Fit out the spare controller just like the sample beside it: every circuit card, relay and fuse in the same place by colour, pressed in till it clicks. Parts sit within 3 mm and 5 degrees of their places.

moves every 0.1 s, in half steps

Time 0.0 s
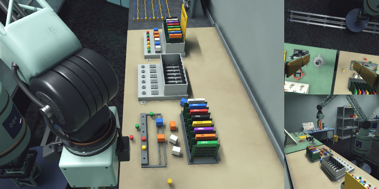C545 R477638307500600500498500600176e396488363

R500500500500500500460
R506500506500500500460
R514502516500500500460
R530506538500500500460
R546508560500500500460
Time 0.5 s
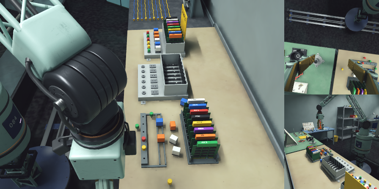C545 R481638312500600500498500600136e398489365

R559510579500500500460
R567512589500500500460
R570514594502500499460
R573516596502500499460
R570514594501498497460
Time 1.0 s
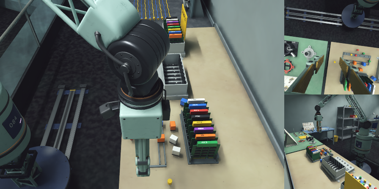C545 R498642335499600500498500600064e409492375

R570512594503498497460
R570512594503500497461
R572516594
R572516594
R570512592
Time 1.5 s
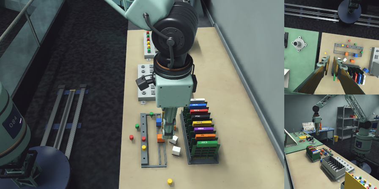C545 R517645359499600500498500600018e420497387

R572514592
R572514594
R570516594
R570518594
R570522592
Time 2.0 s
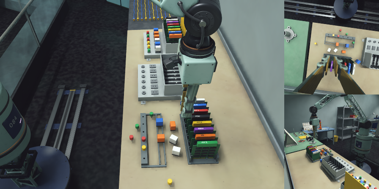C545 R535649384499600500498500600018e433506399

R572526592503500497500
R565536585
R558544577
R545552558
R529554536
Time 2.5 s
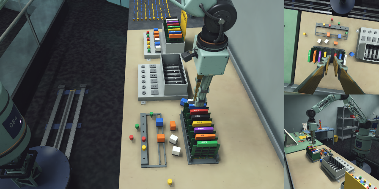C545 R549659403498600500498500600018e445519409

R512546517
R503532503
R501516497503500497500
hold
hold
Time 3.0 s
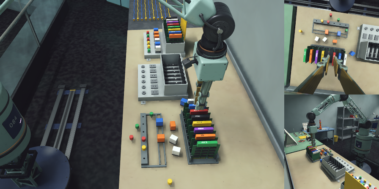C545 R550665404500600502498498600018e448523410

hold
hold
R499502498
R502508495
R506516492
R510528486
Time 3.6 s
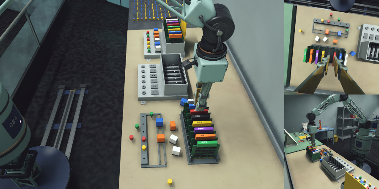C545 R551667403500600502498498600018e449523409

R511532482
R511532482
R506528487
R502528495
R502526499
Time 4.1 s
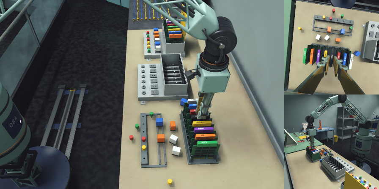C545 R553675400500600502498498600018e452529407

R500518500
R500510500
R500504500
hold
hold
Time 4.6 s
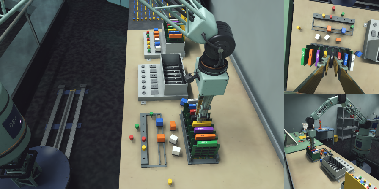C545 R553677400500600502498498600018e453530407

R500500500
R500500500500500500482
hold
hold
hold
R500498500
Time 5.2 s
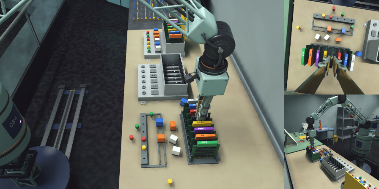C545 R553677400500600502498498600011e453530407

R500488500
R500470500
R499440498
R499414498
R500396500
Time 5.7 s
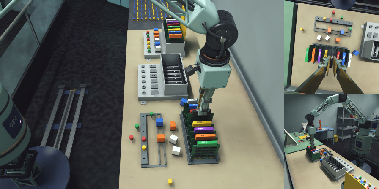C545 R553666400500600502498498600011e450525407

R499388503
R499390509
R498398518
R496424531
R494448544
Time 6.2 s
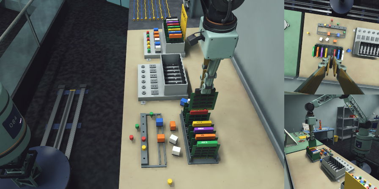C545 R552640403501600502498498600011e441514410

R489480567
R486500587
R483508603
R481510610
R480510615
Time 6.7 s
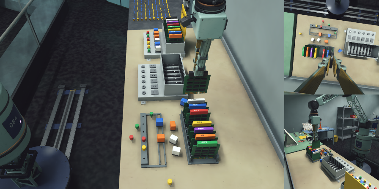C545 R548639425500600501498499600011e438511422

R481510617
R481508617
R480508615
R480508615500498500500
R480510615
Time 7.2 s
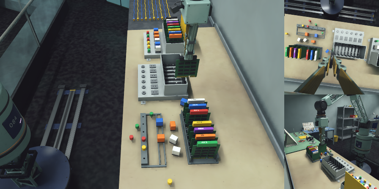C545 R543641455500600500498500600011e436510438

R480510615
R481508612
R482508614
R480510615
R480510615
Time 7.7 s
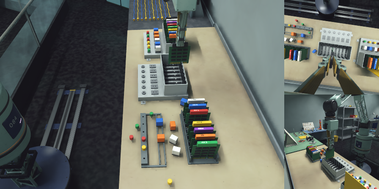C545 R538644485500600499497501600011e435512454

R479510613
R482508608
R484512596502500499500
R489520573
R492530549
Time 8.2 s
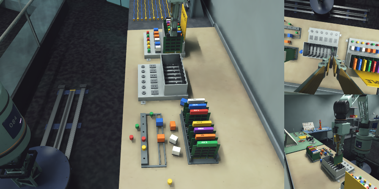C545 R534647510500600499498501600011e434517468

R498528524
R498520507
R499510498
R499504498
hold
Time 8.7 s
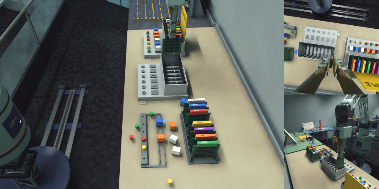C545 R533652513500600500498500600011e435518470

hold
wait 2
R500504500
R497508499
R497512499
R500512500
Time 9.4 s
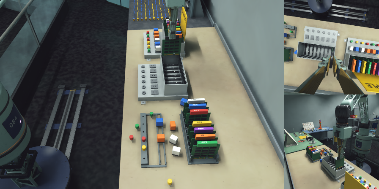C545 R533653513500600500498500600011e435519470

R500514500
R500516500
R500510500
hold
R500498500
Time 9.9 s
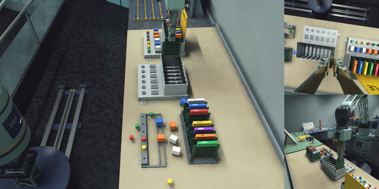C545 R533656513500600500498500600011e436520470

hold
R500502500
R500512500
R500524500
R500542500
R500550500
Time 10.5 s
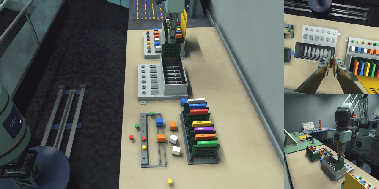C545 R533661513500600500498500600011e437522471

R500554500
R500548500
R500538500
R500528500
R500522500
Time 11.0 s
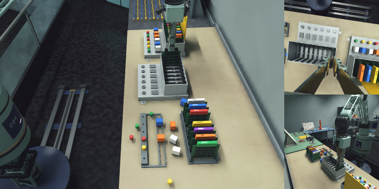C545 R533671513500600500498500600011e440527472

R500524500
hold
R500526500
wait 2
R500510500
R500498500
R500494500
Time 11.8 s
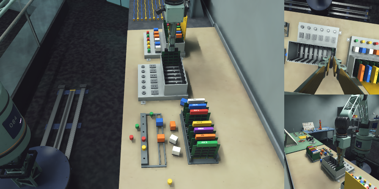C545 R533671513500600500498500600011e440527472

hold
hold
R500494500500500500510
R500494500500500500506
hold
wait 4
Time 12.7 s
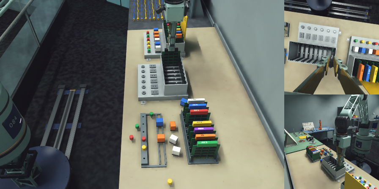C545 R533670513500600500498500600017e440526472

hold
R500494500
R500480500
R502462493
R504444480
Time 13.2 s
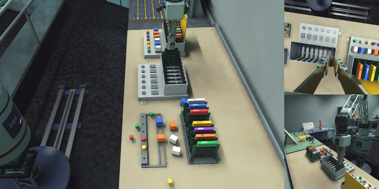C545 R533667513500600500498500600017e439524472

R511446452
R516464418
R524490392
R526502383
R526510383
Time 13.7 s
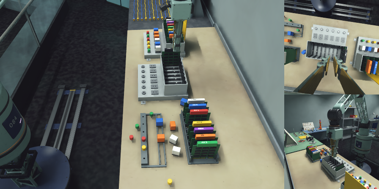C545 R538659492500600501498499600017e439518459

R524514384
R526512383500502500500
R526512383
R526512383
R524514384
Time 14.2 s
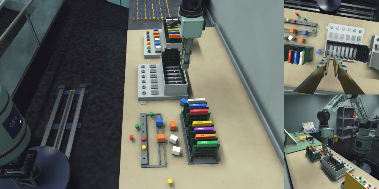C545 R544662462500600502498498600017e444519442

R525512382
R525512382
R525512388
R523512395499500498500
R520516411
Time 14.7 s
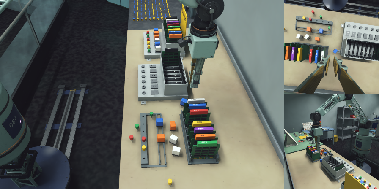C545 R551665433500600502498498600017e448523425

R515526432
R508530461
R504526486
R502516499
R501508502
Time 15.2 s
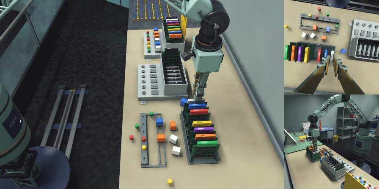C545 R553671423500600502498498600017e451527420

hold
hold
hold
hold
R498508501
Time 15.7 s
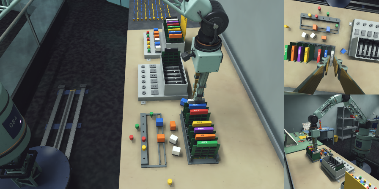C545 R553672423500600502498498600017e451526420

R497516499
R497524499
R499524498
R500520500
R500512500
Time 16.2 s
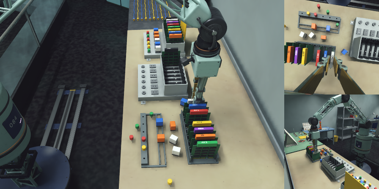C545 R552677423500600502498498600017e453529420

hold
R500500500
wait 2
R500500500500498500483
hold
R500500500500500500500
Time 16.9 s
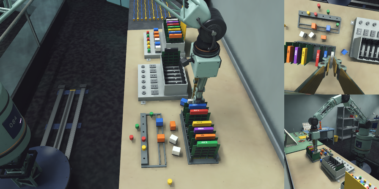C545 R552677423500600502498498600011e453529420

hold
hold
hold
R500492500
R500480500
R500456500
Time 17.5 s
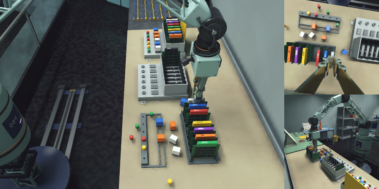C545 R552676423500600502498498600011e452528420

R500428500
R498412507
R494410519
R490430546
R484454575499500503500
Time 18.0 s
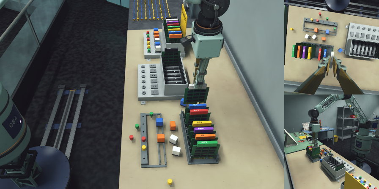C545 R551656427501600502498498600011e445518422

R479474598
R476484610
R475482612
R473484613500500500500
R473484613
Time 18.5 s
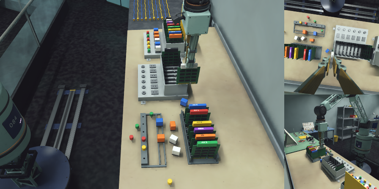C545 R545651454501600500498500600011e440514438

R474482615
R476482614501500502500
R475482612
R475484612
R474484610
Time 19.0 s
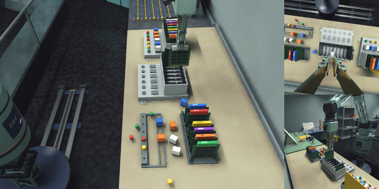C545 R538646483501600499498501600011e435512454

R477488605
R479494594
R484510571
R490530544
R494538521502500499500
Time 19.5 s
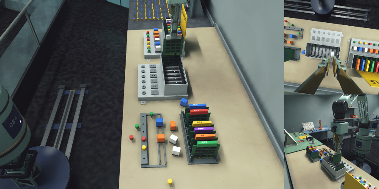C545 R534647505500600498498502600011e433515465

R498534507
R500518500
hold
R500500500
hold
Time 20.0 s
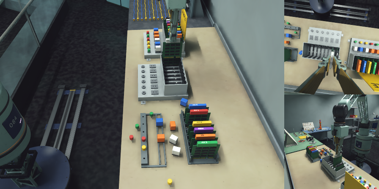C545 R533652505501600499498501600011e434516466

hold
hold
R500504500
R500508500
R500510500
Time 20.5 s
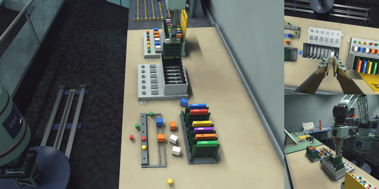C545 R533653505501600499498501600011e434517466

R500510500
R500514500
R500516500
R500510500
hold
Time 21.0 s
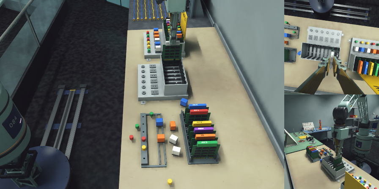C545 R533656505500600499498501600011e435518467

hold
R500514500
R500528500
R500546500
R502550499
R502554499
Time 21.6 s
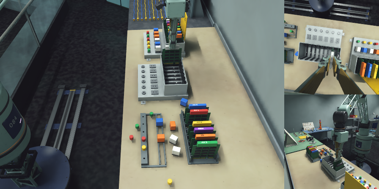C545 R533664505501600499498501600011e438521467

R502546499
R500538500
R500530500500500500500
R500520500
R502524499
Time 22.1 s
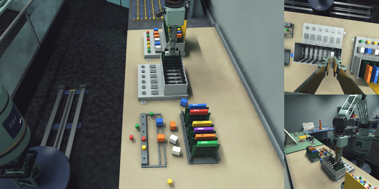C545 R533671505500600499498501600011e440525468

hold
hold
R500510500
R500498500
R500494500
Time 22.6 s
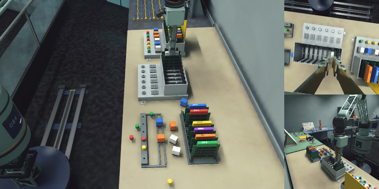C545 R533671505500600499498501600011e440524468

hold
hold
R502494499500500500510
R502494499500500500506
hold
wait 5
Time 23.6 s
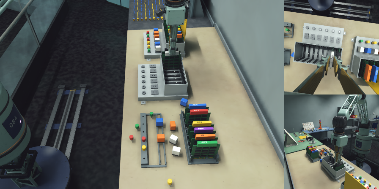C545 R533671505500600499498501600017e440524468

R498494501
R498480501
R501460496
R502436487
R507432464
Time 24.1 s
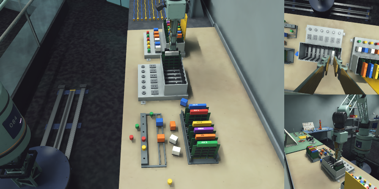C545 R534661504501600499498501600017e437520467

R511444433
R516472404
R517494390
R518506386501500502500
R519514383
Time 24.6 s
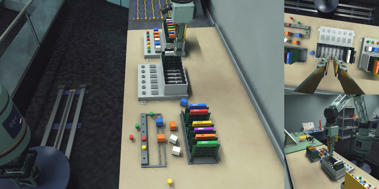C545 R538656478500600500498500600017e437514453

R519514383
R518512386
R518512386
R518512386
R518512386500500500500
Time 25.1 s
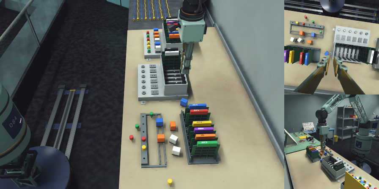C545 R543659449500600501498499600017e441515436

R518512386
R519512383
R520512385
R520512385
R518512386
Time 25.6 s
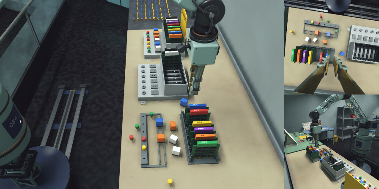C545 R548662419500600502498498600017e445518420

R518512386
R518514386
R519512390499500498500
R517514397
R515520414
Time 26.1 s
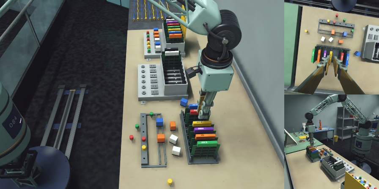C545 R552666391500600503498497600017e449525403

R510526437
R507528464
R502526487
R499518498
hold
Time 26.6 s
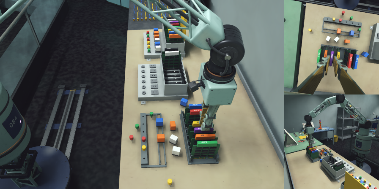C545 R553672384500600502498498600017e452529398

R500500500
hold
hold
R500508500
R500516500
R500524500
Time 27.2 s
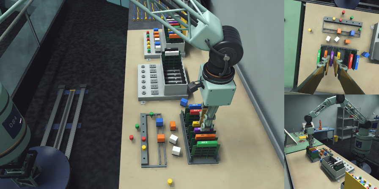C545 R553673384500600502498498600017e452530398

R500524500
R500520500
R500514500
R500506500
hold
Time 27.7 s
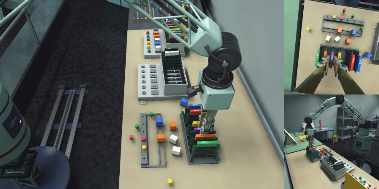C545 R553678384500600502498498600017e453532398

hold
R500500500500500500483
hold
hold
hold
hold
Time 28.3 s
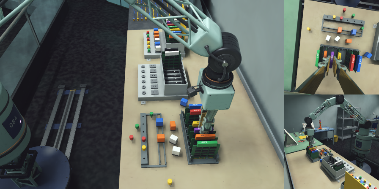C545 R553678384500600502498498600011e453532398

hold
R500498500
R500488500
R500470500
R500440500
R499414498
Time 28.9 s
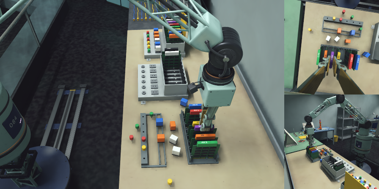C545 R553672384501600502498498600011e451529398

R500394500
R499388503
R499390509
R497400516
R496422531
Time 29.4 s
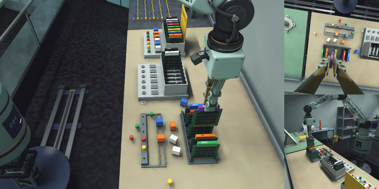C545 R553644386501600502498498600011e443517400

R492450545
R489478567
R485500586
R483510603
R481510612
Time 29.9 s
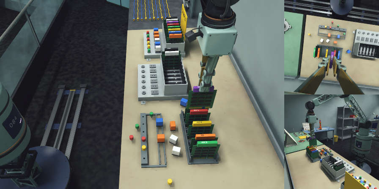C545 R550639404500600501498499600011e439512410

R481506617501500502500
R481508617501500502500
R480510615
R480510615
R480508615
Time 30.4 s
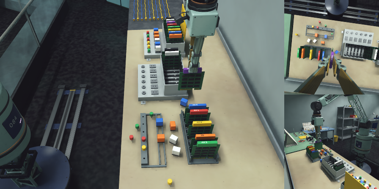C545 R545641434500600500498500600011e437509427

R480508615
R480508615
R480508615502500499500
R480508615
R480508615
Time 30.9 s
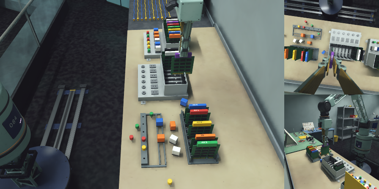C545 R539643463500600500498500600011e434509442

R482510614
R481510612
R481510606501500502500
R483512597
R487520574
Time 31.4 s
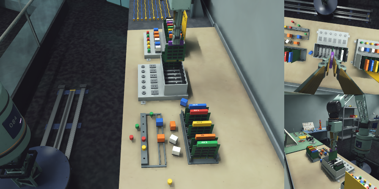C545 R535646491500600499498501600011e433512458

R492528549
R497528522504500499500
R500522506
R499512498
hold
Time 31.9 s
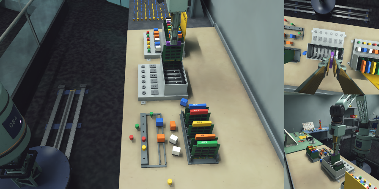C545 R534652498500600500498500600011e434515462

hold
hold
R500504500
R500510500
R500512500
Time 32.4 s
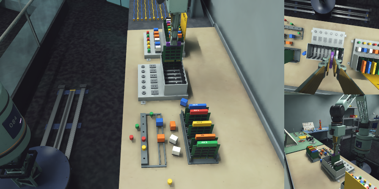C545 R533653498500600500498500600011e435515462

R500512500
R500512500
R500516500
hold
hold
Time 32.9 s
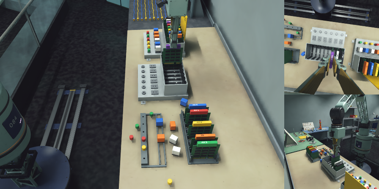C545 R533656498500600500498500600011e436516462

R500498500
hold
R500502500
R500512500
R500524500
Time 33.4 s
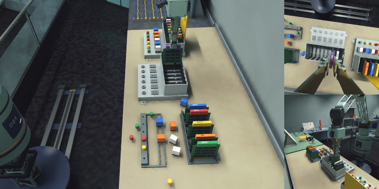C545 R533658498500600500498500600011e436516462

R500542500
R500552500
R500554500
R500548500
R500536500
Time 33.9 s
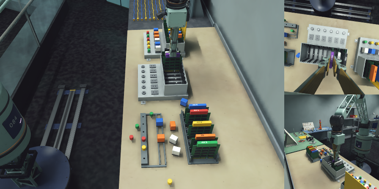C545 R533670498500600500498500600011e440522464

R498528501
R500524500
R500524500
R500526500
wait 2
R500510500
R500498500
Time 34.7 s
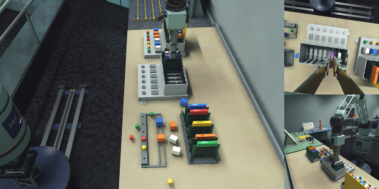C545 R533672498500600500498500600011e441523464

R500494500
hold
hold
R500494500500500500510
R500494500500500500506
hold
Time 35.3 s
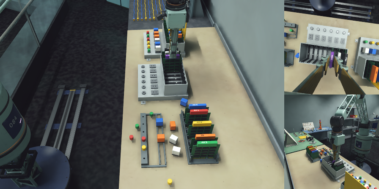C545 R533671498500600500498500600021e440522464

hold
R500494500
R500480500
R502462493
R504446480
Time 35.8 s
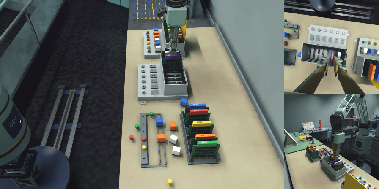C545 R534666497500600500498500600017e439520463

R511446452
R518464418
R522488393
R526502383
R524508384
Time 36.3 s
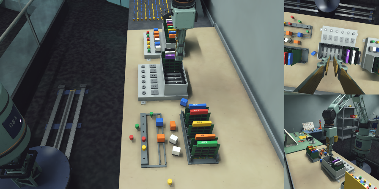C545 R539659473500600500498500600017e439516450

R526514383500500500500
R524514384500500500500
R525512382
R526512383
R526512383
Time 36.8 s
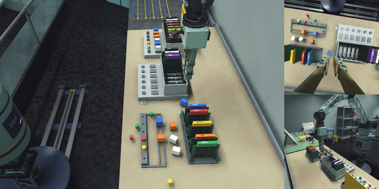C545 R545663443500600502498498600017e444518433

R524512384
R525514382
R524512386499500498500
R522514393
R520518411
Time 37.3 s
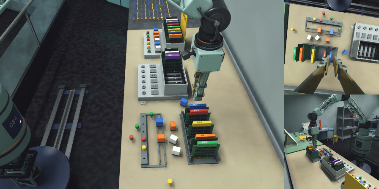C545 R551666414500600503498497600017e448523417

R514526436
R510530461
R503524484497500499500
R501516497
R501510502
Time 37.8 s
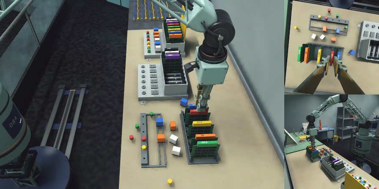C545 R553672407500600502498498600017e451527411

hold
hold
hold
R498508501
R499516503
R501524502
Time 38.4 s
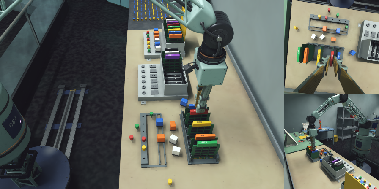C545 R553674408500600502498498600017e452528412

R501524502
R500518500
R500512500
hold
hold
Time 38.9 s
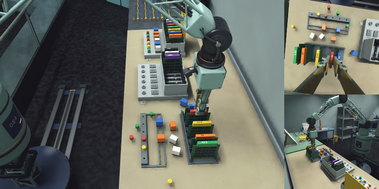C545 R553678408500600502498498600017e453530412

hold
R500500500500500500483
hold
R500500500
hold
hold
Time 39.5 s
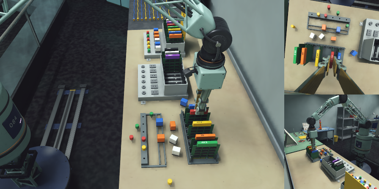C545 R553678408500600502498498600011e453530412

hold
R500498500
R500488500
R500472500
R500444500
R499420498
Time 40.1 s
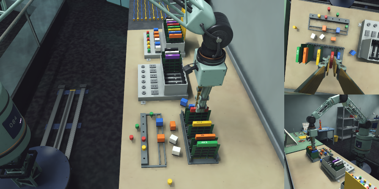C545 R553672408501600502498498600011e451527412

R500400500
R501392502
R498392507
R496400514
R494420525
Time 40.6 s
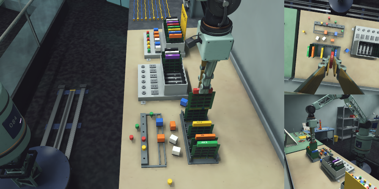C545 R552646409501600502498498600011e443516413

R491442537
R489474554
R484496571
R481508591
R476512603
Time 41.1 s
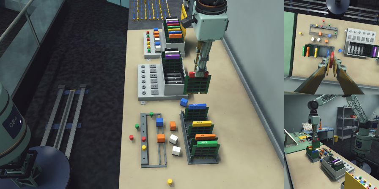C545 R549639424500600501498499600011e439511421

R474512610
R474514610
R476510608501500502500
R476510608
R476512610
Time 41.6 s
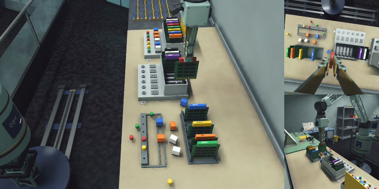C545 R543642452500600500498500600011e436509436

R474512610
R476512608
R475512606502500499500
R477514599
R480514589
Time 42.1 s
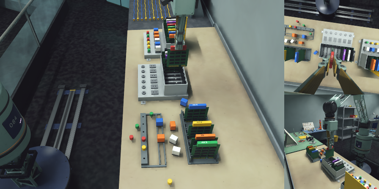C545 R536646480500600499498501600011e434510451

R485522567
R491530541
R496530518
R499520504
R500508500
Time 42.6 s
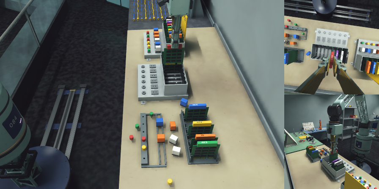C545 R534652490500600500498500600011e434513457

hold
hold
R500504500
R498510501
R498512501
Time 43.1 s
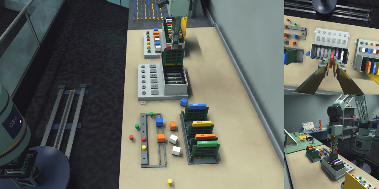C545 R534653490500600501498499600011e435513457

R500510500
R500514500
R499518498
hold
hold
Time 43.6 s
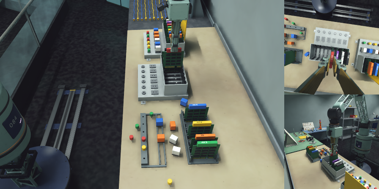C545 R534657490500600501498499600011e436514457

R500500500
hold
hold
hold
R500510500
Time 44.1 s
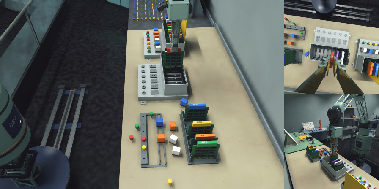C545 R534657490500600501498499600011e436514457

R500524500
R500544500
R500552500
R500554500
R500546500
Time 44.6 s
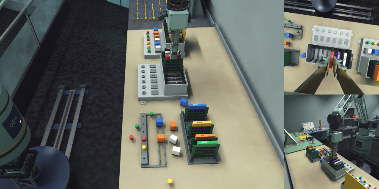C545 R534668490500600500498500600011e439519458

R500538500
R500528500
R500520500
R500524500
R500526500
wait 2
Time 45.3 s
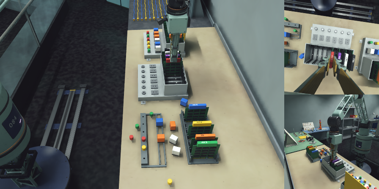C545 R534672490500600501498499600011e441521459

R500510500
R500498500
R500494500
hold
hold
R500494500500500500510
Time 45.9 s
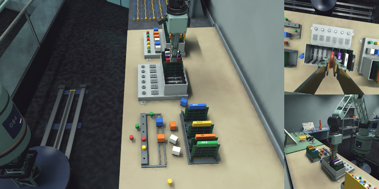C545 R534672490500600501498499600011e441521459

R500494500500500500506
hold
hold
R500496500
R500482500
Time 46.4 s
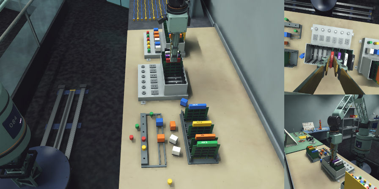C545 R534670490500600501498499600017e440521459

R501458496
R502436487
R506432462
R512446430
R516470406
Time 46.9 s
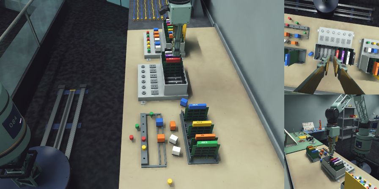C545 R535656480501600501498499600017e436513453

R518492392
R518506386
R519512383
R517514384
R518512386
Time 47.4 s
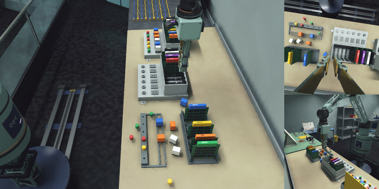C545 R540658451500600502498498600017e439513437

R518512386
R518512386
R518514386
R520514385
R520512385
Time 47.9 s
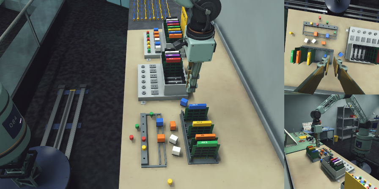C545 R545661421500600502498498600017e443516421

R518512386
R518512386
R520512385499500498500
R518514386
R518512386
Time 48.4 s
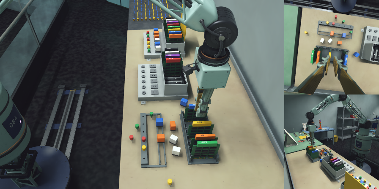C545 R550664391500600503498497600017e447522404

R517512390
R517514397
R513520415
R509526440
R507530464
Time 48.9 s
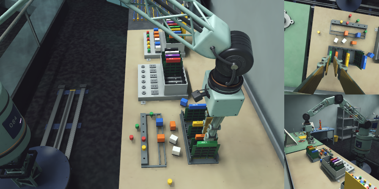C545 R553669370500600503498497600017e451530390

R504526486
R501516497
hold
hold
R500500500
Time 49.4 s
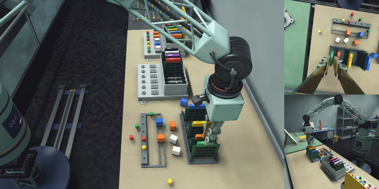C545 R554672369500600502498498600017e452532389

hold
hold
hold
R500508500
R500516500
R500524500
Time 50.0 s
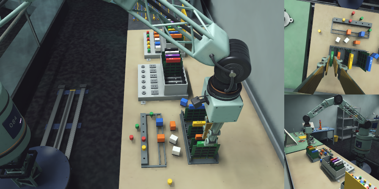C545 R554674369500600502498498600017e452532389

R500524500
R500518500
R500512500
hold
hold
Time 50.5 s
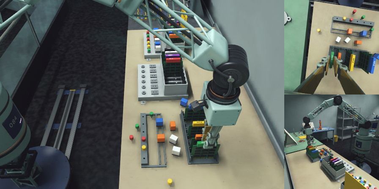C545 R554678369500600502498498600017e453534389

hold
R500500500500500500483
hold
hold
hold
R500498500
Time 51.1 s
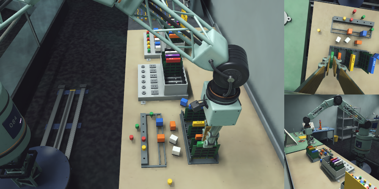C545 R554678369500600502498498600011e453534389

R500486500
R500470500
R500440500
R499416498
R500394500
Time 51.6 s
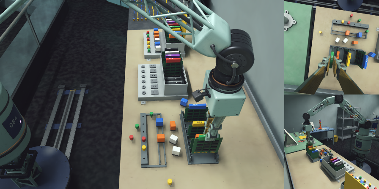C545 R553664369501600501498499600011e450529390

R499388503
R499388509
R498398518
R495424529
R494450544
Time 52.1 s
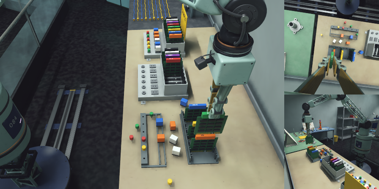C545 R553639373501600501498499600011e442518393

R489480567
R486498587
R483506603
R481510612
R480510615501500502500
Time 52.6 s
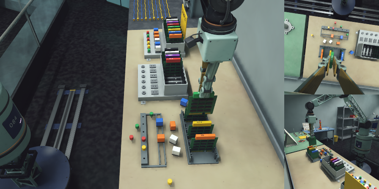C545 R549640397501600500498500600011e439512406

R480508615
R480508615
R480508615
R480508615
R480510615
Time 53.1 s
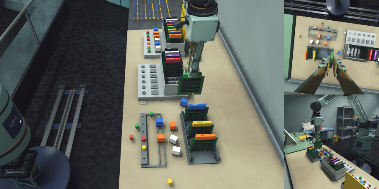C545 R544642427500600500498500600011e436508421

R480510615
R480508615500500500500
R482508614
R482508614
R479512613
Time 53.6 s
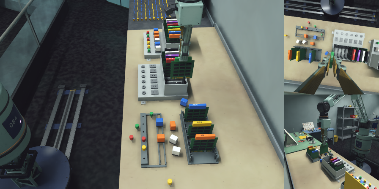C545 R539644456500600499498501600011e434507438

R479510613
R482510608
R484510596
R487520574
R492528549
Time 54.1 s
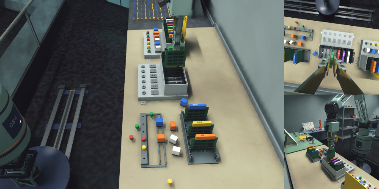C545 R534648481500600499498501600011e433509452

R497528522
R499522504
R499510498
hold
hold
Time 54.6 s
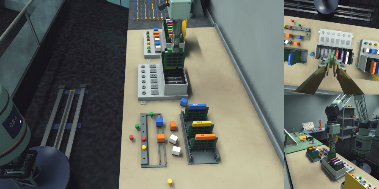C545 R534652482500600500498500600011e434511453

hold
R500506500
R498510501
R500512500
R500510500
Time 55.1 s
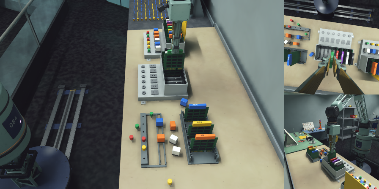C545 R534654482500600500498500600011e435512453

R500512500
R500516500
hold
hold
R500498500
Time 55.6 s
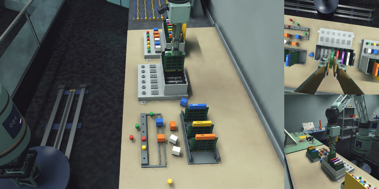C545 R534656482500600500498500600011e436513453

hold
R500502500
R500512500
R500524500
R500542500
R500552500
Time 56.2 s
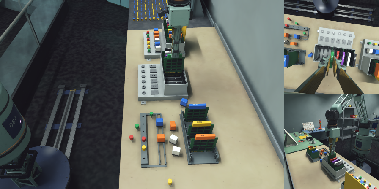C545 R534661482500600500498500600011e437515454

R500556500
R498548501
R498536501
R500528500
R500522500
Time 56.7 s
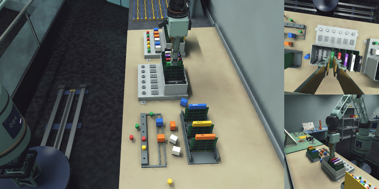C545 R534672482500600500498500600011e441519455

R500524500
R500526500
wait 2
R500510500
R500498500
R500494500
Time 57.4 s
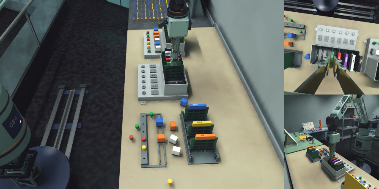C545 R534672482500600500498500600011e441519455

hold
hold
R500494500500500500510
R500494500500500500506
hold
hold
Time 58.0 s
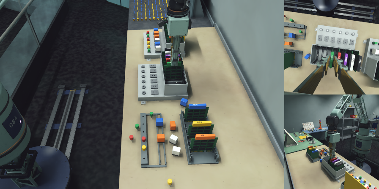C545 R534671482500600500498500600017e440519455

R500494500
R500480500
R502462493
R504446480
R511446452
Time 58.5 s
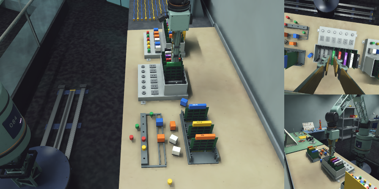C545 R535662480501600500498500600017e438516453

R518462418
R522490393
R523506382
R524510384
R526512383500500500500
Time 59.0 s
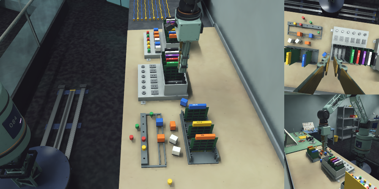C545 R540660452500600501498499600017e440514438

R526512383
R525512382
R526512383
R526512383
R523512382
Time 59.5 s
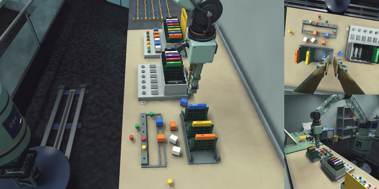C545 R547663422500600502498498600017e445518421

R523512382499500498500
R524514386
R523514395
R519518413
R513526434
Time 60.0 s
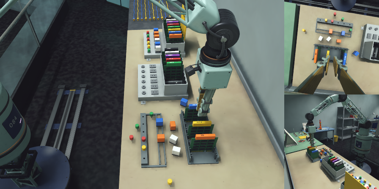C545 R552667395500600503498497600017e449525405

R509530459
R503526484
R499516498
R501506502
hold
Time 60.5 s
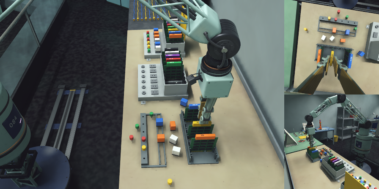C545 R553672392500600502498498600017e451528403

hold
hold
R501508502
R501518502
R500524500
R500524500
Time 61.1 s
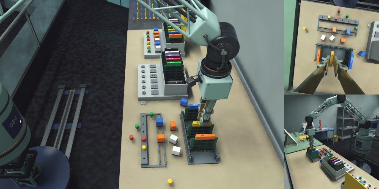C545 R553675392500600501498499600017e452530403

R500518500
R500514500
R500506500
hold
hold
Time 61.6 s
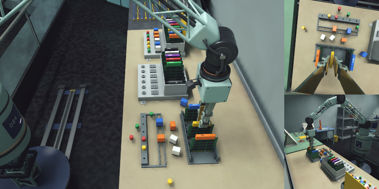C545 R553678392500600501498499600017e453531403

hold
R500500500501500502483
hold
R502500499500500500500
R500500500
hold
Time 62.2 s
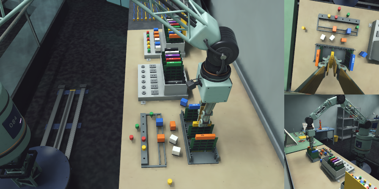C545 R553678392500600502498498600011e454531403

hold
R500494500
R500480500
R500456500
R499426498
R501404502
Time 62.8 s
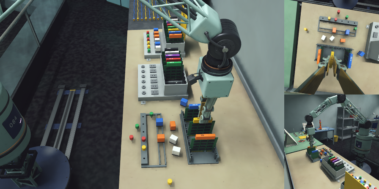C545 R553670392500600501498499600011e451527403

R497388510
R493396530
R487410555
R482436582
R477468601499500503500
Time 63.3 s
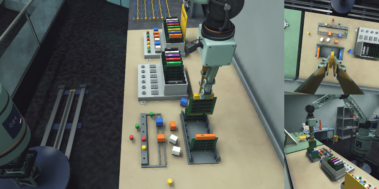C545 R551645402501600501498499600011e442515409

R474490610
R476502614
R474502615501500502500
R474504615
R474504615
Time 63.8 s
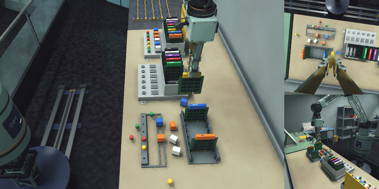C545 R544645431500600499498501600011e437510426

R473504613
R473504613502500499500
R475504612
R474504610
R476508603501500502500
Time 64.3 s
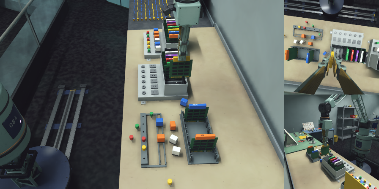C545 R538646460501600499498501600011e434507441

R480512585
R487522561
R491526537
R497524516
R499514503
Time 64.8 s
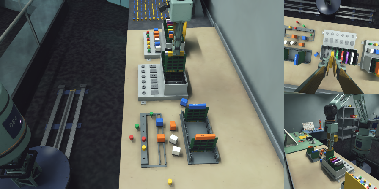C545 R534651475500600499498501600011e434510449

R501508497
R499502498
hold
hold
R500504500
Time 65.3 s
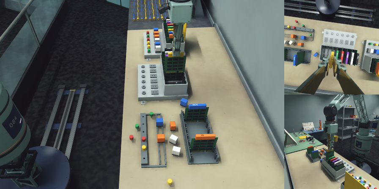C545 R534652474500600499498501600011e434510449

R500508500
R500512500
R500512500
R500514500
R500516500
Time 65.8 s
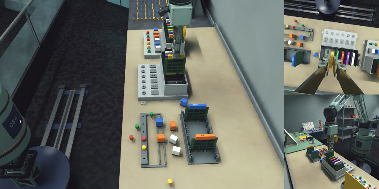C545 R534655474500600499498501600011e435511449

hold
R500504500
hold
hold
R500512500
R500524500
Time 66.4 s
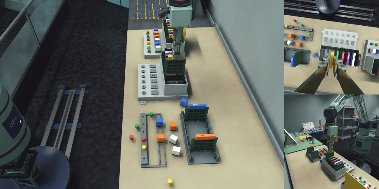C545 R534657474500600499498501600011e436512449

R500542500
R500550500
R500554500
R500550500
R500538500
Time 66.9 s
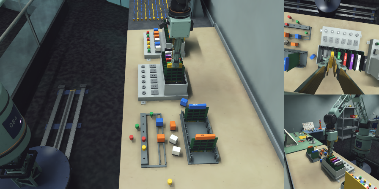C545 R534669474500600499498501600011e441518451

R500528500
R500522500
R500524500499500498500
R500526500
hold
hold
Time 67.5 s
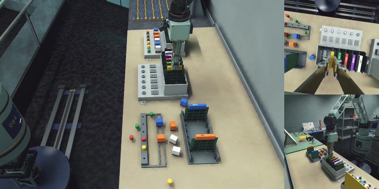C545 R534672474500600500498500600011e442519451

R500510500
R500496500
R500494500
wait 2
R500494500499500498510
R500494500499500498506
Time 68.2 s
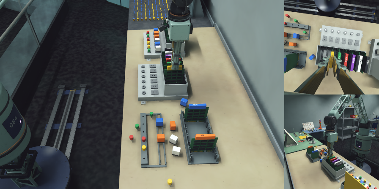C545 R534672474500600500498500600012e441518451

hold
hold
R500494500
R500480500
R501458496
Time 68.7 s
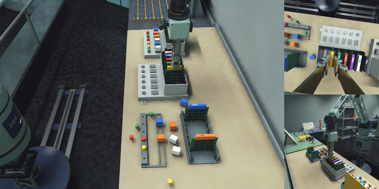C545 R534669474501600499498501600017e440517451

R504438488
R511434464
R520454434501500502500
R528482408
R534504395
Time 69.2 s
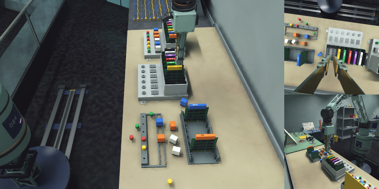C545 R538657462501600500498500600017e438512443

R534520391503500501500
R534526389
R534524389
R534524391
R533524393
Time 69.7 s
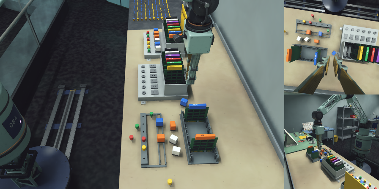C545 R547662434500600502498498600017e445519427

R531526400499500498500
R527528419
R520532440
R509532465
R504526488
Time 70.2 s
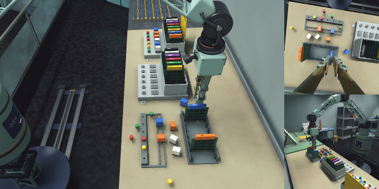C545 R553670415499600503498497600017e451526416

R500518500
hold
R500502500
hold
hold
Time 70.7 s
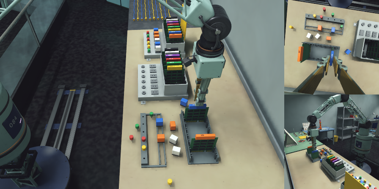C545 R553672415500600502498498600017e451527416

hold
hold
R500508500
R500516500
R500524500
R500524500
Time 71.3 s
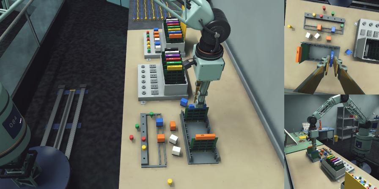C545 R553675415500600501498499600017e452528416

R500518500
R500512500
hold
hold
hold
R500500500500500500483
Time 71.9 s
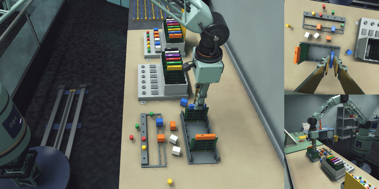C545 R553678415500600501498499600017e453529416

hold
hold
hold
R500498500
R500486500
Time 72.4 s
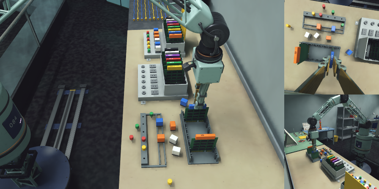C545 R553677415500600501498499600011e453529416

R500468500
R500440500
R499418503
R492410520
R485416543
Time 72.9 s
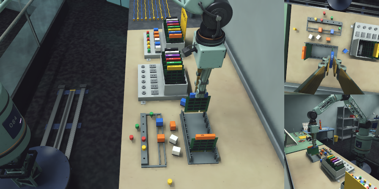C545 R552660417501600502498498600011e447521417

R475436574499500503500
R467452596
R463466608
R461470608499500503500
R461474608499500503500
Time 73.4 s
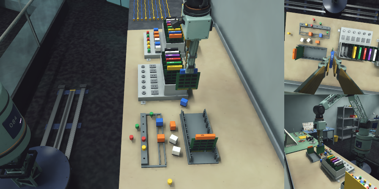C545 R543649443501600500498500600011e439511430

R461476608
R465484603
R468494591501500502500
R477514567
R485528543
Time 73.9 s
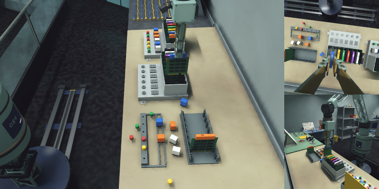C545 R535648465501600498498502600011e433507444

R494532519
R498524505
hold
R500502500
hold
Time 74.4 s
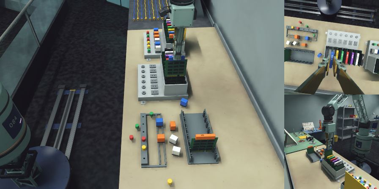C545 R534652467500600499498501600011e434509445

hold
R499504498
R499510498
R500512500
R500512500
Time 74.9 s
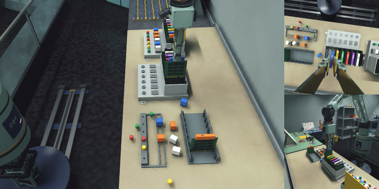C545 R534654467500600499498501600011e435510445

R500512500
R500516500
R500512500
hold
hold
hold
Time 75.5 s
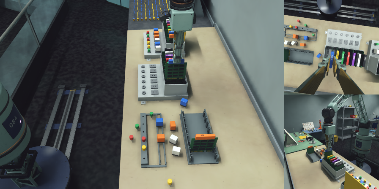C545 R534656467500600499498501600011e436511445

R500512500
R500526500
R500544500
R500550500
R500552500
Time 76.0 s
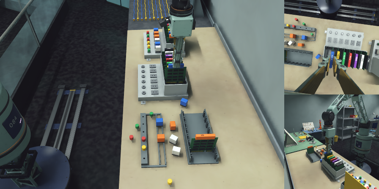C545 R534664467500600499498501600011e439514446

R500548500
R500538500
R500528500
R500520500
R500524500
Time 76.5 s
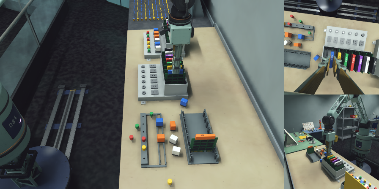C545 R534672467500600499498501600011e442518447

R500526500
hold
hold
R500510500
R500498500
R500494500
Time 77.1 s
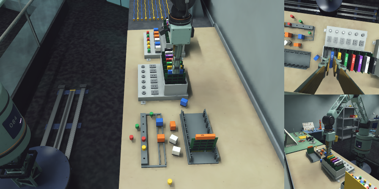C545 R534672467500600499498501600011e441517446

hold
hold
R500494500500500500510
R500494500500500500506
hold
hold
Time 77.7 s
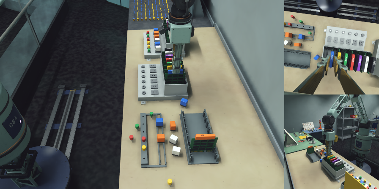C545 R534671467500600499498501600017e441517446

R500494500
R500480500
R502462493
R504446480
R509448452
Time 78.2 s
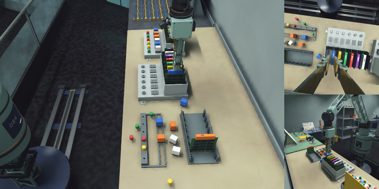C545 R535662464501600499498501600017e438513445

R516464418
R523488395
R526504383503500501500
R524512384
R525512381
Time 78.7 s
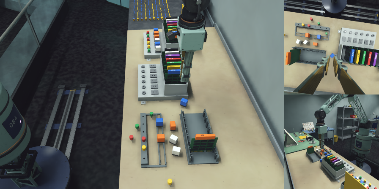C545 R541661437500600501498499600017e440513430

R524512384
R526512383
R523514382
R525512382
R524510384499500498500
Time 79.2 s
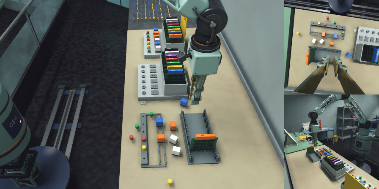C545 R547663406500600502498498600017e445518413

R526512383
R522514387
R522514393
R518520411497500499500
R515526433
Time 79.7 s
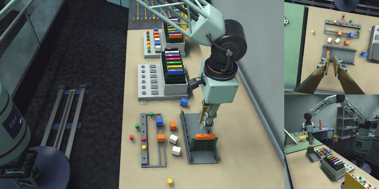C545 R553667380499600503498497600017e450527397

R508528461497500499500
R504526486
R501518497
hold
hold
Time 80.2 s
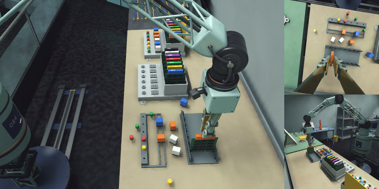C545 R553672376500600502498498600017e452531394

hold
R500508500
R500516500
R500524500
R500524500
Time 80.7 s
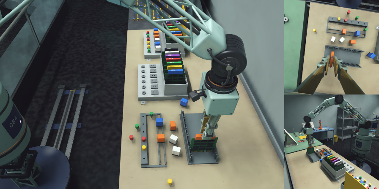C545 R553675376500600502498498600017e452532394

R500520500
R500512500
hold
hold
hold
R500500500500500500483
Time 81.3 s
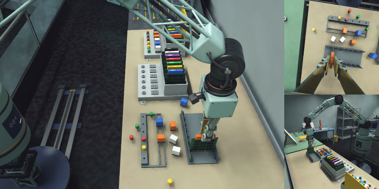C545 R553678376500600501498499600017e453533394

hold
hold
hold
hold
hold
R500492500
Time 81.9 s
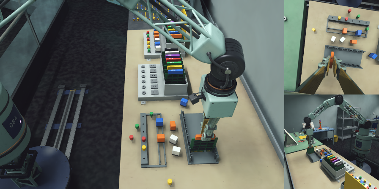C545 R553678376500600501498499600011e453533394

R500480500
R500456500
R500428500
R498412507
R496410518
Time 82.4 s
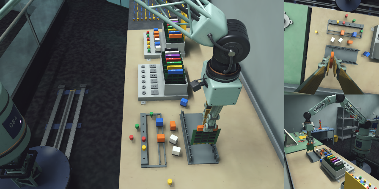C545 R553662377501600501498499600011e449526395

R490430546
R484454575
R477474599
R474482610
R475482612499500503500
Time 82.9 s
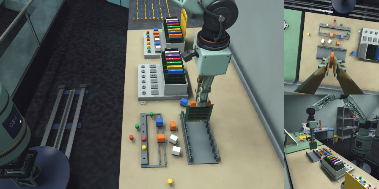C545 R548652399501600500498500600011e443516406

R476482614
R476482614
R475482612
R475482612503500501500
R475484612
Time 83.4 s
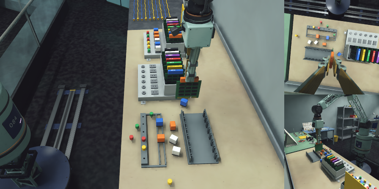C545 R541648428501600499498501600011e437509423

R475484612501500502500
R475482612
R475488606
R479494594
R484510571
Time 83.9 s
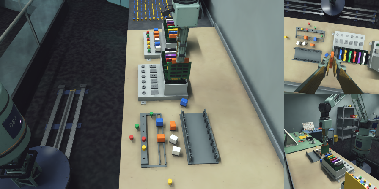C545 R535645455500600498498502600011e432506437

R490528544
R494540521
R500532506502500499500
R500518500
hold
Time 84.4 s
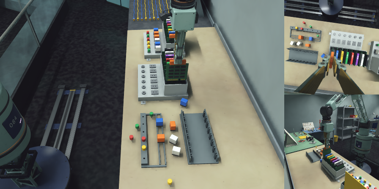C545 R534652459500600499498501600011e434508441

hold
hold
hold
R499506498
R499510498
R500512500
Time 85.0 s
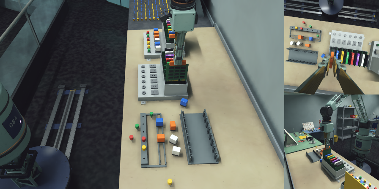C545 R534653459500600499498501600011e434508441

R498510501
R498512501
R500514500
R502510499
hold
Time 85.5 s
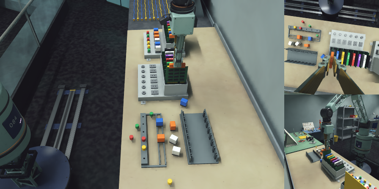C545 R534656459500600499498501600011e436510441

R500500500
hold
R500502500
R500510500
R500524500
R500542500
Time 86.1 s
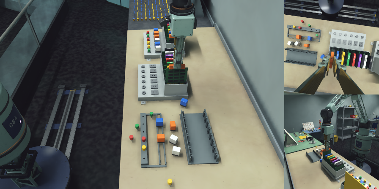C545 R534659459500600499498501600011e436510441

R500552500
R500556500
R500548500
R500536500
R500528500
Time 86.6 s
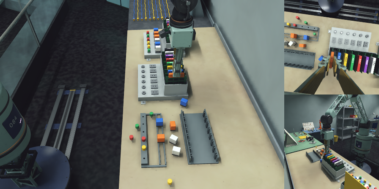C545 R534671459500600499498501600011e441516442

R500520500
R500524500
R500526500
hold
hold
R500510500
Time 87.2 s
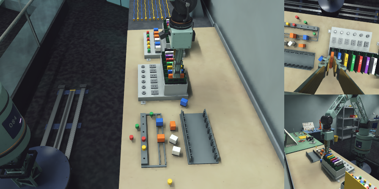C545 R534672459500600499498501600011e442517442

R500496500
R500494500
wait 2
R500494500500500500510
R500494500500500500506
hold
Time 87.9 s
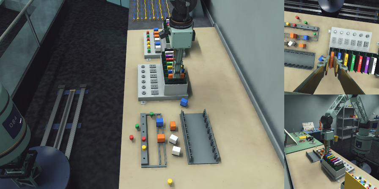C545 R534671459500600499498501600021e441516442

hold
R500498500
R500490500
R500480500
R500472500
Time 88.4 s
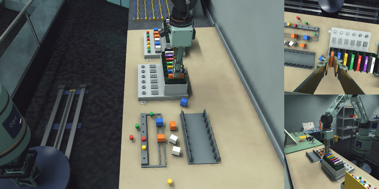C545 R534669459500600499498501600017e440515442

R500472500
R500480500
R500490500
hold
hold
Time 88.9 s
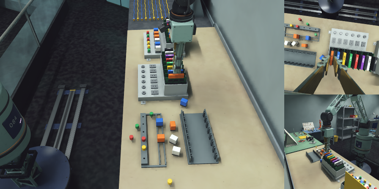C545 R534664459500600499498501600017e438513442

hold
R498494494500500500514
R492488484
R481498458
R468514433
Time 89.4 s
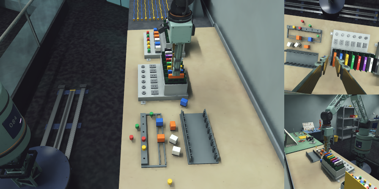C545 R532664453500600499498501600031e437511439

R462530414
R457534405
R455534401
R454536402501502502500
R454538404
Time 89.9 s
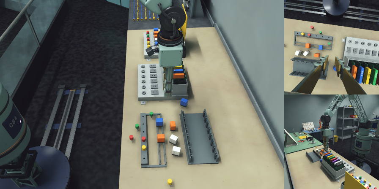C545 R520673429501600501499499600031e435507426

R457544407
R462552420
R470560436498500501500
R482562460
R491554480
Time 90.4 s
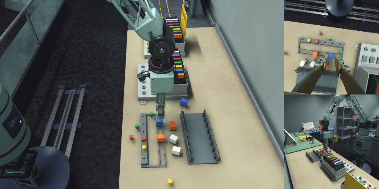C545 R513687412500600501499499600031e438510414

R498536494
R500524500
R500510500
hold
hold
hold
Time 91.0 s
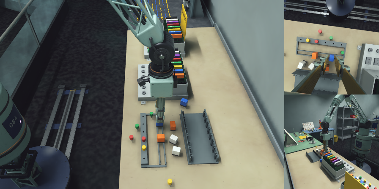C545 R513691412500600500499500600031e441513414

hold
R498508501500498500500
R498518501
R500524500500498500500
R500524500
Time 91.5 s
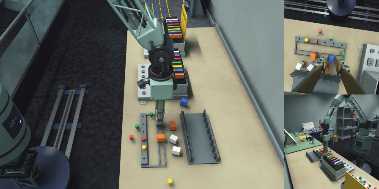C545 R513695412500600500497500600031e442515414

R500520500
R500514500
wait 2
R500500500
hold
R500500500500500500469
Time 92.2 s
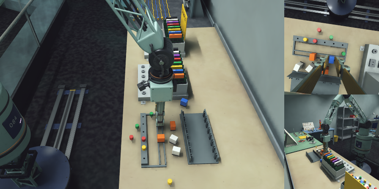C545 R513697412500600500497500600031e444517414

hold
hold
hold
hold
hold
R500498500
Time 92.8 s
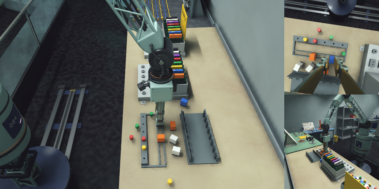C545 R513697412500600500497500600020e444517414

R500488500
R501472502
R498452513
R498440530
R496446563
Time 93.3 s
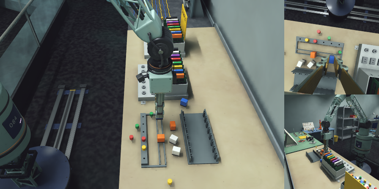C545 R512687416501600500498500600020e439511416

R496462592
R497484613
R498492617
R495498616
R495498616
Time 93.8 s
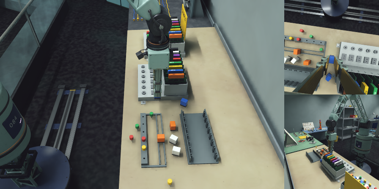C545 R511683444500600498498502600020e436508433

R496496618
R496496618
R495496616
R495498616
R495498616
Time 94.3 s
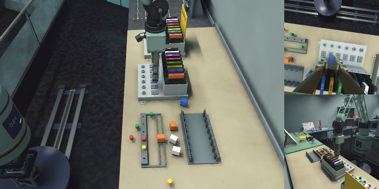C545 R510682474500600499498501600020e434510451

R495498616
R495498616
R495498616
R497500607
R497502596504502499500
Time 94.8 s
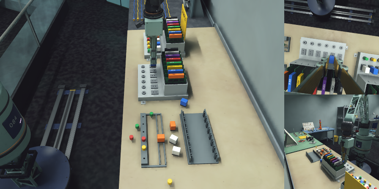C545 R509681503500600498498502600020e432514468

R498512575
R497522552
R500524523
R500520506
hold
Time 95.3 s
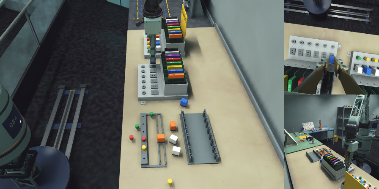C545 R509686513500600500498500600020e432519475

R499506498
hold
hold
R500504500
R498508501
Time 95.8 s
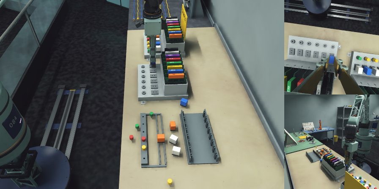C545 R508687512500600500498500600020e433519475

R498512501
R498510501
R500512500
R500514500
hold
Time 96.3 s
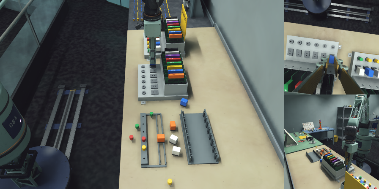C545 R508689512500600500498500600020e434521476

R500510500
hold
hold
R500512500
R500516500
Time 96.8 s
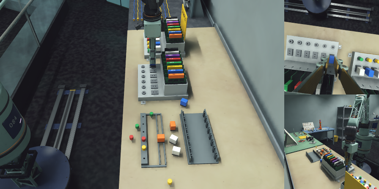C545 R508690512501600500498500600020e434521476

R500520500
R500522500
R500516500
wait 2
R500506500
R500498500
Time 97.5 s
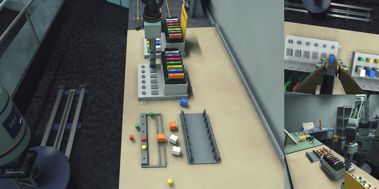C545 R508691512500600500498500600020e434521476

R500496500
hold
hold
R500496500500500500510
hold
hold
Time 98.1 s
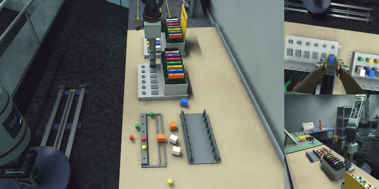C545 R508690512501600500498500600031e434521476

hold
R500494500
R500482500
R501458496
R502436487
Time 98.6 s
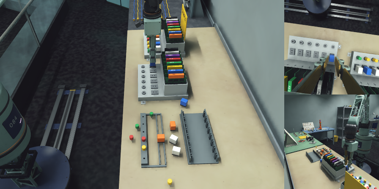C545 R508685512501600500498500600031e432519475

R500432464
R502446432
R503472404499500503500
R506492388
R505506384
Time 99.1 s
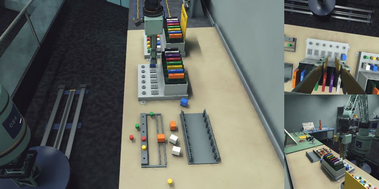C545 R509675491501600501498499600031e429509462

R505512384
R505512384
R505514384
R504514382
R505512384
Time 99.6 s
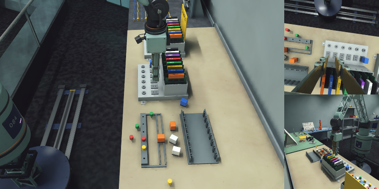C545 R510678461500600501498499600031e432507445

R505512384
R503512385
R503512385
R505512384
R505512384
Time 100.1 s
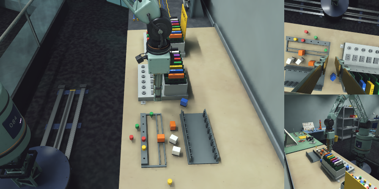C545 R511682431500600501498499600031e435507427

R505512384497502499500
R505512386
R505512384
R504512389496500501500
R503514398
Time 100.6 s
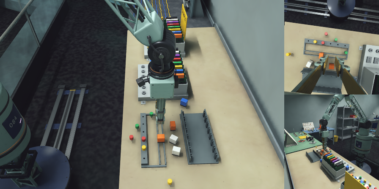C545 R513685402500600502499498600031e437509409

R505520416
R504526437
R502528461
R501526485
R499516498
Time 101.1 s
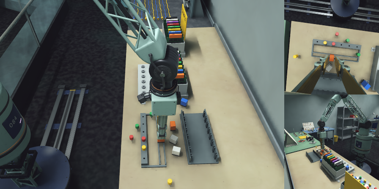C545 R513691390500600501499499600031e440514400

hold
hold
hold
hold
R500508500500498500500
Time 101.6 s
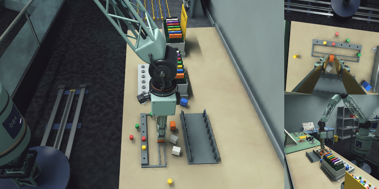C545 R513691390500600500499500600031e441514401

R500516500500496500500
R500524500500496500500
R500524500
R500518500
R500512500
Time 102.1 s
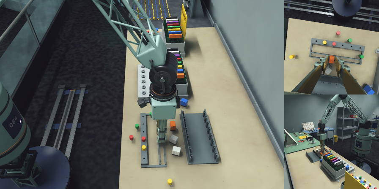C545 R513697390500600500497500600031e443517400

hold
hold
hold
R500500500500500500469
hold
hold
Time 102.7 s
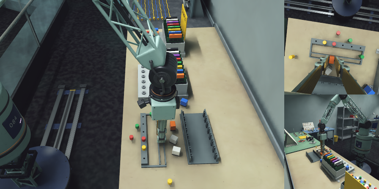C545 R513697390500600500497500600023e443518400

hold
hold
hold
R500498500
R500488500
R501472502
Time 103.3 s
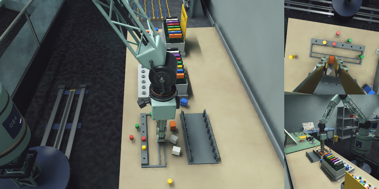C545 R513696390500600500497500600020e443517400

R500452513
R500440530
R496446563
R498462592
R496482611
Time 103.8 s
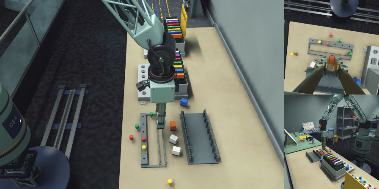C545 R513684402501600500497500600020e437509408

R495492616
R495498614
R495498614
R495498614
R495498616
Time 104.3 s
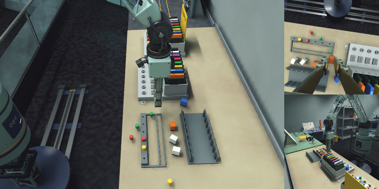C545 R511683431500600499497501600020e436508427

R495498616
R497498613503502501500
R497498613
R497498613
R495496616
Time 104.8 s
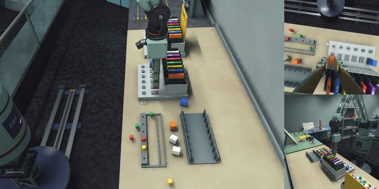C545 R510682461499600498498502600020e434509445

R495496616
R497498615
R497500613
R497500607
R495502595
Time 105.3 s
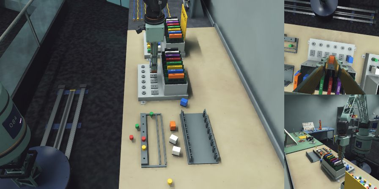C545 R509682490499600498498502600020e433513462

R497512573
R498522549
R500526525
R500520506502502499500
R501510497
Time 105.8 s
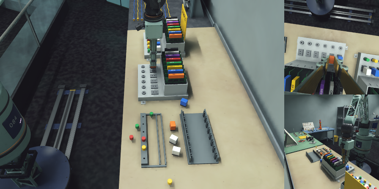C545 R509686502499600499498501600020e434517470

R499504498
hold
hold
R500504500
R500508500
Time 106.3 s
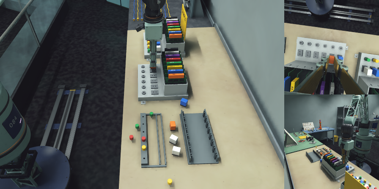C545 R508687502499600499498501600020e434517469

R500512500
R498512501
R500514500
R500514500501500497500
R500514500
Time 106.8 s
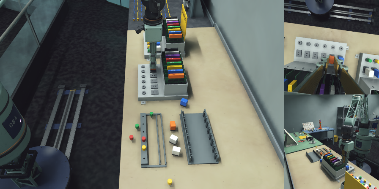C545 R508690502500600500498500600020e435519470

hold
hold
R502514499
R500518500
R500522500
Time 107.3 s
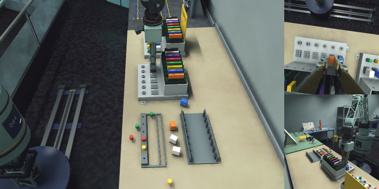C545 R508691502500600500498500600020e435519470

R500522500
hold
hold
R500506500
R500498500
R500496500
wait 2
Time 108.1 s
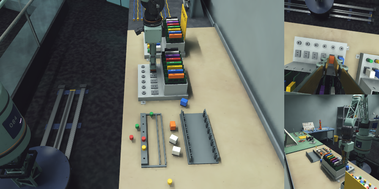C545 R508691502500600500498500600020e435519470

R500496500500500500510
hold
hold
hold
R500494500
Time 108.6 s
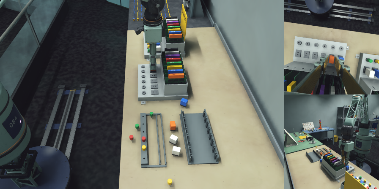C545 R508690502500600500498500600031e435519470

R500480500
R500460494
R497444480
R495444453500504500500
R489460419499512498500
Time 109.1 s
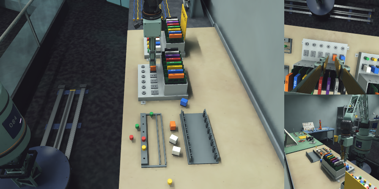C545 R507679495501600500500500600031e430512465

R489482394499518496500
R487496382497520497500
R491504381497518497500
R495508381497518497500
R499506380497518497500
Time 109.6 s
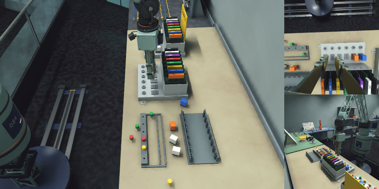C545 R505679465505600499517500599031e428504449

R504508382497516497500
R510508382497516497500
R514506381497516497500
R520506381495518498500
R523506382495518498500
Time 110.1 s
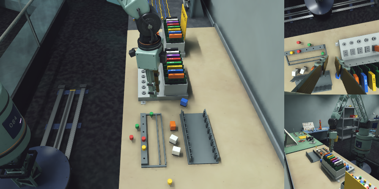C545 R509680435508600498532499595031e430502431

R528508385494516496500
R533506385496516495500
R540506387496516495500
R541508386494518496500
R541512393494518496500
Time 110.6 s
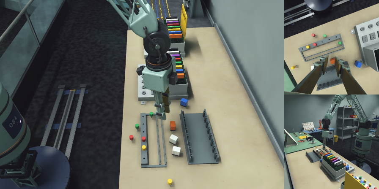C545 R518682405510599496545499589031e434506414

R542516401494516494500
R537526417496512495500
R527538444
R517540469495502498500
R509532489
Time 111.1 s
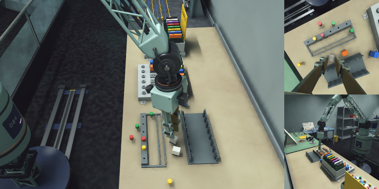C545 R525690390511599494552500586031e441514404

R504516499
R501508502
R501504502499500498500
R501500502
hold
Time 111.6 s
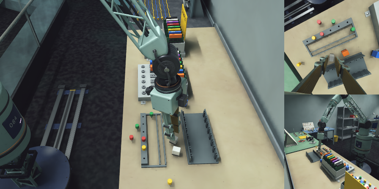C545 R525692390512599493552500586031e442515404

hold
R502508499
R504518499
R504526499
R504526499
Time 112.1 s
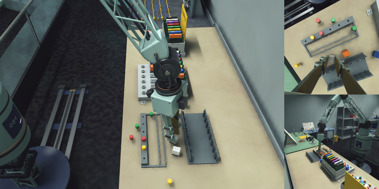C545 R526695389512599493552500586031e444518404

R501520497
R501514497
hold
hold
hold
R500500500500500500469
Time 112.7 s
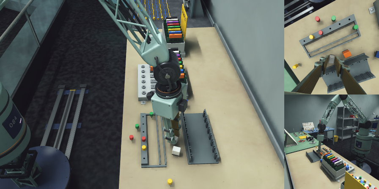C545 R526698389512599493552500586031e445519404

hold
hold
hold
hold
hold
R500498500
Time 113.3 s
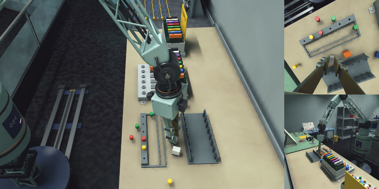C545 R526698389512599493552500586020e445520404

R500488500
R499474503
R496454512
R490440527
R480442553500492500500
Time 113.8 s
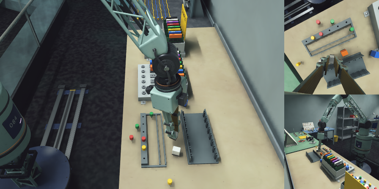C545 R525689392513599493552499586020e441514405

R470458580499484503500
R468478598499480503500
R466488605501480502500
R467492607503480501500
R467494607503480503500
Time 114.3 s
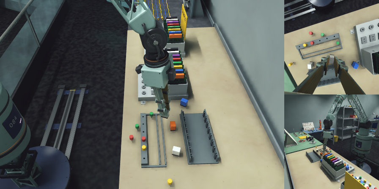C545 R517683415514599494537501593020e433505420

R471492607503480503500
R476492608503482503500
R478492609503482503500
R481494610503480501500
R483492611503480501500
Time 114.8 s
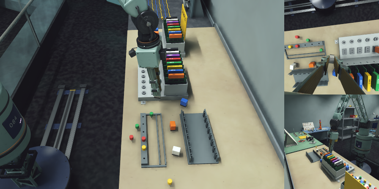C545 R510681443514599496521501598020e429502436

R488492612503480501500
R492492613503480501500
R495494609504480501500
R496502601504480501500
R498512587504482501500
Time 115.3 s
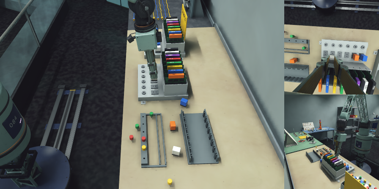C545 R508679471514599498503501600020e426503451

R500528561503488501500
R500538536
R501534515
R499522504504500499500
R498510501
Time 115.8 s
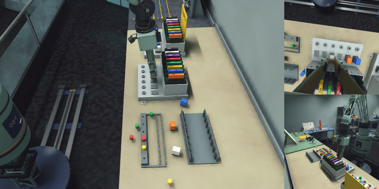C545 R508686480514599500498501600020e430508457

R500504500
hold
hold
R500504500
R500508500
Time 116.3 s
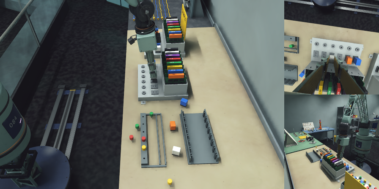C545 R508687480514599500498500600020e430508457

R500512500
R500512500
R500512500
R498514501
R498514501
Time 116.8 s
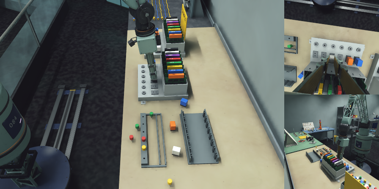C545 R508690480514599501498500600020e431510457

hold
hold
hold
R500512500
R500518500
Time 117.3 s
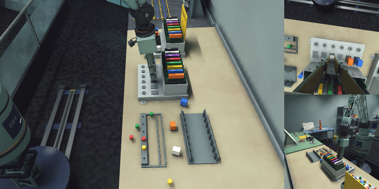C545 R508690480514599501498500600020e432510458

R500522500
R500522500
R500516500
hold
hold
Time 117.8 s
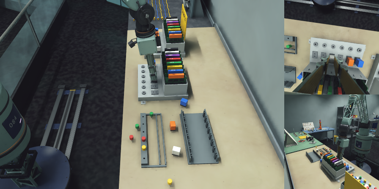C545 R508691480514599500498500600020e432511458

R498506501
R498498501
R498496501
hold
hold
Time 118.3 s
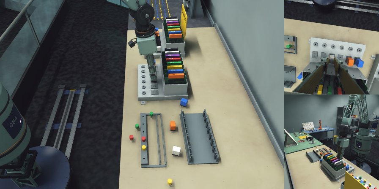C545 R508691480514599500498500600020e432511458

R498496501500500500510
hold
hold
hold
hold
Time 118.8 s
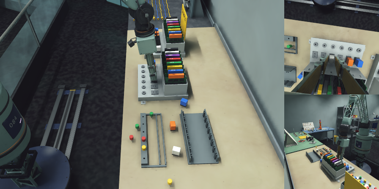C545 R508690480514599500498500600031e432510458

hold
R500494500
R497482499
R494462496
R494438487
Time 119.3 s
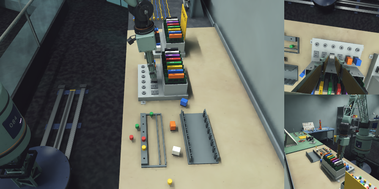C545 R507685480515599500498500600031e429508457

R497432467501502502500
R506444437499506504500
R516472410499508504500
R521494394499510504500
R521508387498512507500
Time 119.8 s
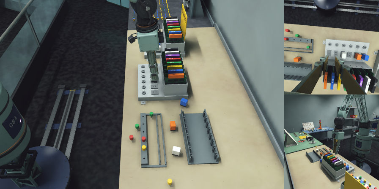C545 R510676460512599500504500600031e426501445

R523514388498512507500
R525514388498512505500
R524514386497512503500
R525516388497510503500
R523516388497510503500
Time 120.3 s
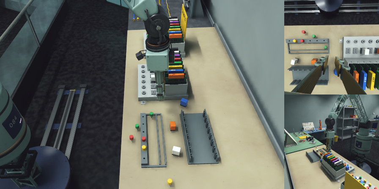C545 R516680431507600499514500599031e433505428

R523514388497510503500
R523512388499512503500
R523516388499512503500
R523516388499510503500
R523514388499510503500
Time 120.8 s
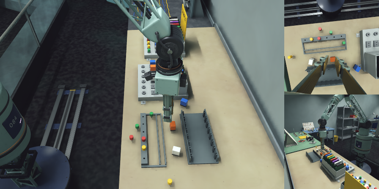C545 R522683403503600500523499597031e439511411

R523514388499510503500
R522514393499510503500
R521516402499510503500
R517522420499510503500
R512528443
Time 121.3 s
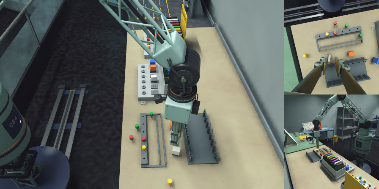C545 R527687378499600501531499595031e444520394

R507530466
R504524486
R499516498
hold
hold
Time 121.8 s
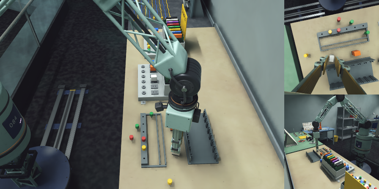C545 R528692375500600500531500595031e446524392

hold
hold
R503508501
R502516499500498500500
R500524500
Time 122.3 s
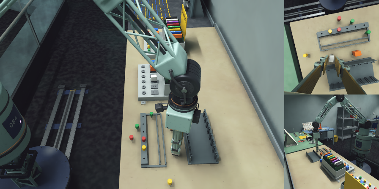C545 R528694375500600500531500595031e447524392

R500524500
R500518500
R500512500
R500506500
hold
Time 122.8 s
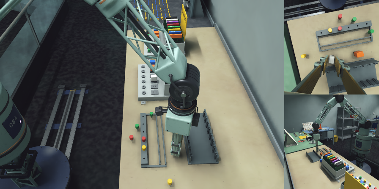C545 R528698375500600500531500595031e449527391

hold
hold
R500500500500500500469
R500500500
hold
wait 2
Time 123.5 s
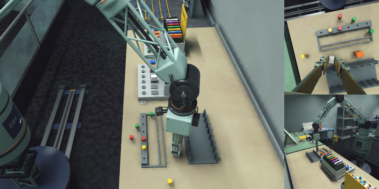C545 R528698375500600500531500595024e449527392

hold
hold
hold
R500498500
R500488500
R499472503
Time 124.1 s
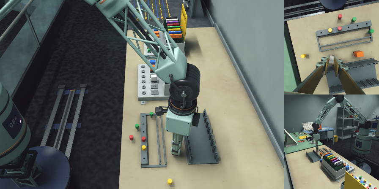C545 R528697375500600500531500595020e448526392

R496452514
R493438530
R487442561500494500500
R480460589499488503500
R477478605499486503500
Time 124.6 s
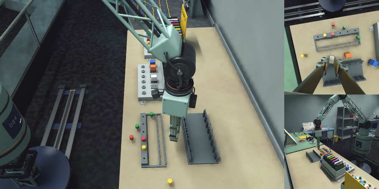C545 R525684387501600500527500596020e442516400

R476486610501486502500
R474490610503486501500
R474492610503488503500
R474490610503488503500
R476490610503488501500
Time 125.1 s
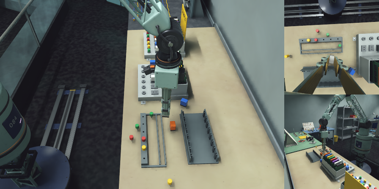C545 R519681415501600499515501599020e438510417

R475492612503488501500
R475492612503488501500
R474492610503486503500
R476494608503486503500
R478500603503486501500
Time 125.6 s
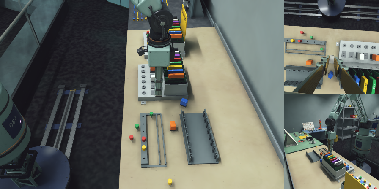C545 R512679444500600499504501600020e434507434

R481510591503488501500
R484526565
R492536539503498501500
R497534516
R500522506
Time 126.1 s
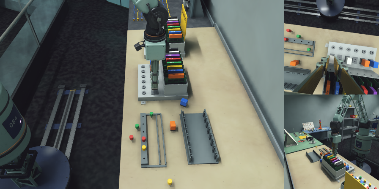C545 R509685459500600498498502600020e435510444

R500510500
hold
hold
hold
R500506500
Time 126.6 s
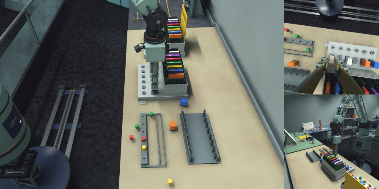C545 R509687459500600499498501600020e436511444

R502510499
R503512501
R500510500
R500512500
R497516499
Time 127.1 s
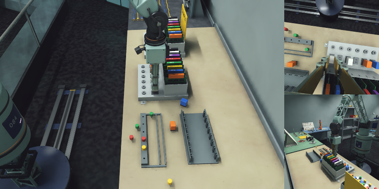C545 R509689459500600499498501600020e437512444

hold
hold
hold
R498514501
R498518501
R498522501
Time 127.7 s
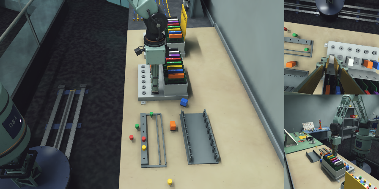C545 R509691459500600499498501600020e438513444

R500520500
hold
hold
R498506501
R498498501
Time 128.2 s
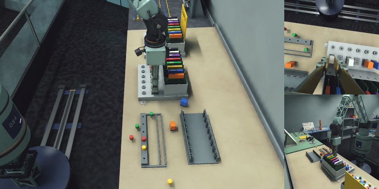C545 R509691459500600500498500600020e438513444

R498496501
hold
hold
R498496501500500500510
hold
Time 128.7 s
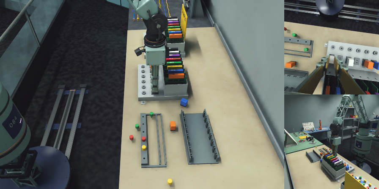C545 R509691459500600499498501600023e438513444

hold
hold
R499494498
R499482498
R502460499
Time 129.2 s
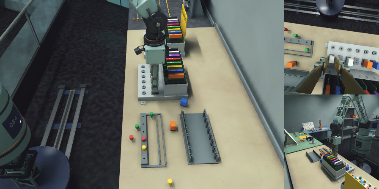C545 R509689459500600499498501600031e437512444

R503436501
R500412500
R499398498
R502392495
R506392492501502502500
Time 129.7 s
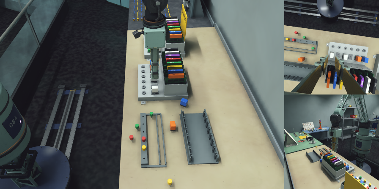C545 R509667458501600499498501600031e425500441

R506406485501512502500
R506428479501524502500
R516462471501532502500
R526490466501534502500
R548510462501536502500
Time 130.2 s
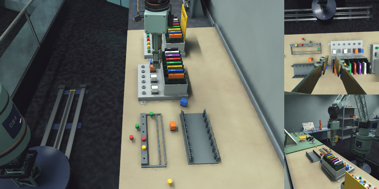C545 R512651452501600500519500598031e420494436

R574514462501536502500
R593514464498534501500
R601522467500532500500
R595540474499528498500
R581566477499524496500
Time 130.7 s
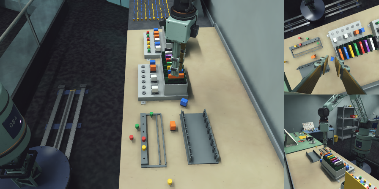C545 R534656444498600500547501588031e436509432

R561588486499518496500
R542602492
R525604493
R514598497
R506584498
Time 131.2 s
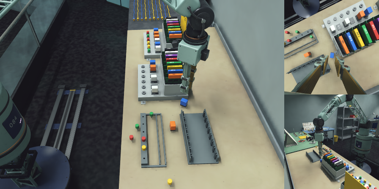C545 R545680441498600500554501584031e451527432

R502568499
R500550500
R500532500
R500516500
R500506500
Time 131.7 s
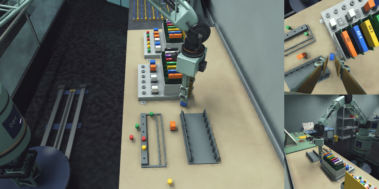C545 R545692441499600500554500584031e455532432

hold
hold
R500508500
R500518500
R500526500500502500500
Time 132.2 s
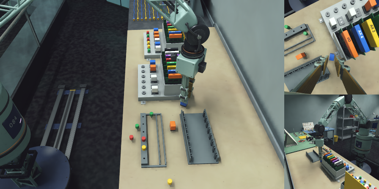C545 R545693441500600500553500585031e455533432

R498524501
R498518501
R500512500
hold
R500502500
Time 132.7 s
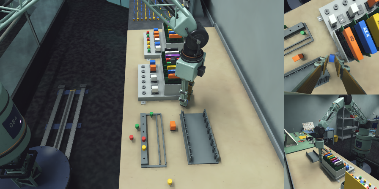C545 R545697441500600500554500584031e456536432

hold
hold
R500500500500500500469
hold
hold
hold
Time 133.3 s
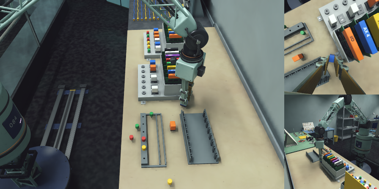C545 R545698441500600500554500584021e456536433

hold
hold
R500498500
R500488500
R500472500
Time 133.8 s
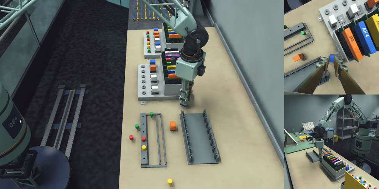C545 R545696441500600500554500584020e456535432

R500444500
R500420500
R499398503
R495392504
R490390508
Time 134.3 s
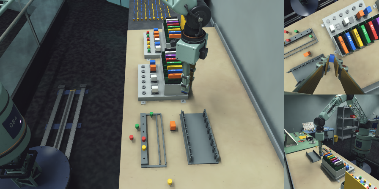C545 R544673442501600500554499584020e448523432

R487392511501498502500
R481410517501490502500
R474434522499482503500
R460462533499476503500
R449478543499472503500
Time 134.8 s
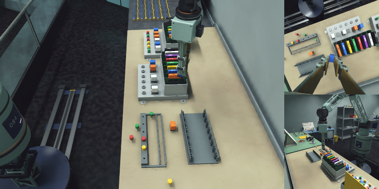C545 R537655448501600500542500591020e437510434

R436482554499468503500
R428482561499466503500
R426482561499464503500
R429484558501466504500
R440488548502470506500
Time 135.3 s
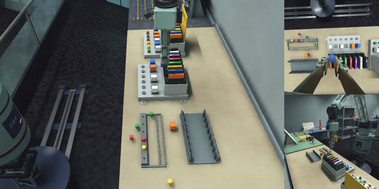C545 R519651462502600499513501599020e425499442

R450498540502474506500
R464526529501478504500
R472556522501484502500
R482588517501492502500
R489602510
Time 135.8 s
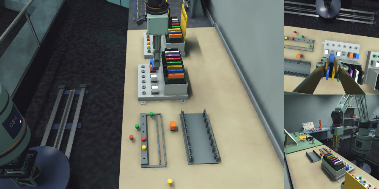C545 R511664469500600499499501600020e425500447

R494602506
R495592504
R496574501
R498560501
R500538500
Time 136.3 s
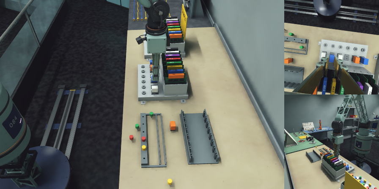C545 R510684470500600499499501600020e435511450

R500522500
R500510500
hold
hold
R500504500500498500500
R500508500
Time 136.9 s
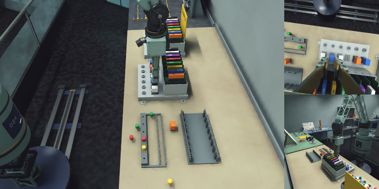C545 R510687470500600499498501600020e436513450

R500512500
R500510500
R500512500
R499514498
R500514500
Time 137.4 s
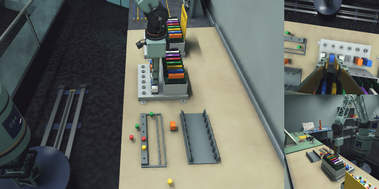C545 R510689469500600500498500600020e438514450

hold
hold
R500512500
R500516500
R500520500
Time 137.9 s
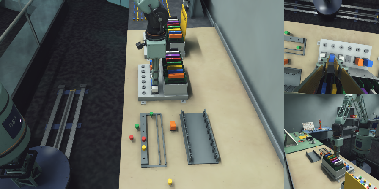C545 R510690469500600499498501600020e438515451

R500522500
hold
hold
R500506500
R500498500
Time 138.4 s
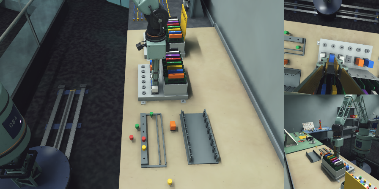C545 R510691469500600499498501600020e438515451

R500496500
hold
hold
R500496500500500500510
hold
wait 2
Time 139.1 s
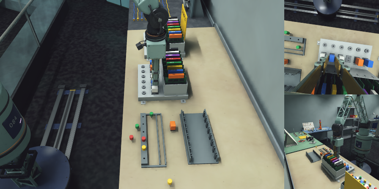C545 R510690470500600499498501600031e438515451

R498494501
R498480501
R501458496
R506438485
R508434474500496500500
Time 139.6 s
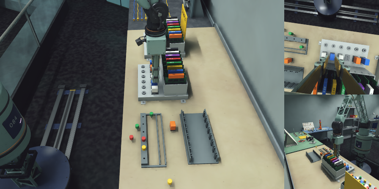C545 R511683468501600499498501600031e434510449

R510454461498488501500
R513478458498478501500
R510492463496468501500
R509498470496464501500
R509502470496462501500
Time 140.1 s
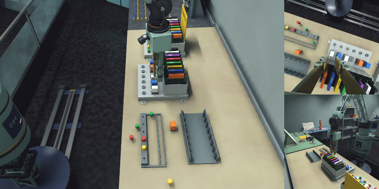C545 R513676459501600498477502597031e432507443

R510506463494460502500
R511508458494460500500
R514510453496462499500
R514510449496462501500
R513510447496462501500
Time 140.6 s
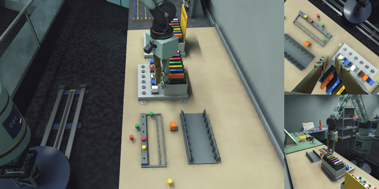C545 R516678448501600495444504583031e435508438

R514510449494462502500
R514510449494462502500
R515510451494460502500
R514512449494460502500
R513512447494462502500
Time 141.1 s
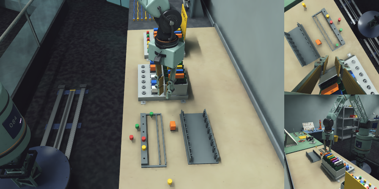C545 R520680435500600492418505558031e438511432

R514512449494462502500
R514510449494462502500
R514508449494462502500
R515510451497462503500
R512510456495462504500
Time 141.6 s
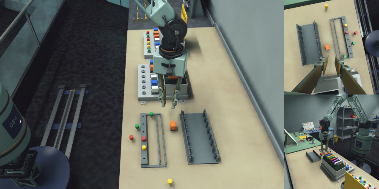C545 R524683422501599490404503526031e441514426

R512510460495462504500
R508510468495462504500
R507508472495466504500
R507514472496476501500
R509526465498488501500
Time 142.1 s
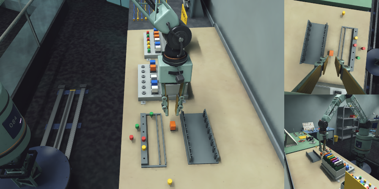C545 R526686413500599487400500496031e444517422

R507530466
R506526481
R501516496
hold
hold
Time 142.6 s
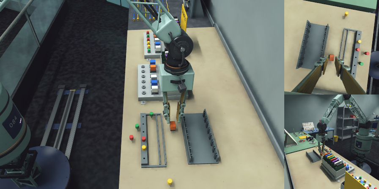C545 R527692409500599487400500494031e447521419

hold
R500500500
hold
hold
R499510498
R501518497
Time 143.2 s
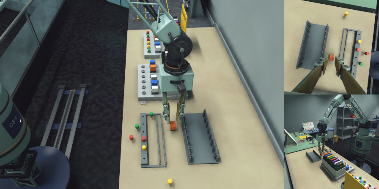C545 R527692408501599487400500494031e447521419

R501526496500498500500
R501524496
R499520498
R499514498
R500506500
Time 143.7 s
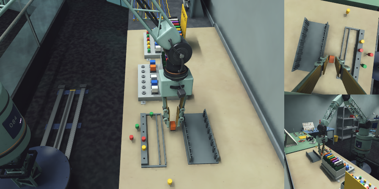C545 R527697408501599487400500493031e450524419

hold
hold
R500500500
R500500500500500500469
hold
hold
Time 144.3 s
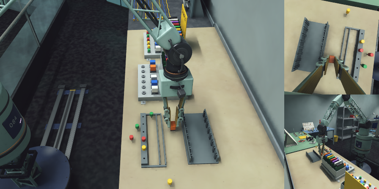C545 R527698408501599487400500493021e450524419

hold
hold
hold
R499498498
R499488498
R500472500
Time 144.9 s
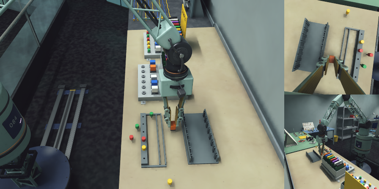C545 R527696407501599487400500493020e449524419

R497444510
R492426520498502501500
R488430532500510500500
R485450541503520501500
R482472546503530501500
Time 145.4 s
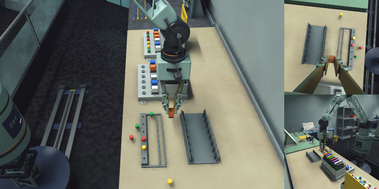C545 R525681414501599487400501503020e441514422

R481480549504536501500
R480488553504538501500
R479490562504538501500
R477490567504538501500
R477490567504538499500
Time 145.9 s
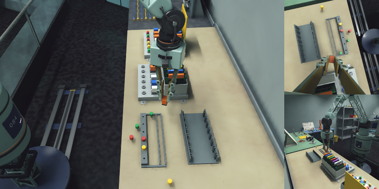C545 R519678430498599490407502537020e438510429

R477490569504538501500
R480492570504538501500
R481490568503538503500
R483490567503538501500
R485490568503538501500
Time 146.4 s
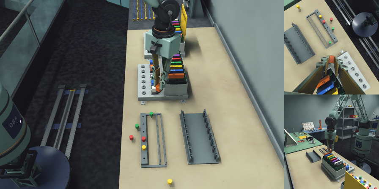C545 R514675447495600492425502566020e435508439

R487490568503536501500
R488490570505538502500
R490490569505538502500
R492490570503538503500
R492490570501538504500
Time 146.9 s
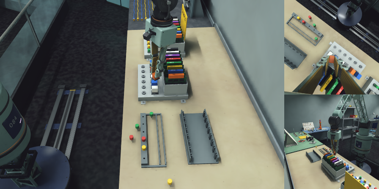C545 R511672465492600495452500588020e433509447

R494492570501538504500
R496492569503538501500
R497494565503536503500
R499498558501538504500
R499504547501538504500
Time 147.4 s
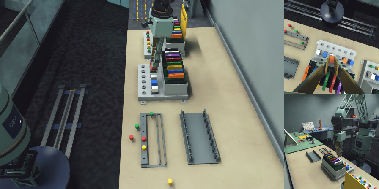C545 R510671482488599498485500599020e433511455

R498512539501534504500
R498530539503522503500
R499552540503510501500
R500564532
R500558517
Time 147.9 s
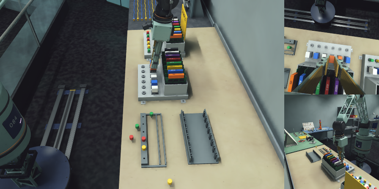C545 R510682491486599500498500600020e438519461

R499540504
R500524500
R501510497
hold
hold
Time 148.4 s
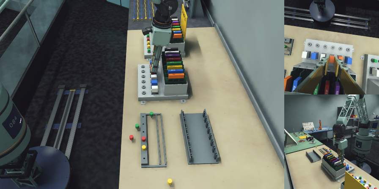C545 R510687491487599501498499600020e440522462

hold
R498504501
R498508501
R498510501
R500510500
R500514500
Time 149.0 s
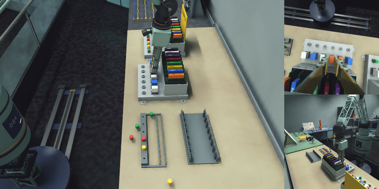C545 R510688491487599500498499600020e441523462

R500516500
R500512500
hold
hold
R500512500
R500518500
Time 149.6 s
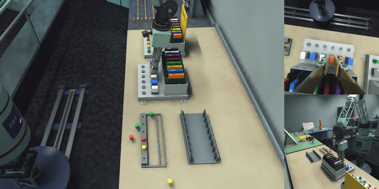C545 R510690491486599501498499600020e442524462

R500520500
R500522500
hold
hold
R500506500
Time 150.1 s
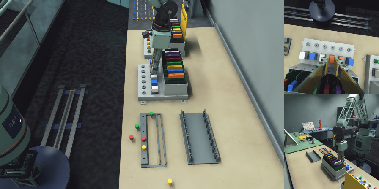C545 R510691491486599500498499600020e442524463

R500498500
R500496500
hold
hold
R500496500500500500510
R500496500500500500506
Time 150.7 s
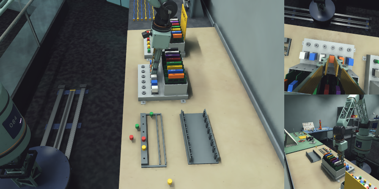C545 R510691491487599500498499600021e442524463

hold
hold
R502494499
R502480499
R504462492
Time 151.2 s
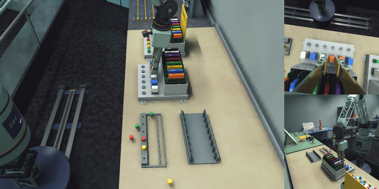C545 R510689491487599500498499600027e441523462

R502446480
R493448454500500500500
R482462422499500498500
R473486397499500496500
R467500386499500496500
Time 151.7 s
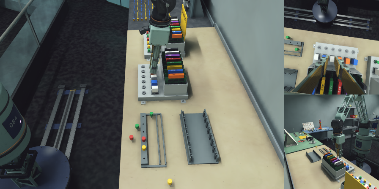C545 R507679476489599501498499600027e435512452

R465506385499500496500
R465508385499500496500
R465508385
R465510387497500497500
R465510387497500497500
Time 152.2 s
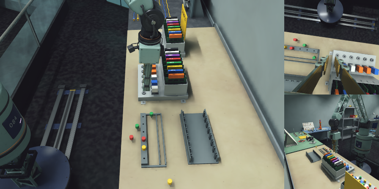C545 R498681447493600502498498600027e431504435

R464508388497500497500
R465510385497500497500
R467510386495498498500
R467510386495498498500
R465510387497500497500
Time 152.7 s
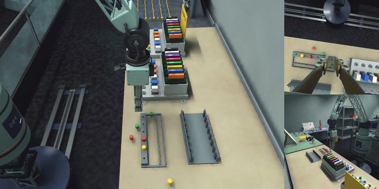C545 R489683417497600502497498600027e428500417

R466516389497500497500
R469520397496500495500
R477530419
R481538445
R492540471
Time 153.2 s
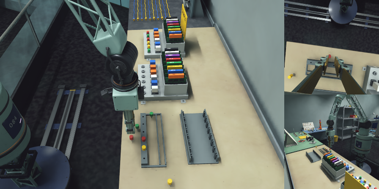C545 R482689394501600502498498600027e427500401

R498534488
R499518498
hold
hold
hold
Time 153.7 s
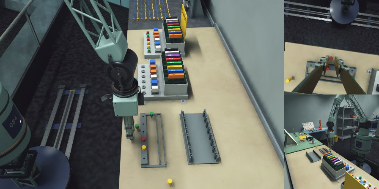C545 R482694393500600500498500600027e430503401

hold
R500508500
R502516499
R501524497
R501522497
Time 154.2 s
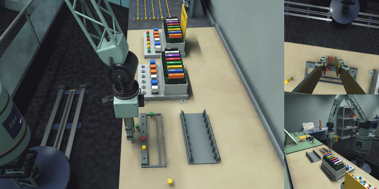C545 R482697393500600500498500600027e432506400

R500516500
R500510500
hold
R500502500
hold
hold
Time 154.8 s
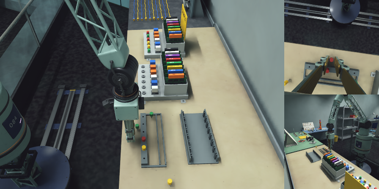C545 R482699393500600500498500600027e434507400

R500500500500500500473
hold
hold
hold
hold
hold
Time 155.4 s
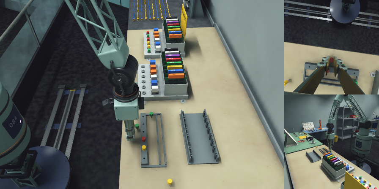C545 R482699393500600500498500600015e434507400

R500498500
R500488500
R501474502
R500454513
R502442529
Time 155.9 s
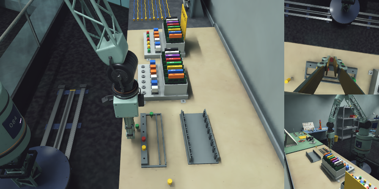C545 R482695393501600500498500600015e431504401

R506448559
R512464589
R514482607
R513490612
R513496612
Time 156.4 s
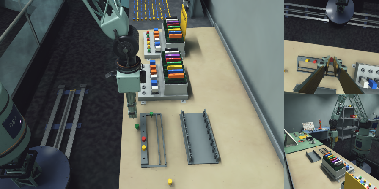C545 R484686415500600498498502600015e426498417

R514498614
R511496612
R511498612506500500500
R511498612
R514498614
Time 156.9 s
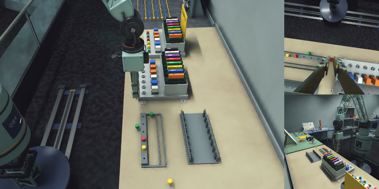C545 R487685444500600499498501600015e426500435

R512498614
R513498612
R513498612
R514496614
R512498614
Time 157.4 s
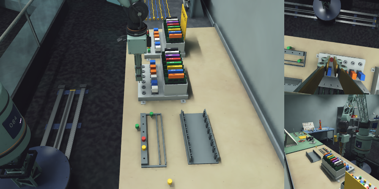C545 R491684473500600499498501600015e426503453

R514498614
R513498612
R512498610
R512500604
R510506592
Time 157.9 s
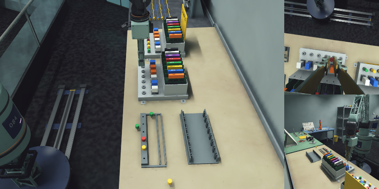C545 R494683501500600499498501600015e425508469

R507514570
R505522547
R504526524506502498500
R503522508
hold
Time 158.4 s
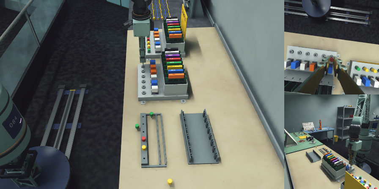C545 R495688512500600501499499600015e427513476

hold
R500500500
hold
R500502500
R500504500
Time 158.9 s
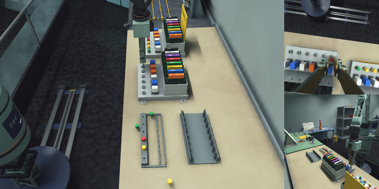C545 R495688512500600502499498600015e427513476

R500508500
R500512500
R499512498
R500514500
R500514500
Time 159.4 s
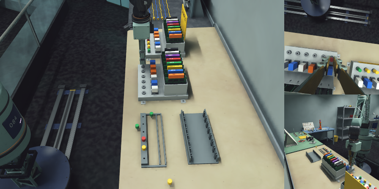C545 R495691512500600502499498600015e428515476

R500512500
hold
hold
R500508500
R500514500
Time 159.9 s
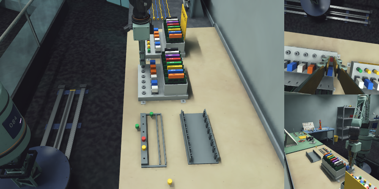C545 R495692512500600502499498600015e429516477

R500520500
R500520500
R500520500
R500522500
R500518500
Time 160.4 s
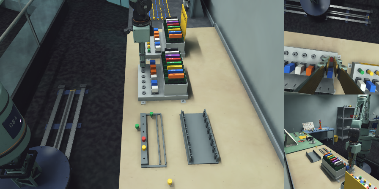C545 R495695512500600502499498600015e430517477

hold
hold
R500506500
R500498500
R500496500
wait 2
R500496500500500500512
hold
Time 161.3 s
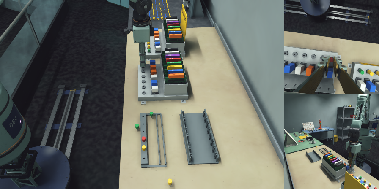C545 R495695512500600502499498600015e430517477

hold
hold
hold
hold
R500494500
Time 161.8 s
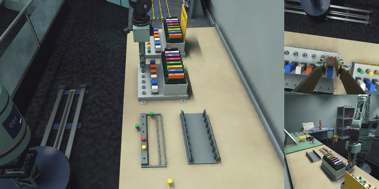C545 R495694512500600502499498600027e430517477

R500480500
R501460491
R503442478
R506444449
R509458416
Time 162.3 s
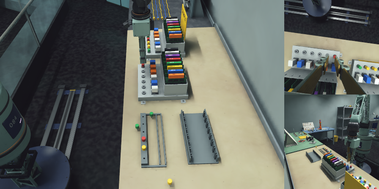C545 R495683505501600502499498600027e426510472

R512478392499500503500
R513492384
R512500382
R514502381
R512500382
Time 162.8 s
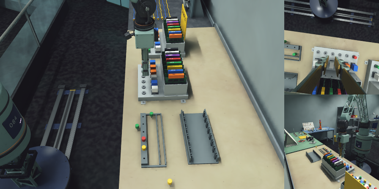C545 R499681475500600503498497600027e428505454

R512500382496500499500
R513502379
R512504380
R512504382
R513504384
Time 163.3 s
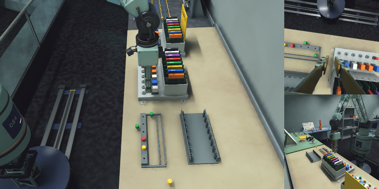C545 R502682445500600502498498600027e430503435

R514512387
R512528399496498499500
R509542423
R505552454496500499500
R502548480
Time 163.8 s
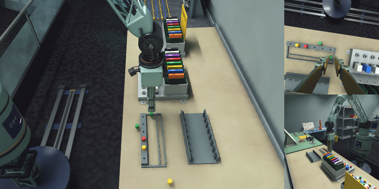C545 R504691425500600502498498600027e436508422

R501536496
R500518500
R500508500
hold
R500500500
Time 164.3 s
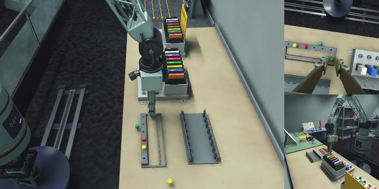C545 R504694424500600501498500600027e439511422

hold
hold
hold
R500508500
R500516500
R500522500
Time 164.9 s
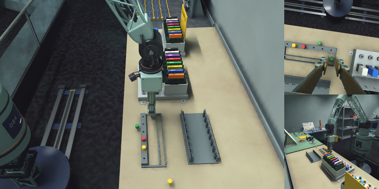C545 R504696424500600500498500600027e440512422

R500520500
R500516500
R500512500
hold
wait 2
R500500500500500500473
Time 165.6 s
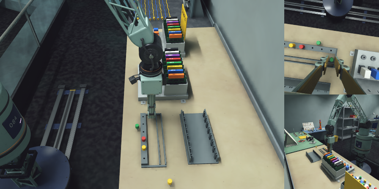C545 R504699424500600500498500600027e442514422

hold
hold
hold
hold
hold
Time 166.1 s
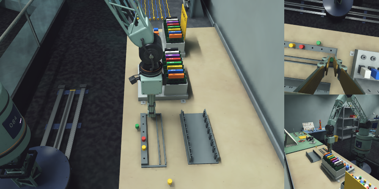C545 R504699424500600500498500600015e442514422

R500494500
R500480500
R499460509
R498442524
R494440551
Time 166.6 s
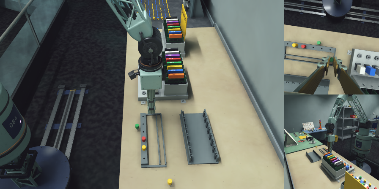C545 R504692426501600501498499600015e438510423

R490452582
R488468606499500503500
R487482616
R486488619
R486490619
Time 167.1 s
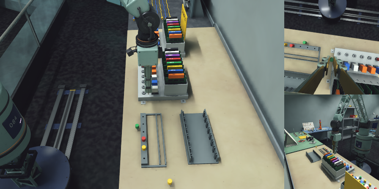C545 R501684452500600498498502600015e431505440

R488490618
R487490616
R487492616
R487490616
R488494614
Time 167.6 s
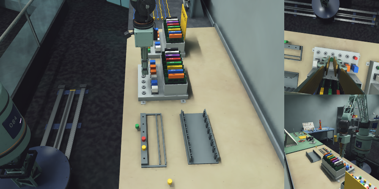C545 R498681482500600498498502600015e427505458

R488502606
R491516585
R493532560
R496538531
R499530511
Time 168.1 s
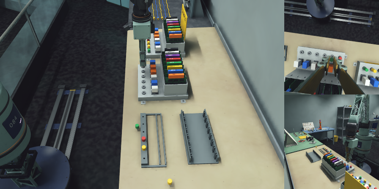C545 R495686501500600498498502600015e427511470

R502518499
R501508497
hold
hold
hold
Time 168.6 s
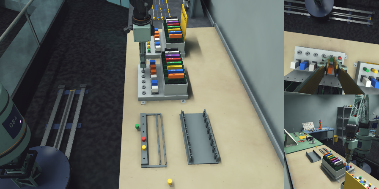C545 R495688501500600500498500600015e428512470

R500504500
R498508501
R498512501
R500512500
R500514500
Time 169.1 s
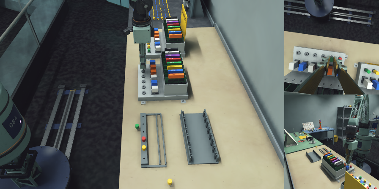C545 R495691501500600500498500600015e429513471

R500514500
R500512500
hold
R500504500
hold
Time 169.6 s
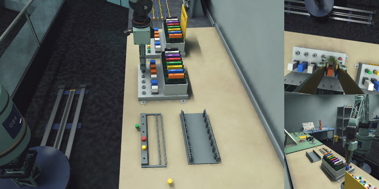C545 R495692501500600500498500600015e430514471

hold
R500508500
R500514500
R500522500
R500522500
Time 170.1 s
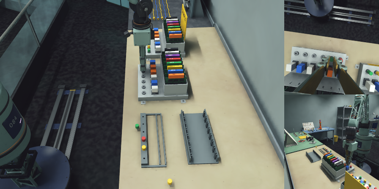C545 R495694501500600500498500600015e431515471

R500522500
R500524500
hold
hold
R500506500
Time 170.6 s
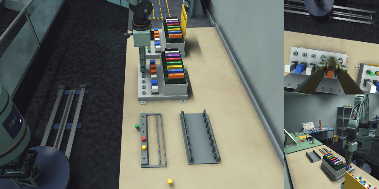C545 R495695501500600500498500600015e431516472

R500498500
R500496500
hold
hold
R500496500500500500511
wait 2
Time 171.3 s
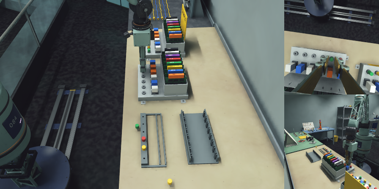C545 R495694501500600500498500600026e431515472

hold
R500494500
R500482500
R501460496
R502436487
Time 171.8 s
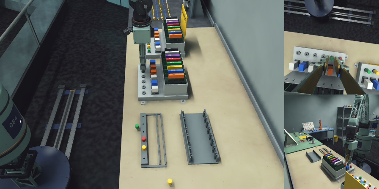C545 R495689501500600500498500600026e429513471

R506428462
R510442431
R514470404
R517490389
R518502386
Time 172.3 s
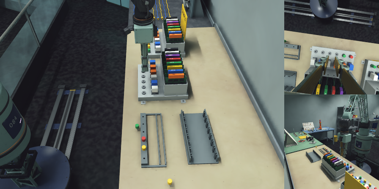C545 R498679480500600501498499600026e426504457

R517510384
R517510384
R517508384
R517508384
R517508384
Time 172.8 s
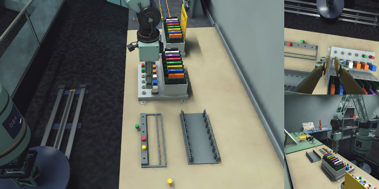C545 R503681450500600502498498600026e430504439

R517510384
R515510385
R515510385
R517508384
R517508384
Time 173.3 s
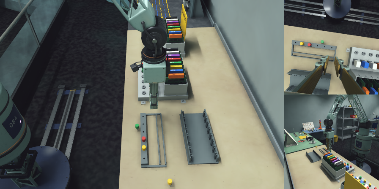C545 R507683420500600502498498600026e434506421

R518508386
R518508386
R518510386
R517510384
R517508384
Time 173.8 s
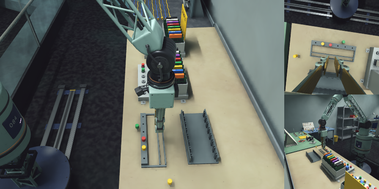C545 R512685391499600502498498600026e437510403

R517508384
R517508384
R517510384
R518508386
R517510390
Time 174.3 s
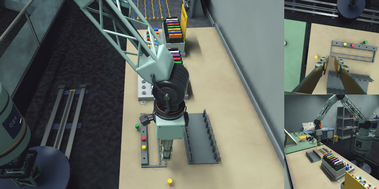C545 R516687361499600502498498600026e439516384

R517512397
R513516413
R510524437
R507528464
R503524484
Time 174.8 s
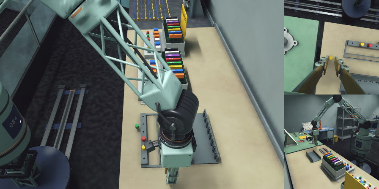C545 R519693344499600501498498600026e441524372

R501518497
hold
hold
hold
R500506500
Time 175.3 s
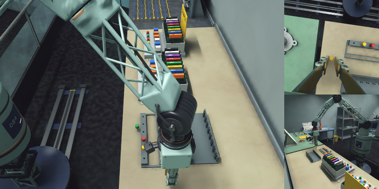C545 R519694344500600500498500600026e442525372

R500516500
R500522500
R500522500
R500516500
R500512500
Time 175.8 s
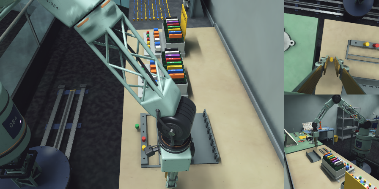C545 R519699344500600500498500600026e444528372

hold
hold
hold
R500500500500500500473
hold
hold
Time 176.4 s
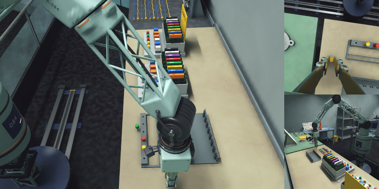C545 R519700344500600500498500600017e444528372

hold
hold
hold
R500498500
R500486500
R499474503
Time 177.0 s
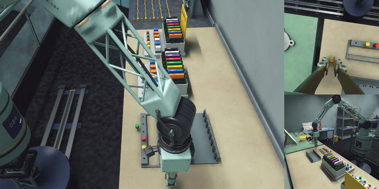C545 R519699344500600500498500600015e443527372

R495460516
R493458536
R488464570
R484476594
R483488610
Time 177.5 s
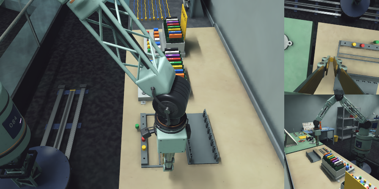C545 R516690357501600500498500600015e439518381

R482492614
R480494615
R480494615
R480494615
R482494614
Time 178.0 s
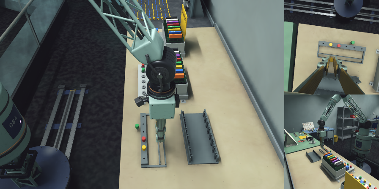C545 R511688386501600499498501600015e438511399

R480492615
R480494615
R481494617504500501500
R483494616
R482494614
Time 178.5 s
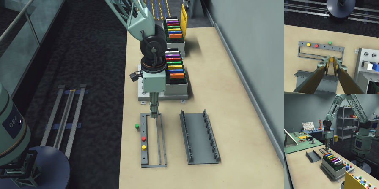C545 R506686416501600499498501600015e435507417

R480496615505500502500
R480494615
R482494614
R482494614
R480494615
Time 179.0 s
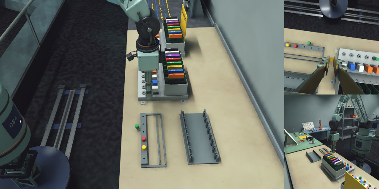C545 R501685445500600500498500600015e432505435

R480494615
R481494612
R484496607
R484500596504500501500
R487510574
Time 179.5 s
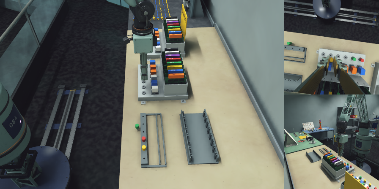C545 R496684473500600499498501600015e428505453

R492522551
R498524526
R501522508
hold
hold
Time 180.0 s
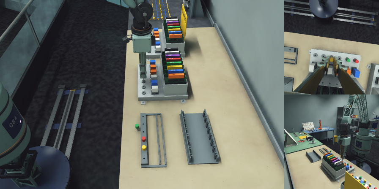C545 R495689480500600501498499600015e430508457

hold
hold
R500506500
R500510500
R501512502
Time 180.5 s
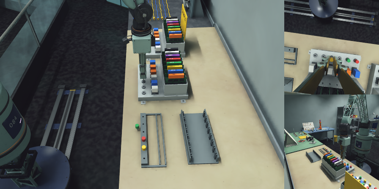C545 R495689480500600501498499600015e430509457

R500510500
R500512500
R500514500
R502512499
hold
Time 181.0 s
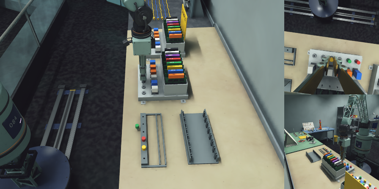C545 R495692480500600501498499600015e432510457

hold
hold
R500508500
R500514500
R500520500
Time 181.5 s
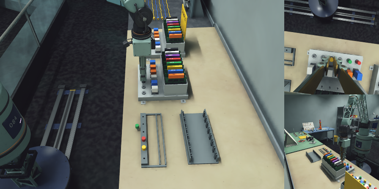C545 R495693480500600501498499600015e432511457

R500522500
R500522500
R500524500
hold
hold
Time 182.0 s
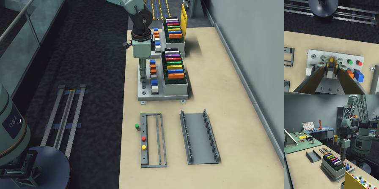C545 R495695480500600501498499600015e434512458

R500506500
R500498500
R500496500
hold
hold
R500496500500500500511
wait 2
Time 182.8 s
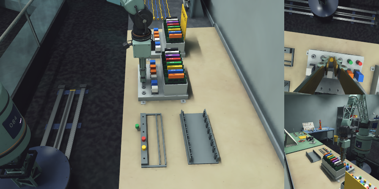C545 R495695480500600501498499600021e433512458

hold
hold
hold
R500494500
R500480500
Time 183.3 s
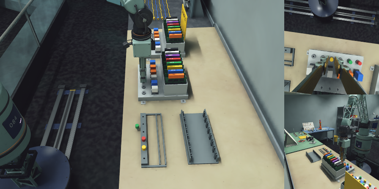C545 R495694480500600501498499600026e433511458

R499462492
R501444478
R500444451
R499458418
R499482392
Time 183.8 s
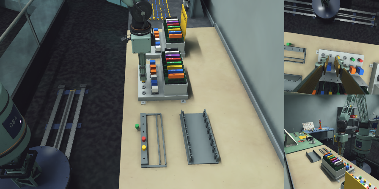C545 R495682468501600502498498600026e427503450

R500498382
R501504381
R499506380496500501500
R499504380
R500504382
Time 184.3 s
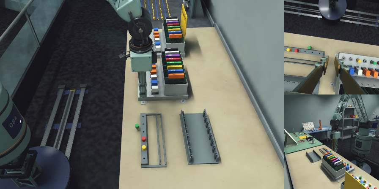C545 R495683437500600502498498600026e428501431

R499506380
R499506380
R499506380
R500506382
R499512386494500500500
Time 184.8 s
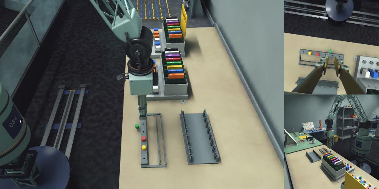C545 R495684406500600502498498600026e429501412

R500518394
R500526413
R501538441
R500540468
R501532489
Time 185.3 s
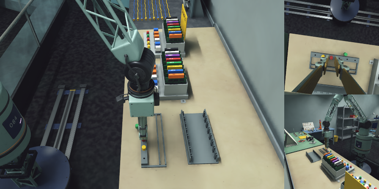C545 R495692390500600501498499600026e433507399

R499518498
hold
hold
hold
hold
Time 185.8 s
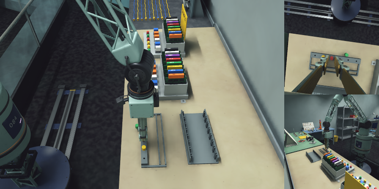C545 R495694390500600500498500600026e435508400

hold
hold
R500508500
R500516500
R500522500
R500520500
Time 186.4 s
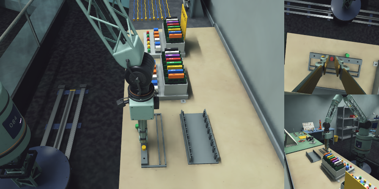C545 R495697390500600500498500600026e436510400

R500516500
R500512500
hold
R500502500
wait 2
R500500500500500500473
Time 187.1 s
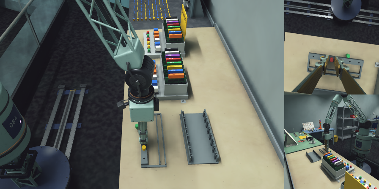C545 R495699390500600500498500600026e438512399

hold
hold
hold
hold
hold
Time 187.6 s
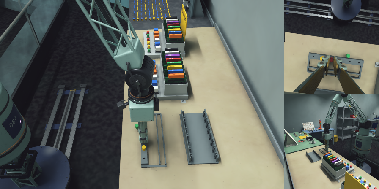C545 R495699390500600500498500600015e438512399

R500492500
R500480500
R499456504
R499430511
R498420532
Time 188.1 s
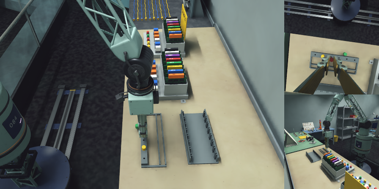C545 R495688391501600500498500600015e433506401

R499432564
R501460595
R503482613
R501498620
R501504620
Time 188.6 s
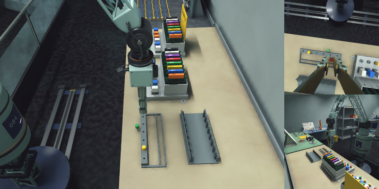C545 R495681417500600498498502600015e427499417

R501504620
R501504620
R499504621
R499504621502500499500
R501506620
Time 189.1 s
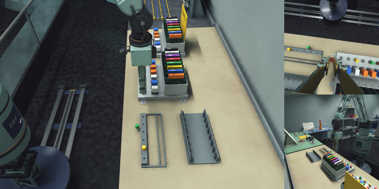C545 R495682448500600497498503600015e427501436

R501504620
R500504618
R500504618
R502506616
R500506610
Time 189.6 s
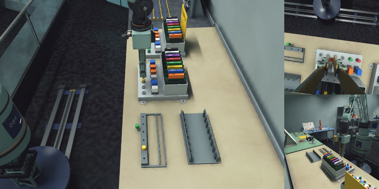C545 R495683478500600497498503600015e427504455

R500512593
R501520570
R502526542
R500526517
R501518504502500499500
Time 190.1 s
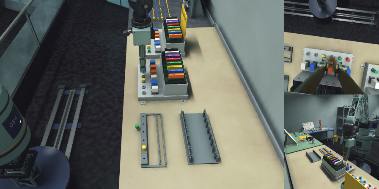C545 R495688491500600498498502600015e428510465

hold
hold
hold
R498506501
R498510501
R500512500
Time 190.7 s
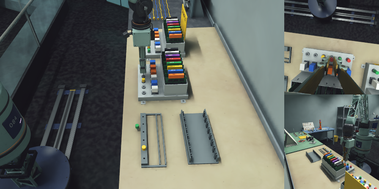C545 R495689491500600498498502600015e429511465

R499510498
R499514498
R500516500
hold
R500504500
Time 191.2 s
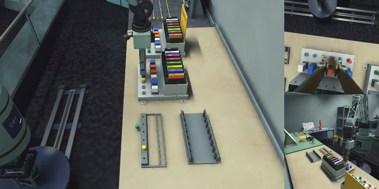C545 R495692491500600497498503600015e431512466

hold
hold
R500506500
R500512500
R500520500
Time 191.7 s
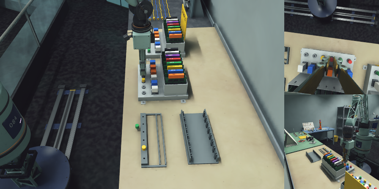C545 R495693491500600498498502600015e431513466

R500522500
R500520500
R500522500
hold
R500514500
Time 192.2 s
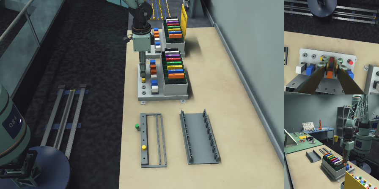C545 R495695491500600498498502600015e432514466

hold
hold
R500506500
R500498500
R500496500
hold
hold
R500496500500500500511
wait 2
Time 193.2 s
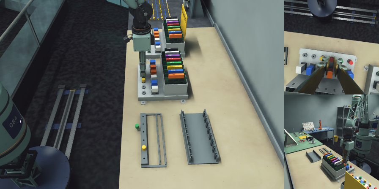C545 R495695491500600498498502600015e432514466

hold
hold
hold
R500494500
R500480500
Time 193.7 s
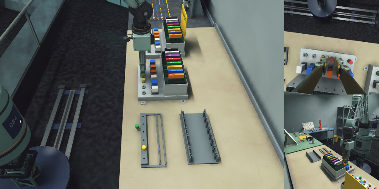C545 R495694491500600498498502600026e432513466

R499458496
R500436487
R500432464
R502446432
R500470403501500502500
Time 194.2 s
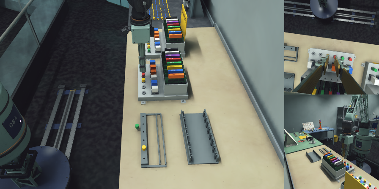C545 R495681484501600498498502600026e425504459

R502492387
R500506384
R502512383
R500512382498500501500
R500512382
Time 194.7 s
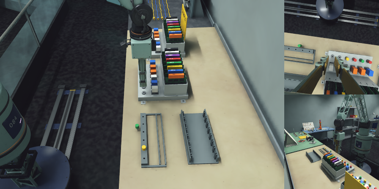C545 R495681454500600500498500600026e427501441

R498512382498500501500
R500510384
R500512384
R500512384
R500512384
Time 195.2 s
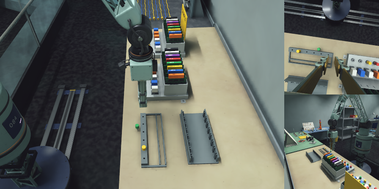C545 R495684424500600501498499600026e429501422

R500512382
R500512382497500499500
R500512382
R502512387
R500512396
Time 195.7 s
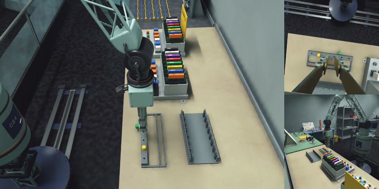C545 R495687394500600501498499600026e431504402

R500518413
R501526434
R502530461
R501526485
R499516498
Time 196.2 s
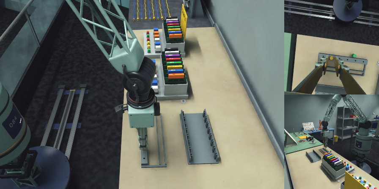C545 R495693379500600501498499600026e434508392

R501508502498500501500
hold
hold
hold
R500508500
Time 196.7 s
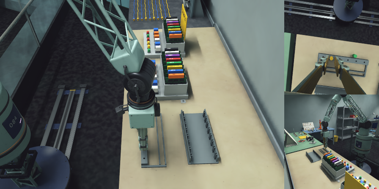C545 R495694379500600500498500600026e434509393

R500516500
R500522500
R500520500
R500516500
R500512500
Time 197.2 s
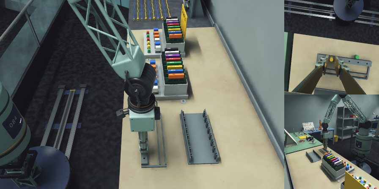C545 R495699379500600500498500600026e437512392

hold
hold
hold
R500500500500500500473
hold
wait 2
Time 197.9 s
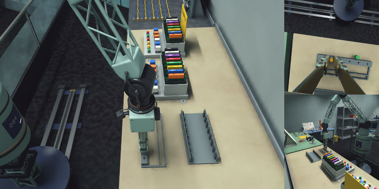C545 R495699379500600500498500600016e437512392

hold
hold
R500498500
R500486500
R500470500
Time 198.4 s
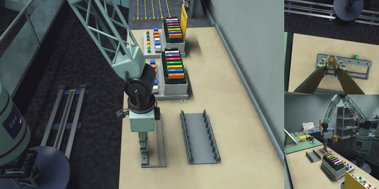C545 R495698379500600500498500600015e437512392

R499446509
R500434523
R500438557
R501456590
R503476613501500502500
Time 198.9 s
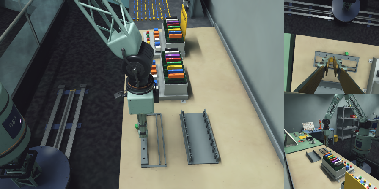C545 R495684390501600500498500600015e429502401

R501486620
R501494620
R499496621
R499496621506500500500
R499496621
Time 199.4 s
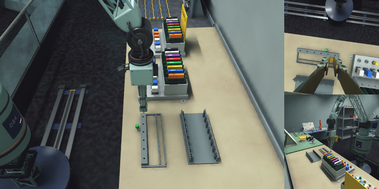C545 R495682420500600499498501600015e428500420

R502496622
R502496622
R500498623505500502500
R501498620
R501504614
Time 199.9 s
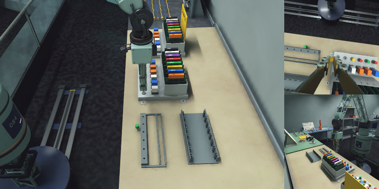C545 R496680451500600500498500600015e427501439

R500512604
R501528578506500498500
R502536550
R501536523
R500526506
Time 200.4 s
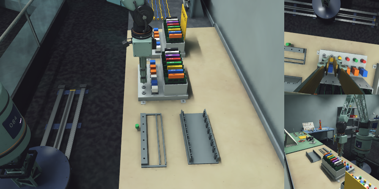C545 R496687469500600501498499600015e430506450

R500514500
hold
hold
hold
R500504500
R498508501
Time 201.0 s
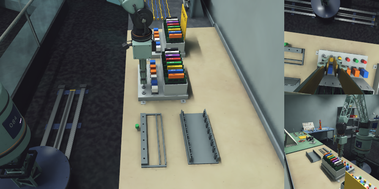C545 R496689469500600503498497600015e431507449

R498512501
R500512500
R500514500
R500514500
R500512500
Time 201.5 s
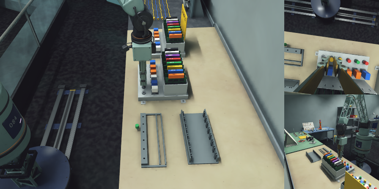C545 R495692469500600502498498600015e433509450

hold
hold
R500508500
R501514502
R501520502
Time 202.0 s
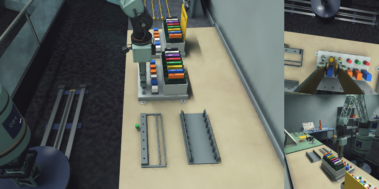C545 R495693469500600502498498600015e434510450

R501520502
R500522500
R500522500
R500516500
hold
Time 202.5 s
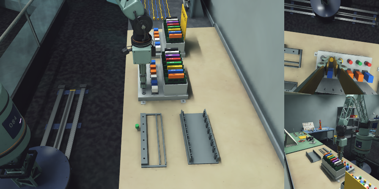C545 R495695469500600502498498600015e435511450

hold
R501506502
R500498500
R500496500
hold
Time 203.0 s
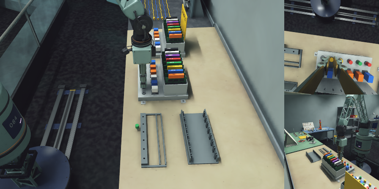C545 R495695469500600503498497600015e434511450

hold
R500496500500500500511
hold
hold
hold
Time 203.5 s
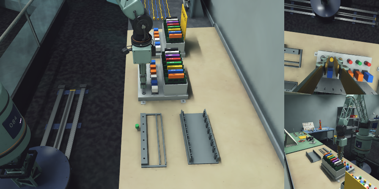C545 R495695469500600503498497600027e434510450

hold
hold
R500494500
R502482499
R500460494
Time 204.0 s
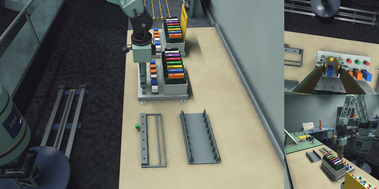C545 R496692469500600503498497600026e433509450

R499436485
R495432461
R491450431
R486480403499500503500
R484502391
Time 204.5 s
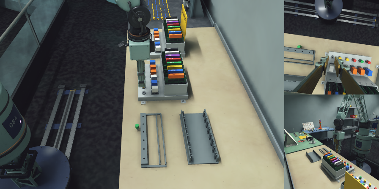C545 R493680453501600503498497600026e426500440

R484516387496500501500
R484522385
R482522386
R482522386
R483522389
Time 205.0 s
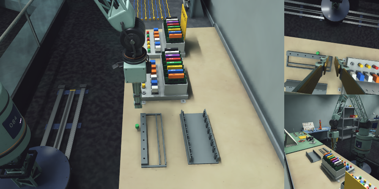C545 R489685424501600503498497600026e428500422

R484522398494500500500
R486528416
R492532439
R496532463
R497526484
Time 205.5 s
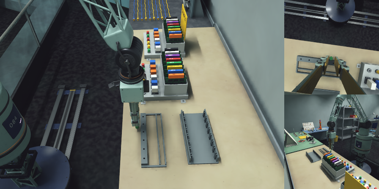C545 R487692407500600501498499600026e431503410

R497518497
hold
hold
hold
R502508499
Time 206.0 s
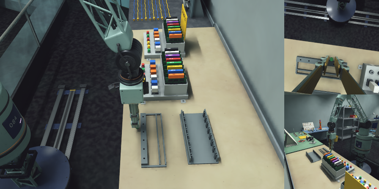C545 R487694407501600500498500600026e433504411

R504516499
R504522499
R502522499
R500518500
R500512500
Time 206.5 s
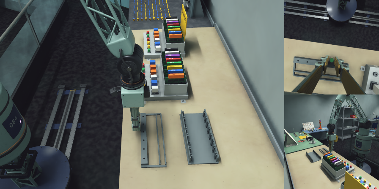C545 R487699407500600500498500600026e436508411

hold
hold
R500500500500500500473
hold
hold
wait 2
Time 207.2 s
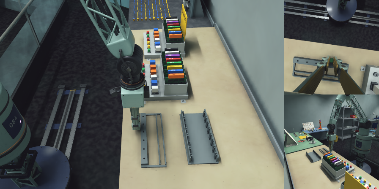C545 R487699407500600500498500600016e436508411

hold
R500498500
R500488500
R499474503
R501460516
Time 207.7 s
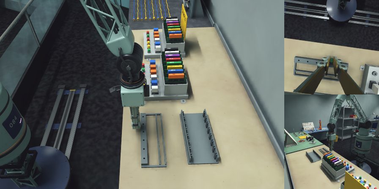C545 R487697407501600500498500600015e434506411

R506454536
R512458566
R515468592496500501500
R519480610
R520482614496500501500
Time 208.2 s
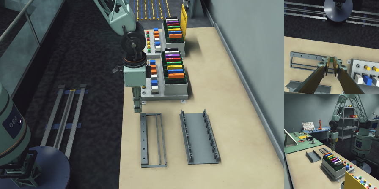C545 R490688425500600497498503600015e430501424

R517484612
R517486612500500500500
R516490602
R515494592
R511506570502500499500
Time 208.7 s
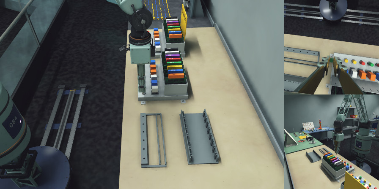C545 R494684452500600494499506600015e429503443

R508516548
R504524524
R501520508
R500510500
hold
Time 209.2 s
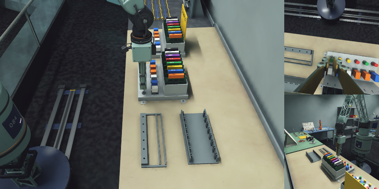C545 R495688459500600495499505600015e431506447

hold
hold
R500506500
R498510501
R498512501
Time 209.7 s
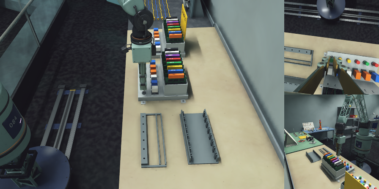C545 R495689459500600495499505600015e432507447

R497510499
R499512498
R500516500
hold
hold
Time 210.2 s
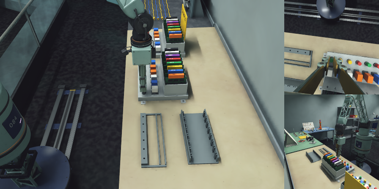C545 R495692459500600495499505600015e433508447

hold
R500508500
R500514500
R500520500
R500520500
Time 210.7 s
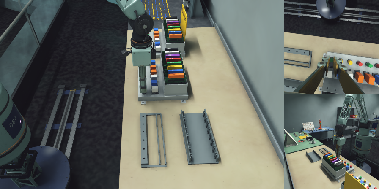C545 R495694459500600495499505600015e434509448

R500522500
R500524500
R500518500500498500500
hold
hold
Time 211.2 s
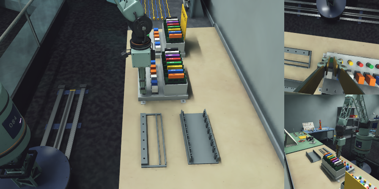C545 R495695459501600495498505600015e434510448

hold
R500506500
R500498500
R501496502
hold
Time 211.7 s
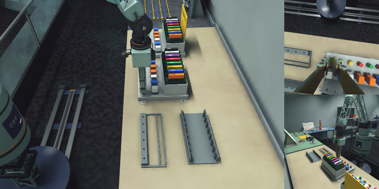C545 R495695459501600495498505600015e434510448

hold
R500496500500500500511
hold
hold
hold
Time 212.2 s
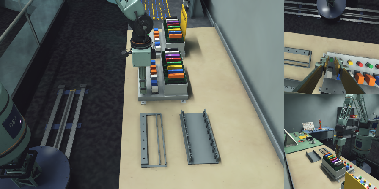C545 R495694459500600495498505600026e434510448

R500496500
R500488500
R501476502
R501462502
R501454502
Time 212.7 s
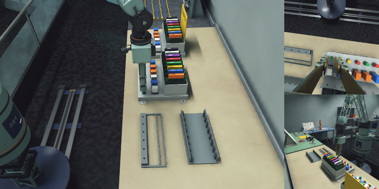C545 R495689459501600495498505600026e432507447

R500458500
R500470500
R500480500
R500490500
R501496502
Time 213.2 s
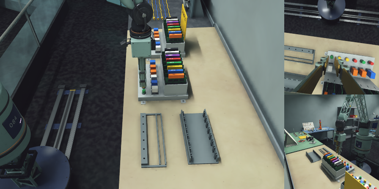C545 R495682459500600495498505600026e427502446

hold
hold
hold
R500488500500500500540
R500472500500500500540
R500452500500500500540
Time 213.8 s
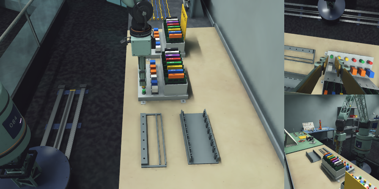C545 R495680459500600495498505600037e426501446

R500440500500500500540
R500434500500500500540
R500430500500500500540
R500432500501500502540
R499432498501500502540
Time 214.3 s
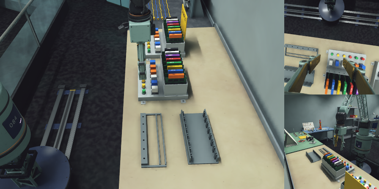C545 R495663459501600495498505600108e416492443

R499438498501500502540
R500446500499500503540
R503462501499500503539
R502478499
R499490498
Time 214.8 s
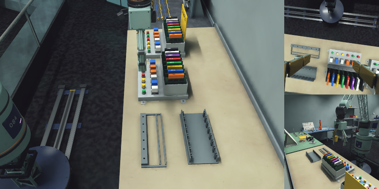C545 R495651459501600495498505600176e409487442

R500498500
hold
hold
hold
hold
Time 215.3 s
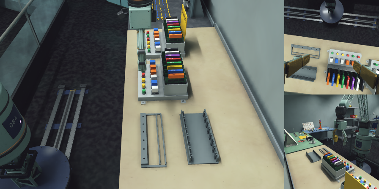C545 R495650459500600495498505600176e409487442

hold
hold
hold
hold
hold
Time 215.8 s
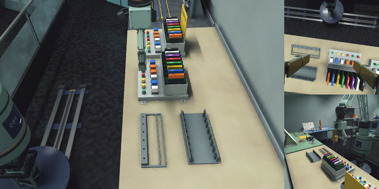C545 R495650459500600495498505600176e410487442

done
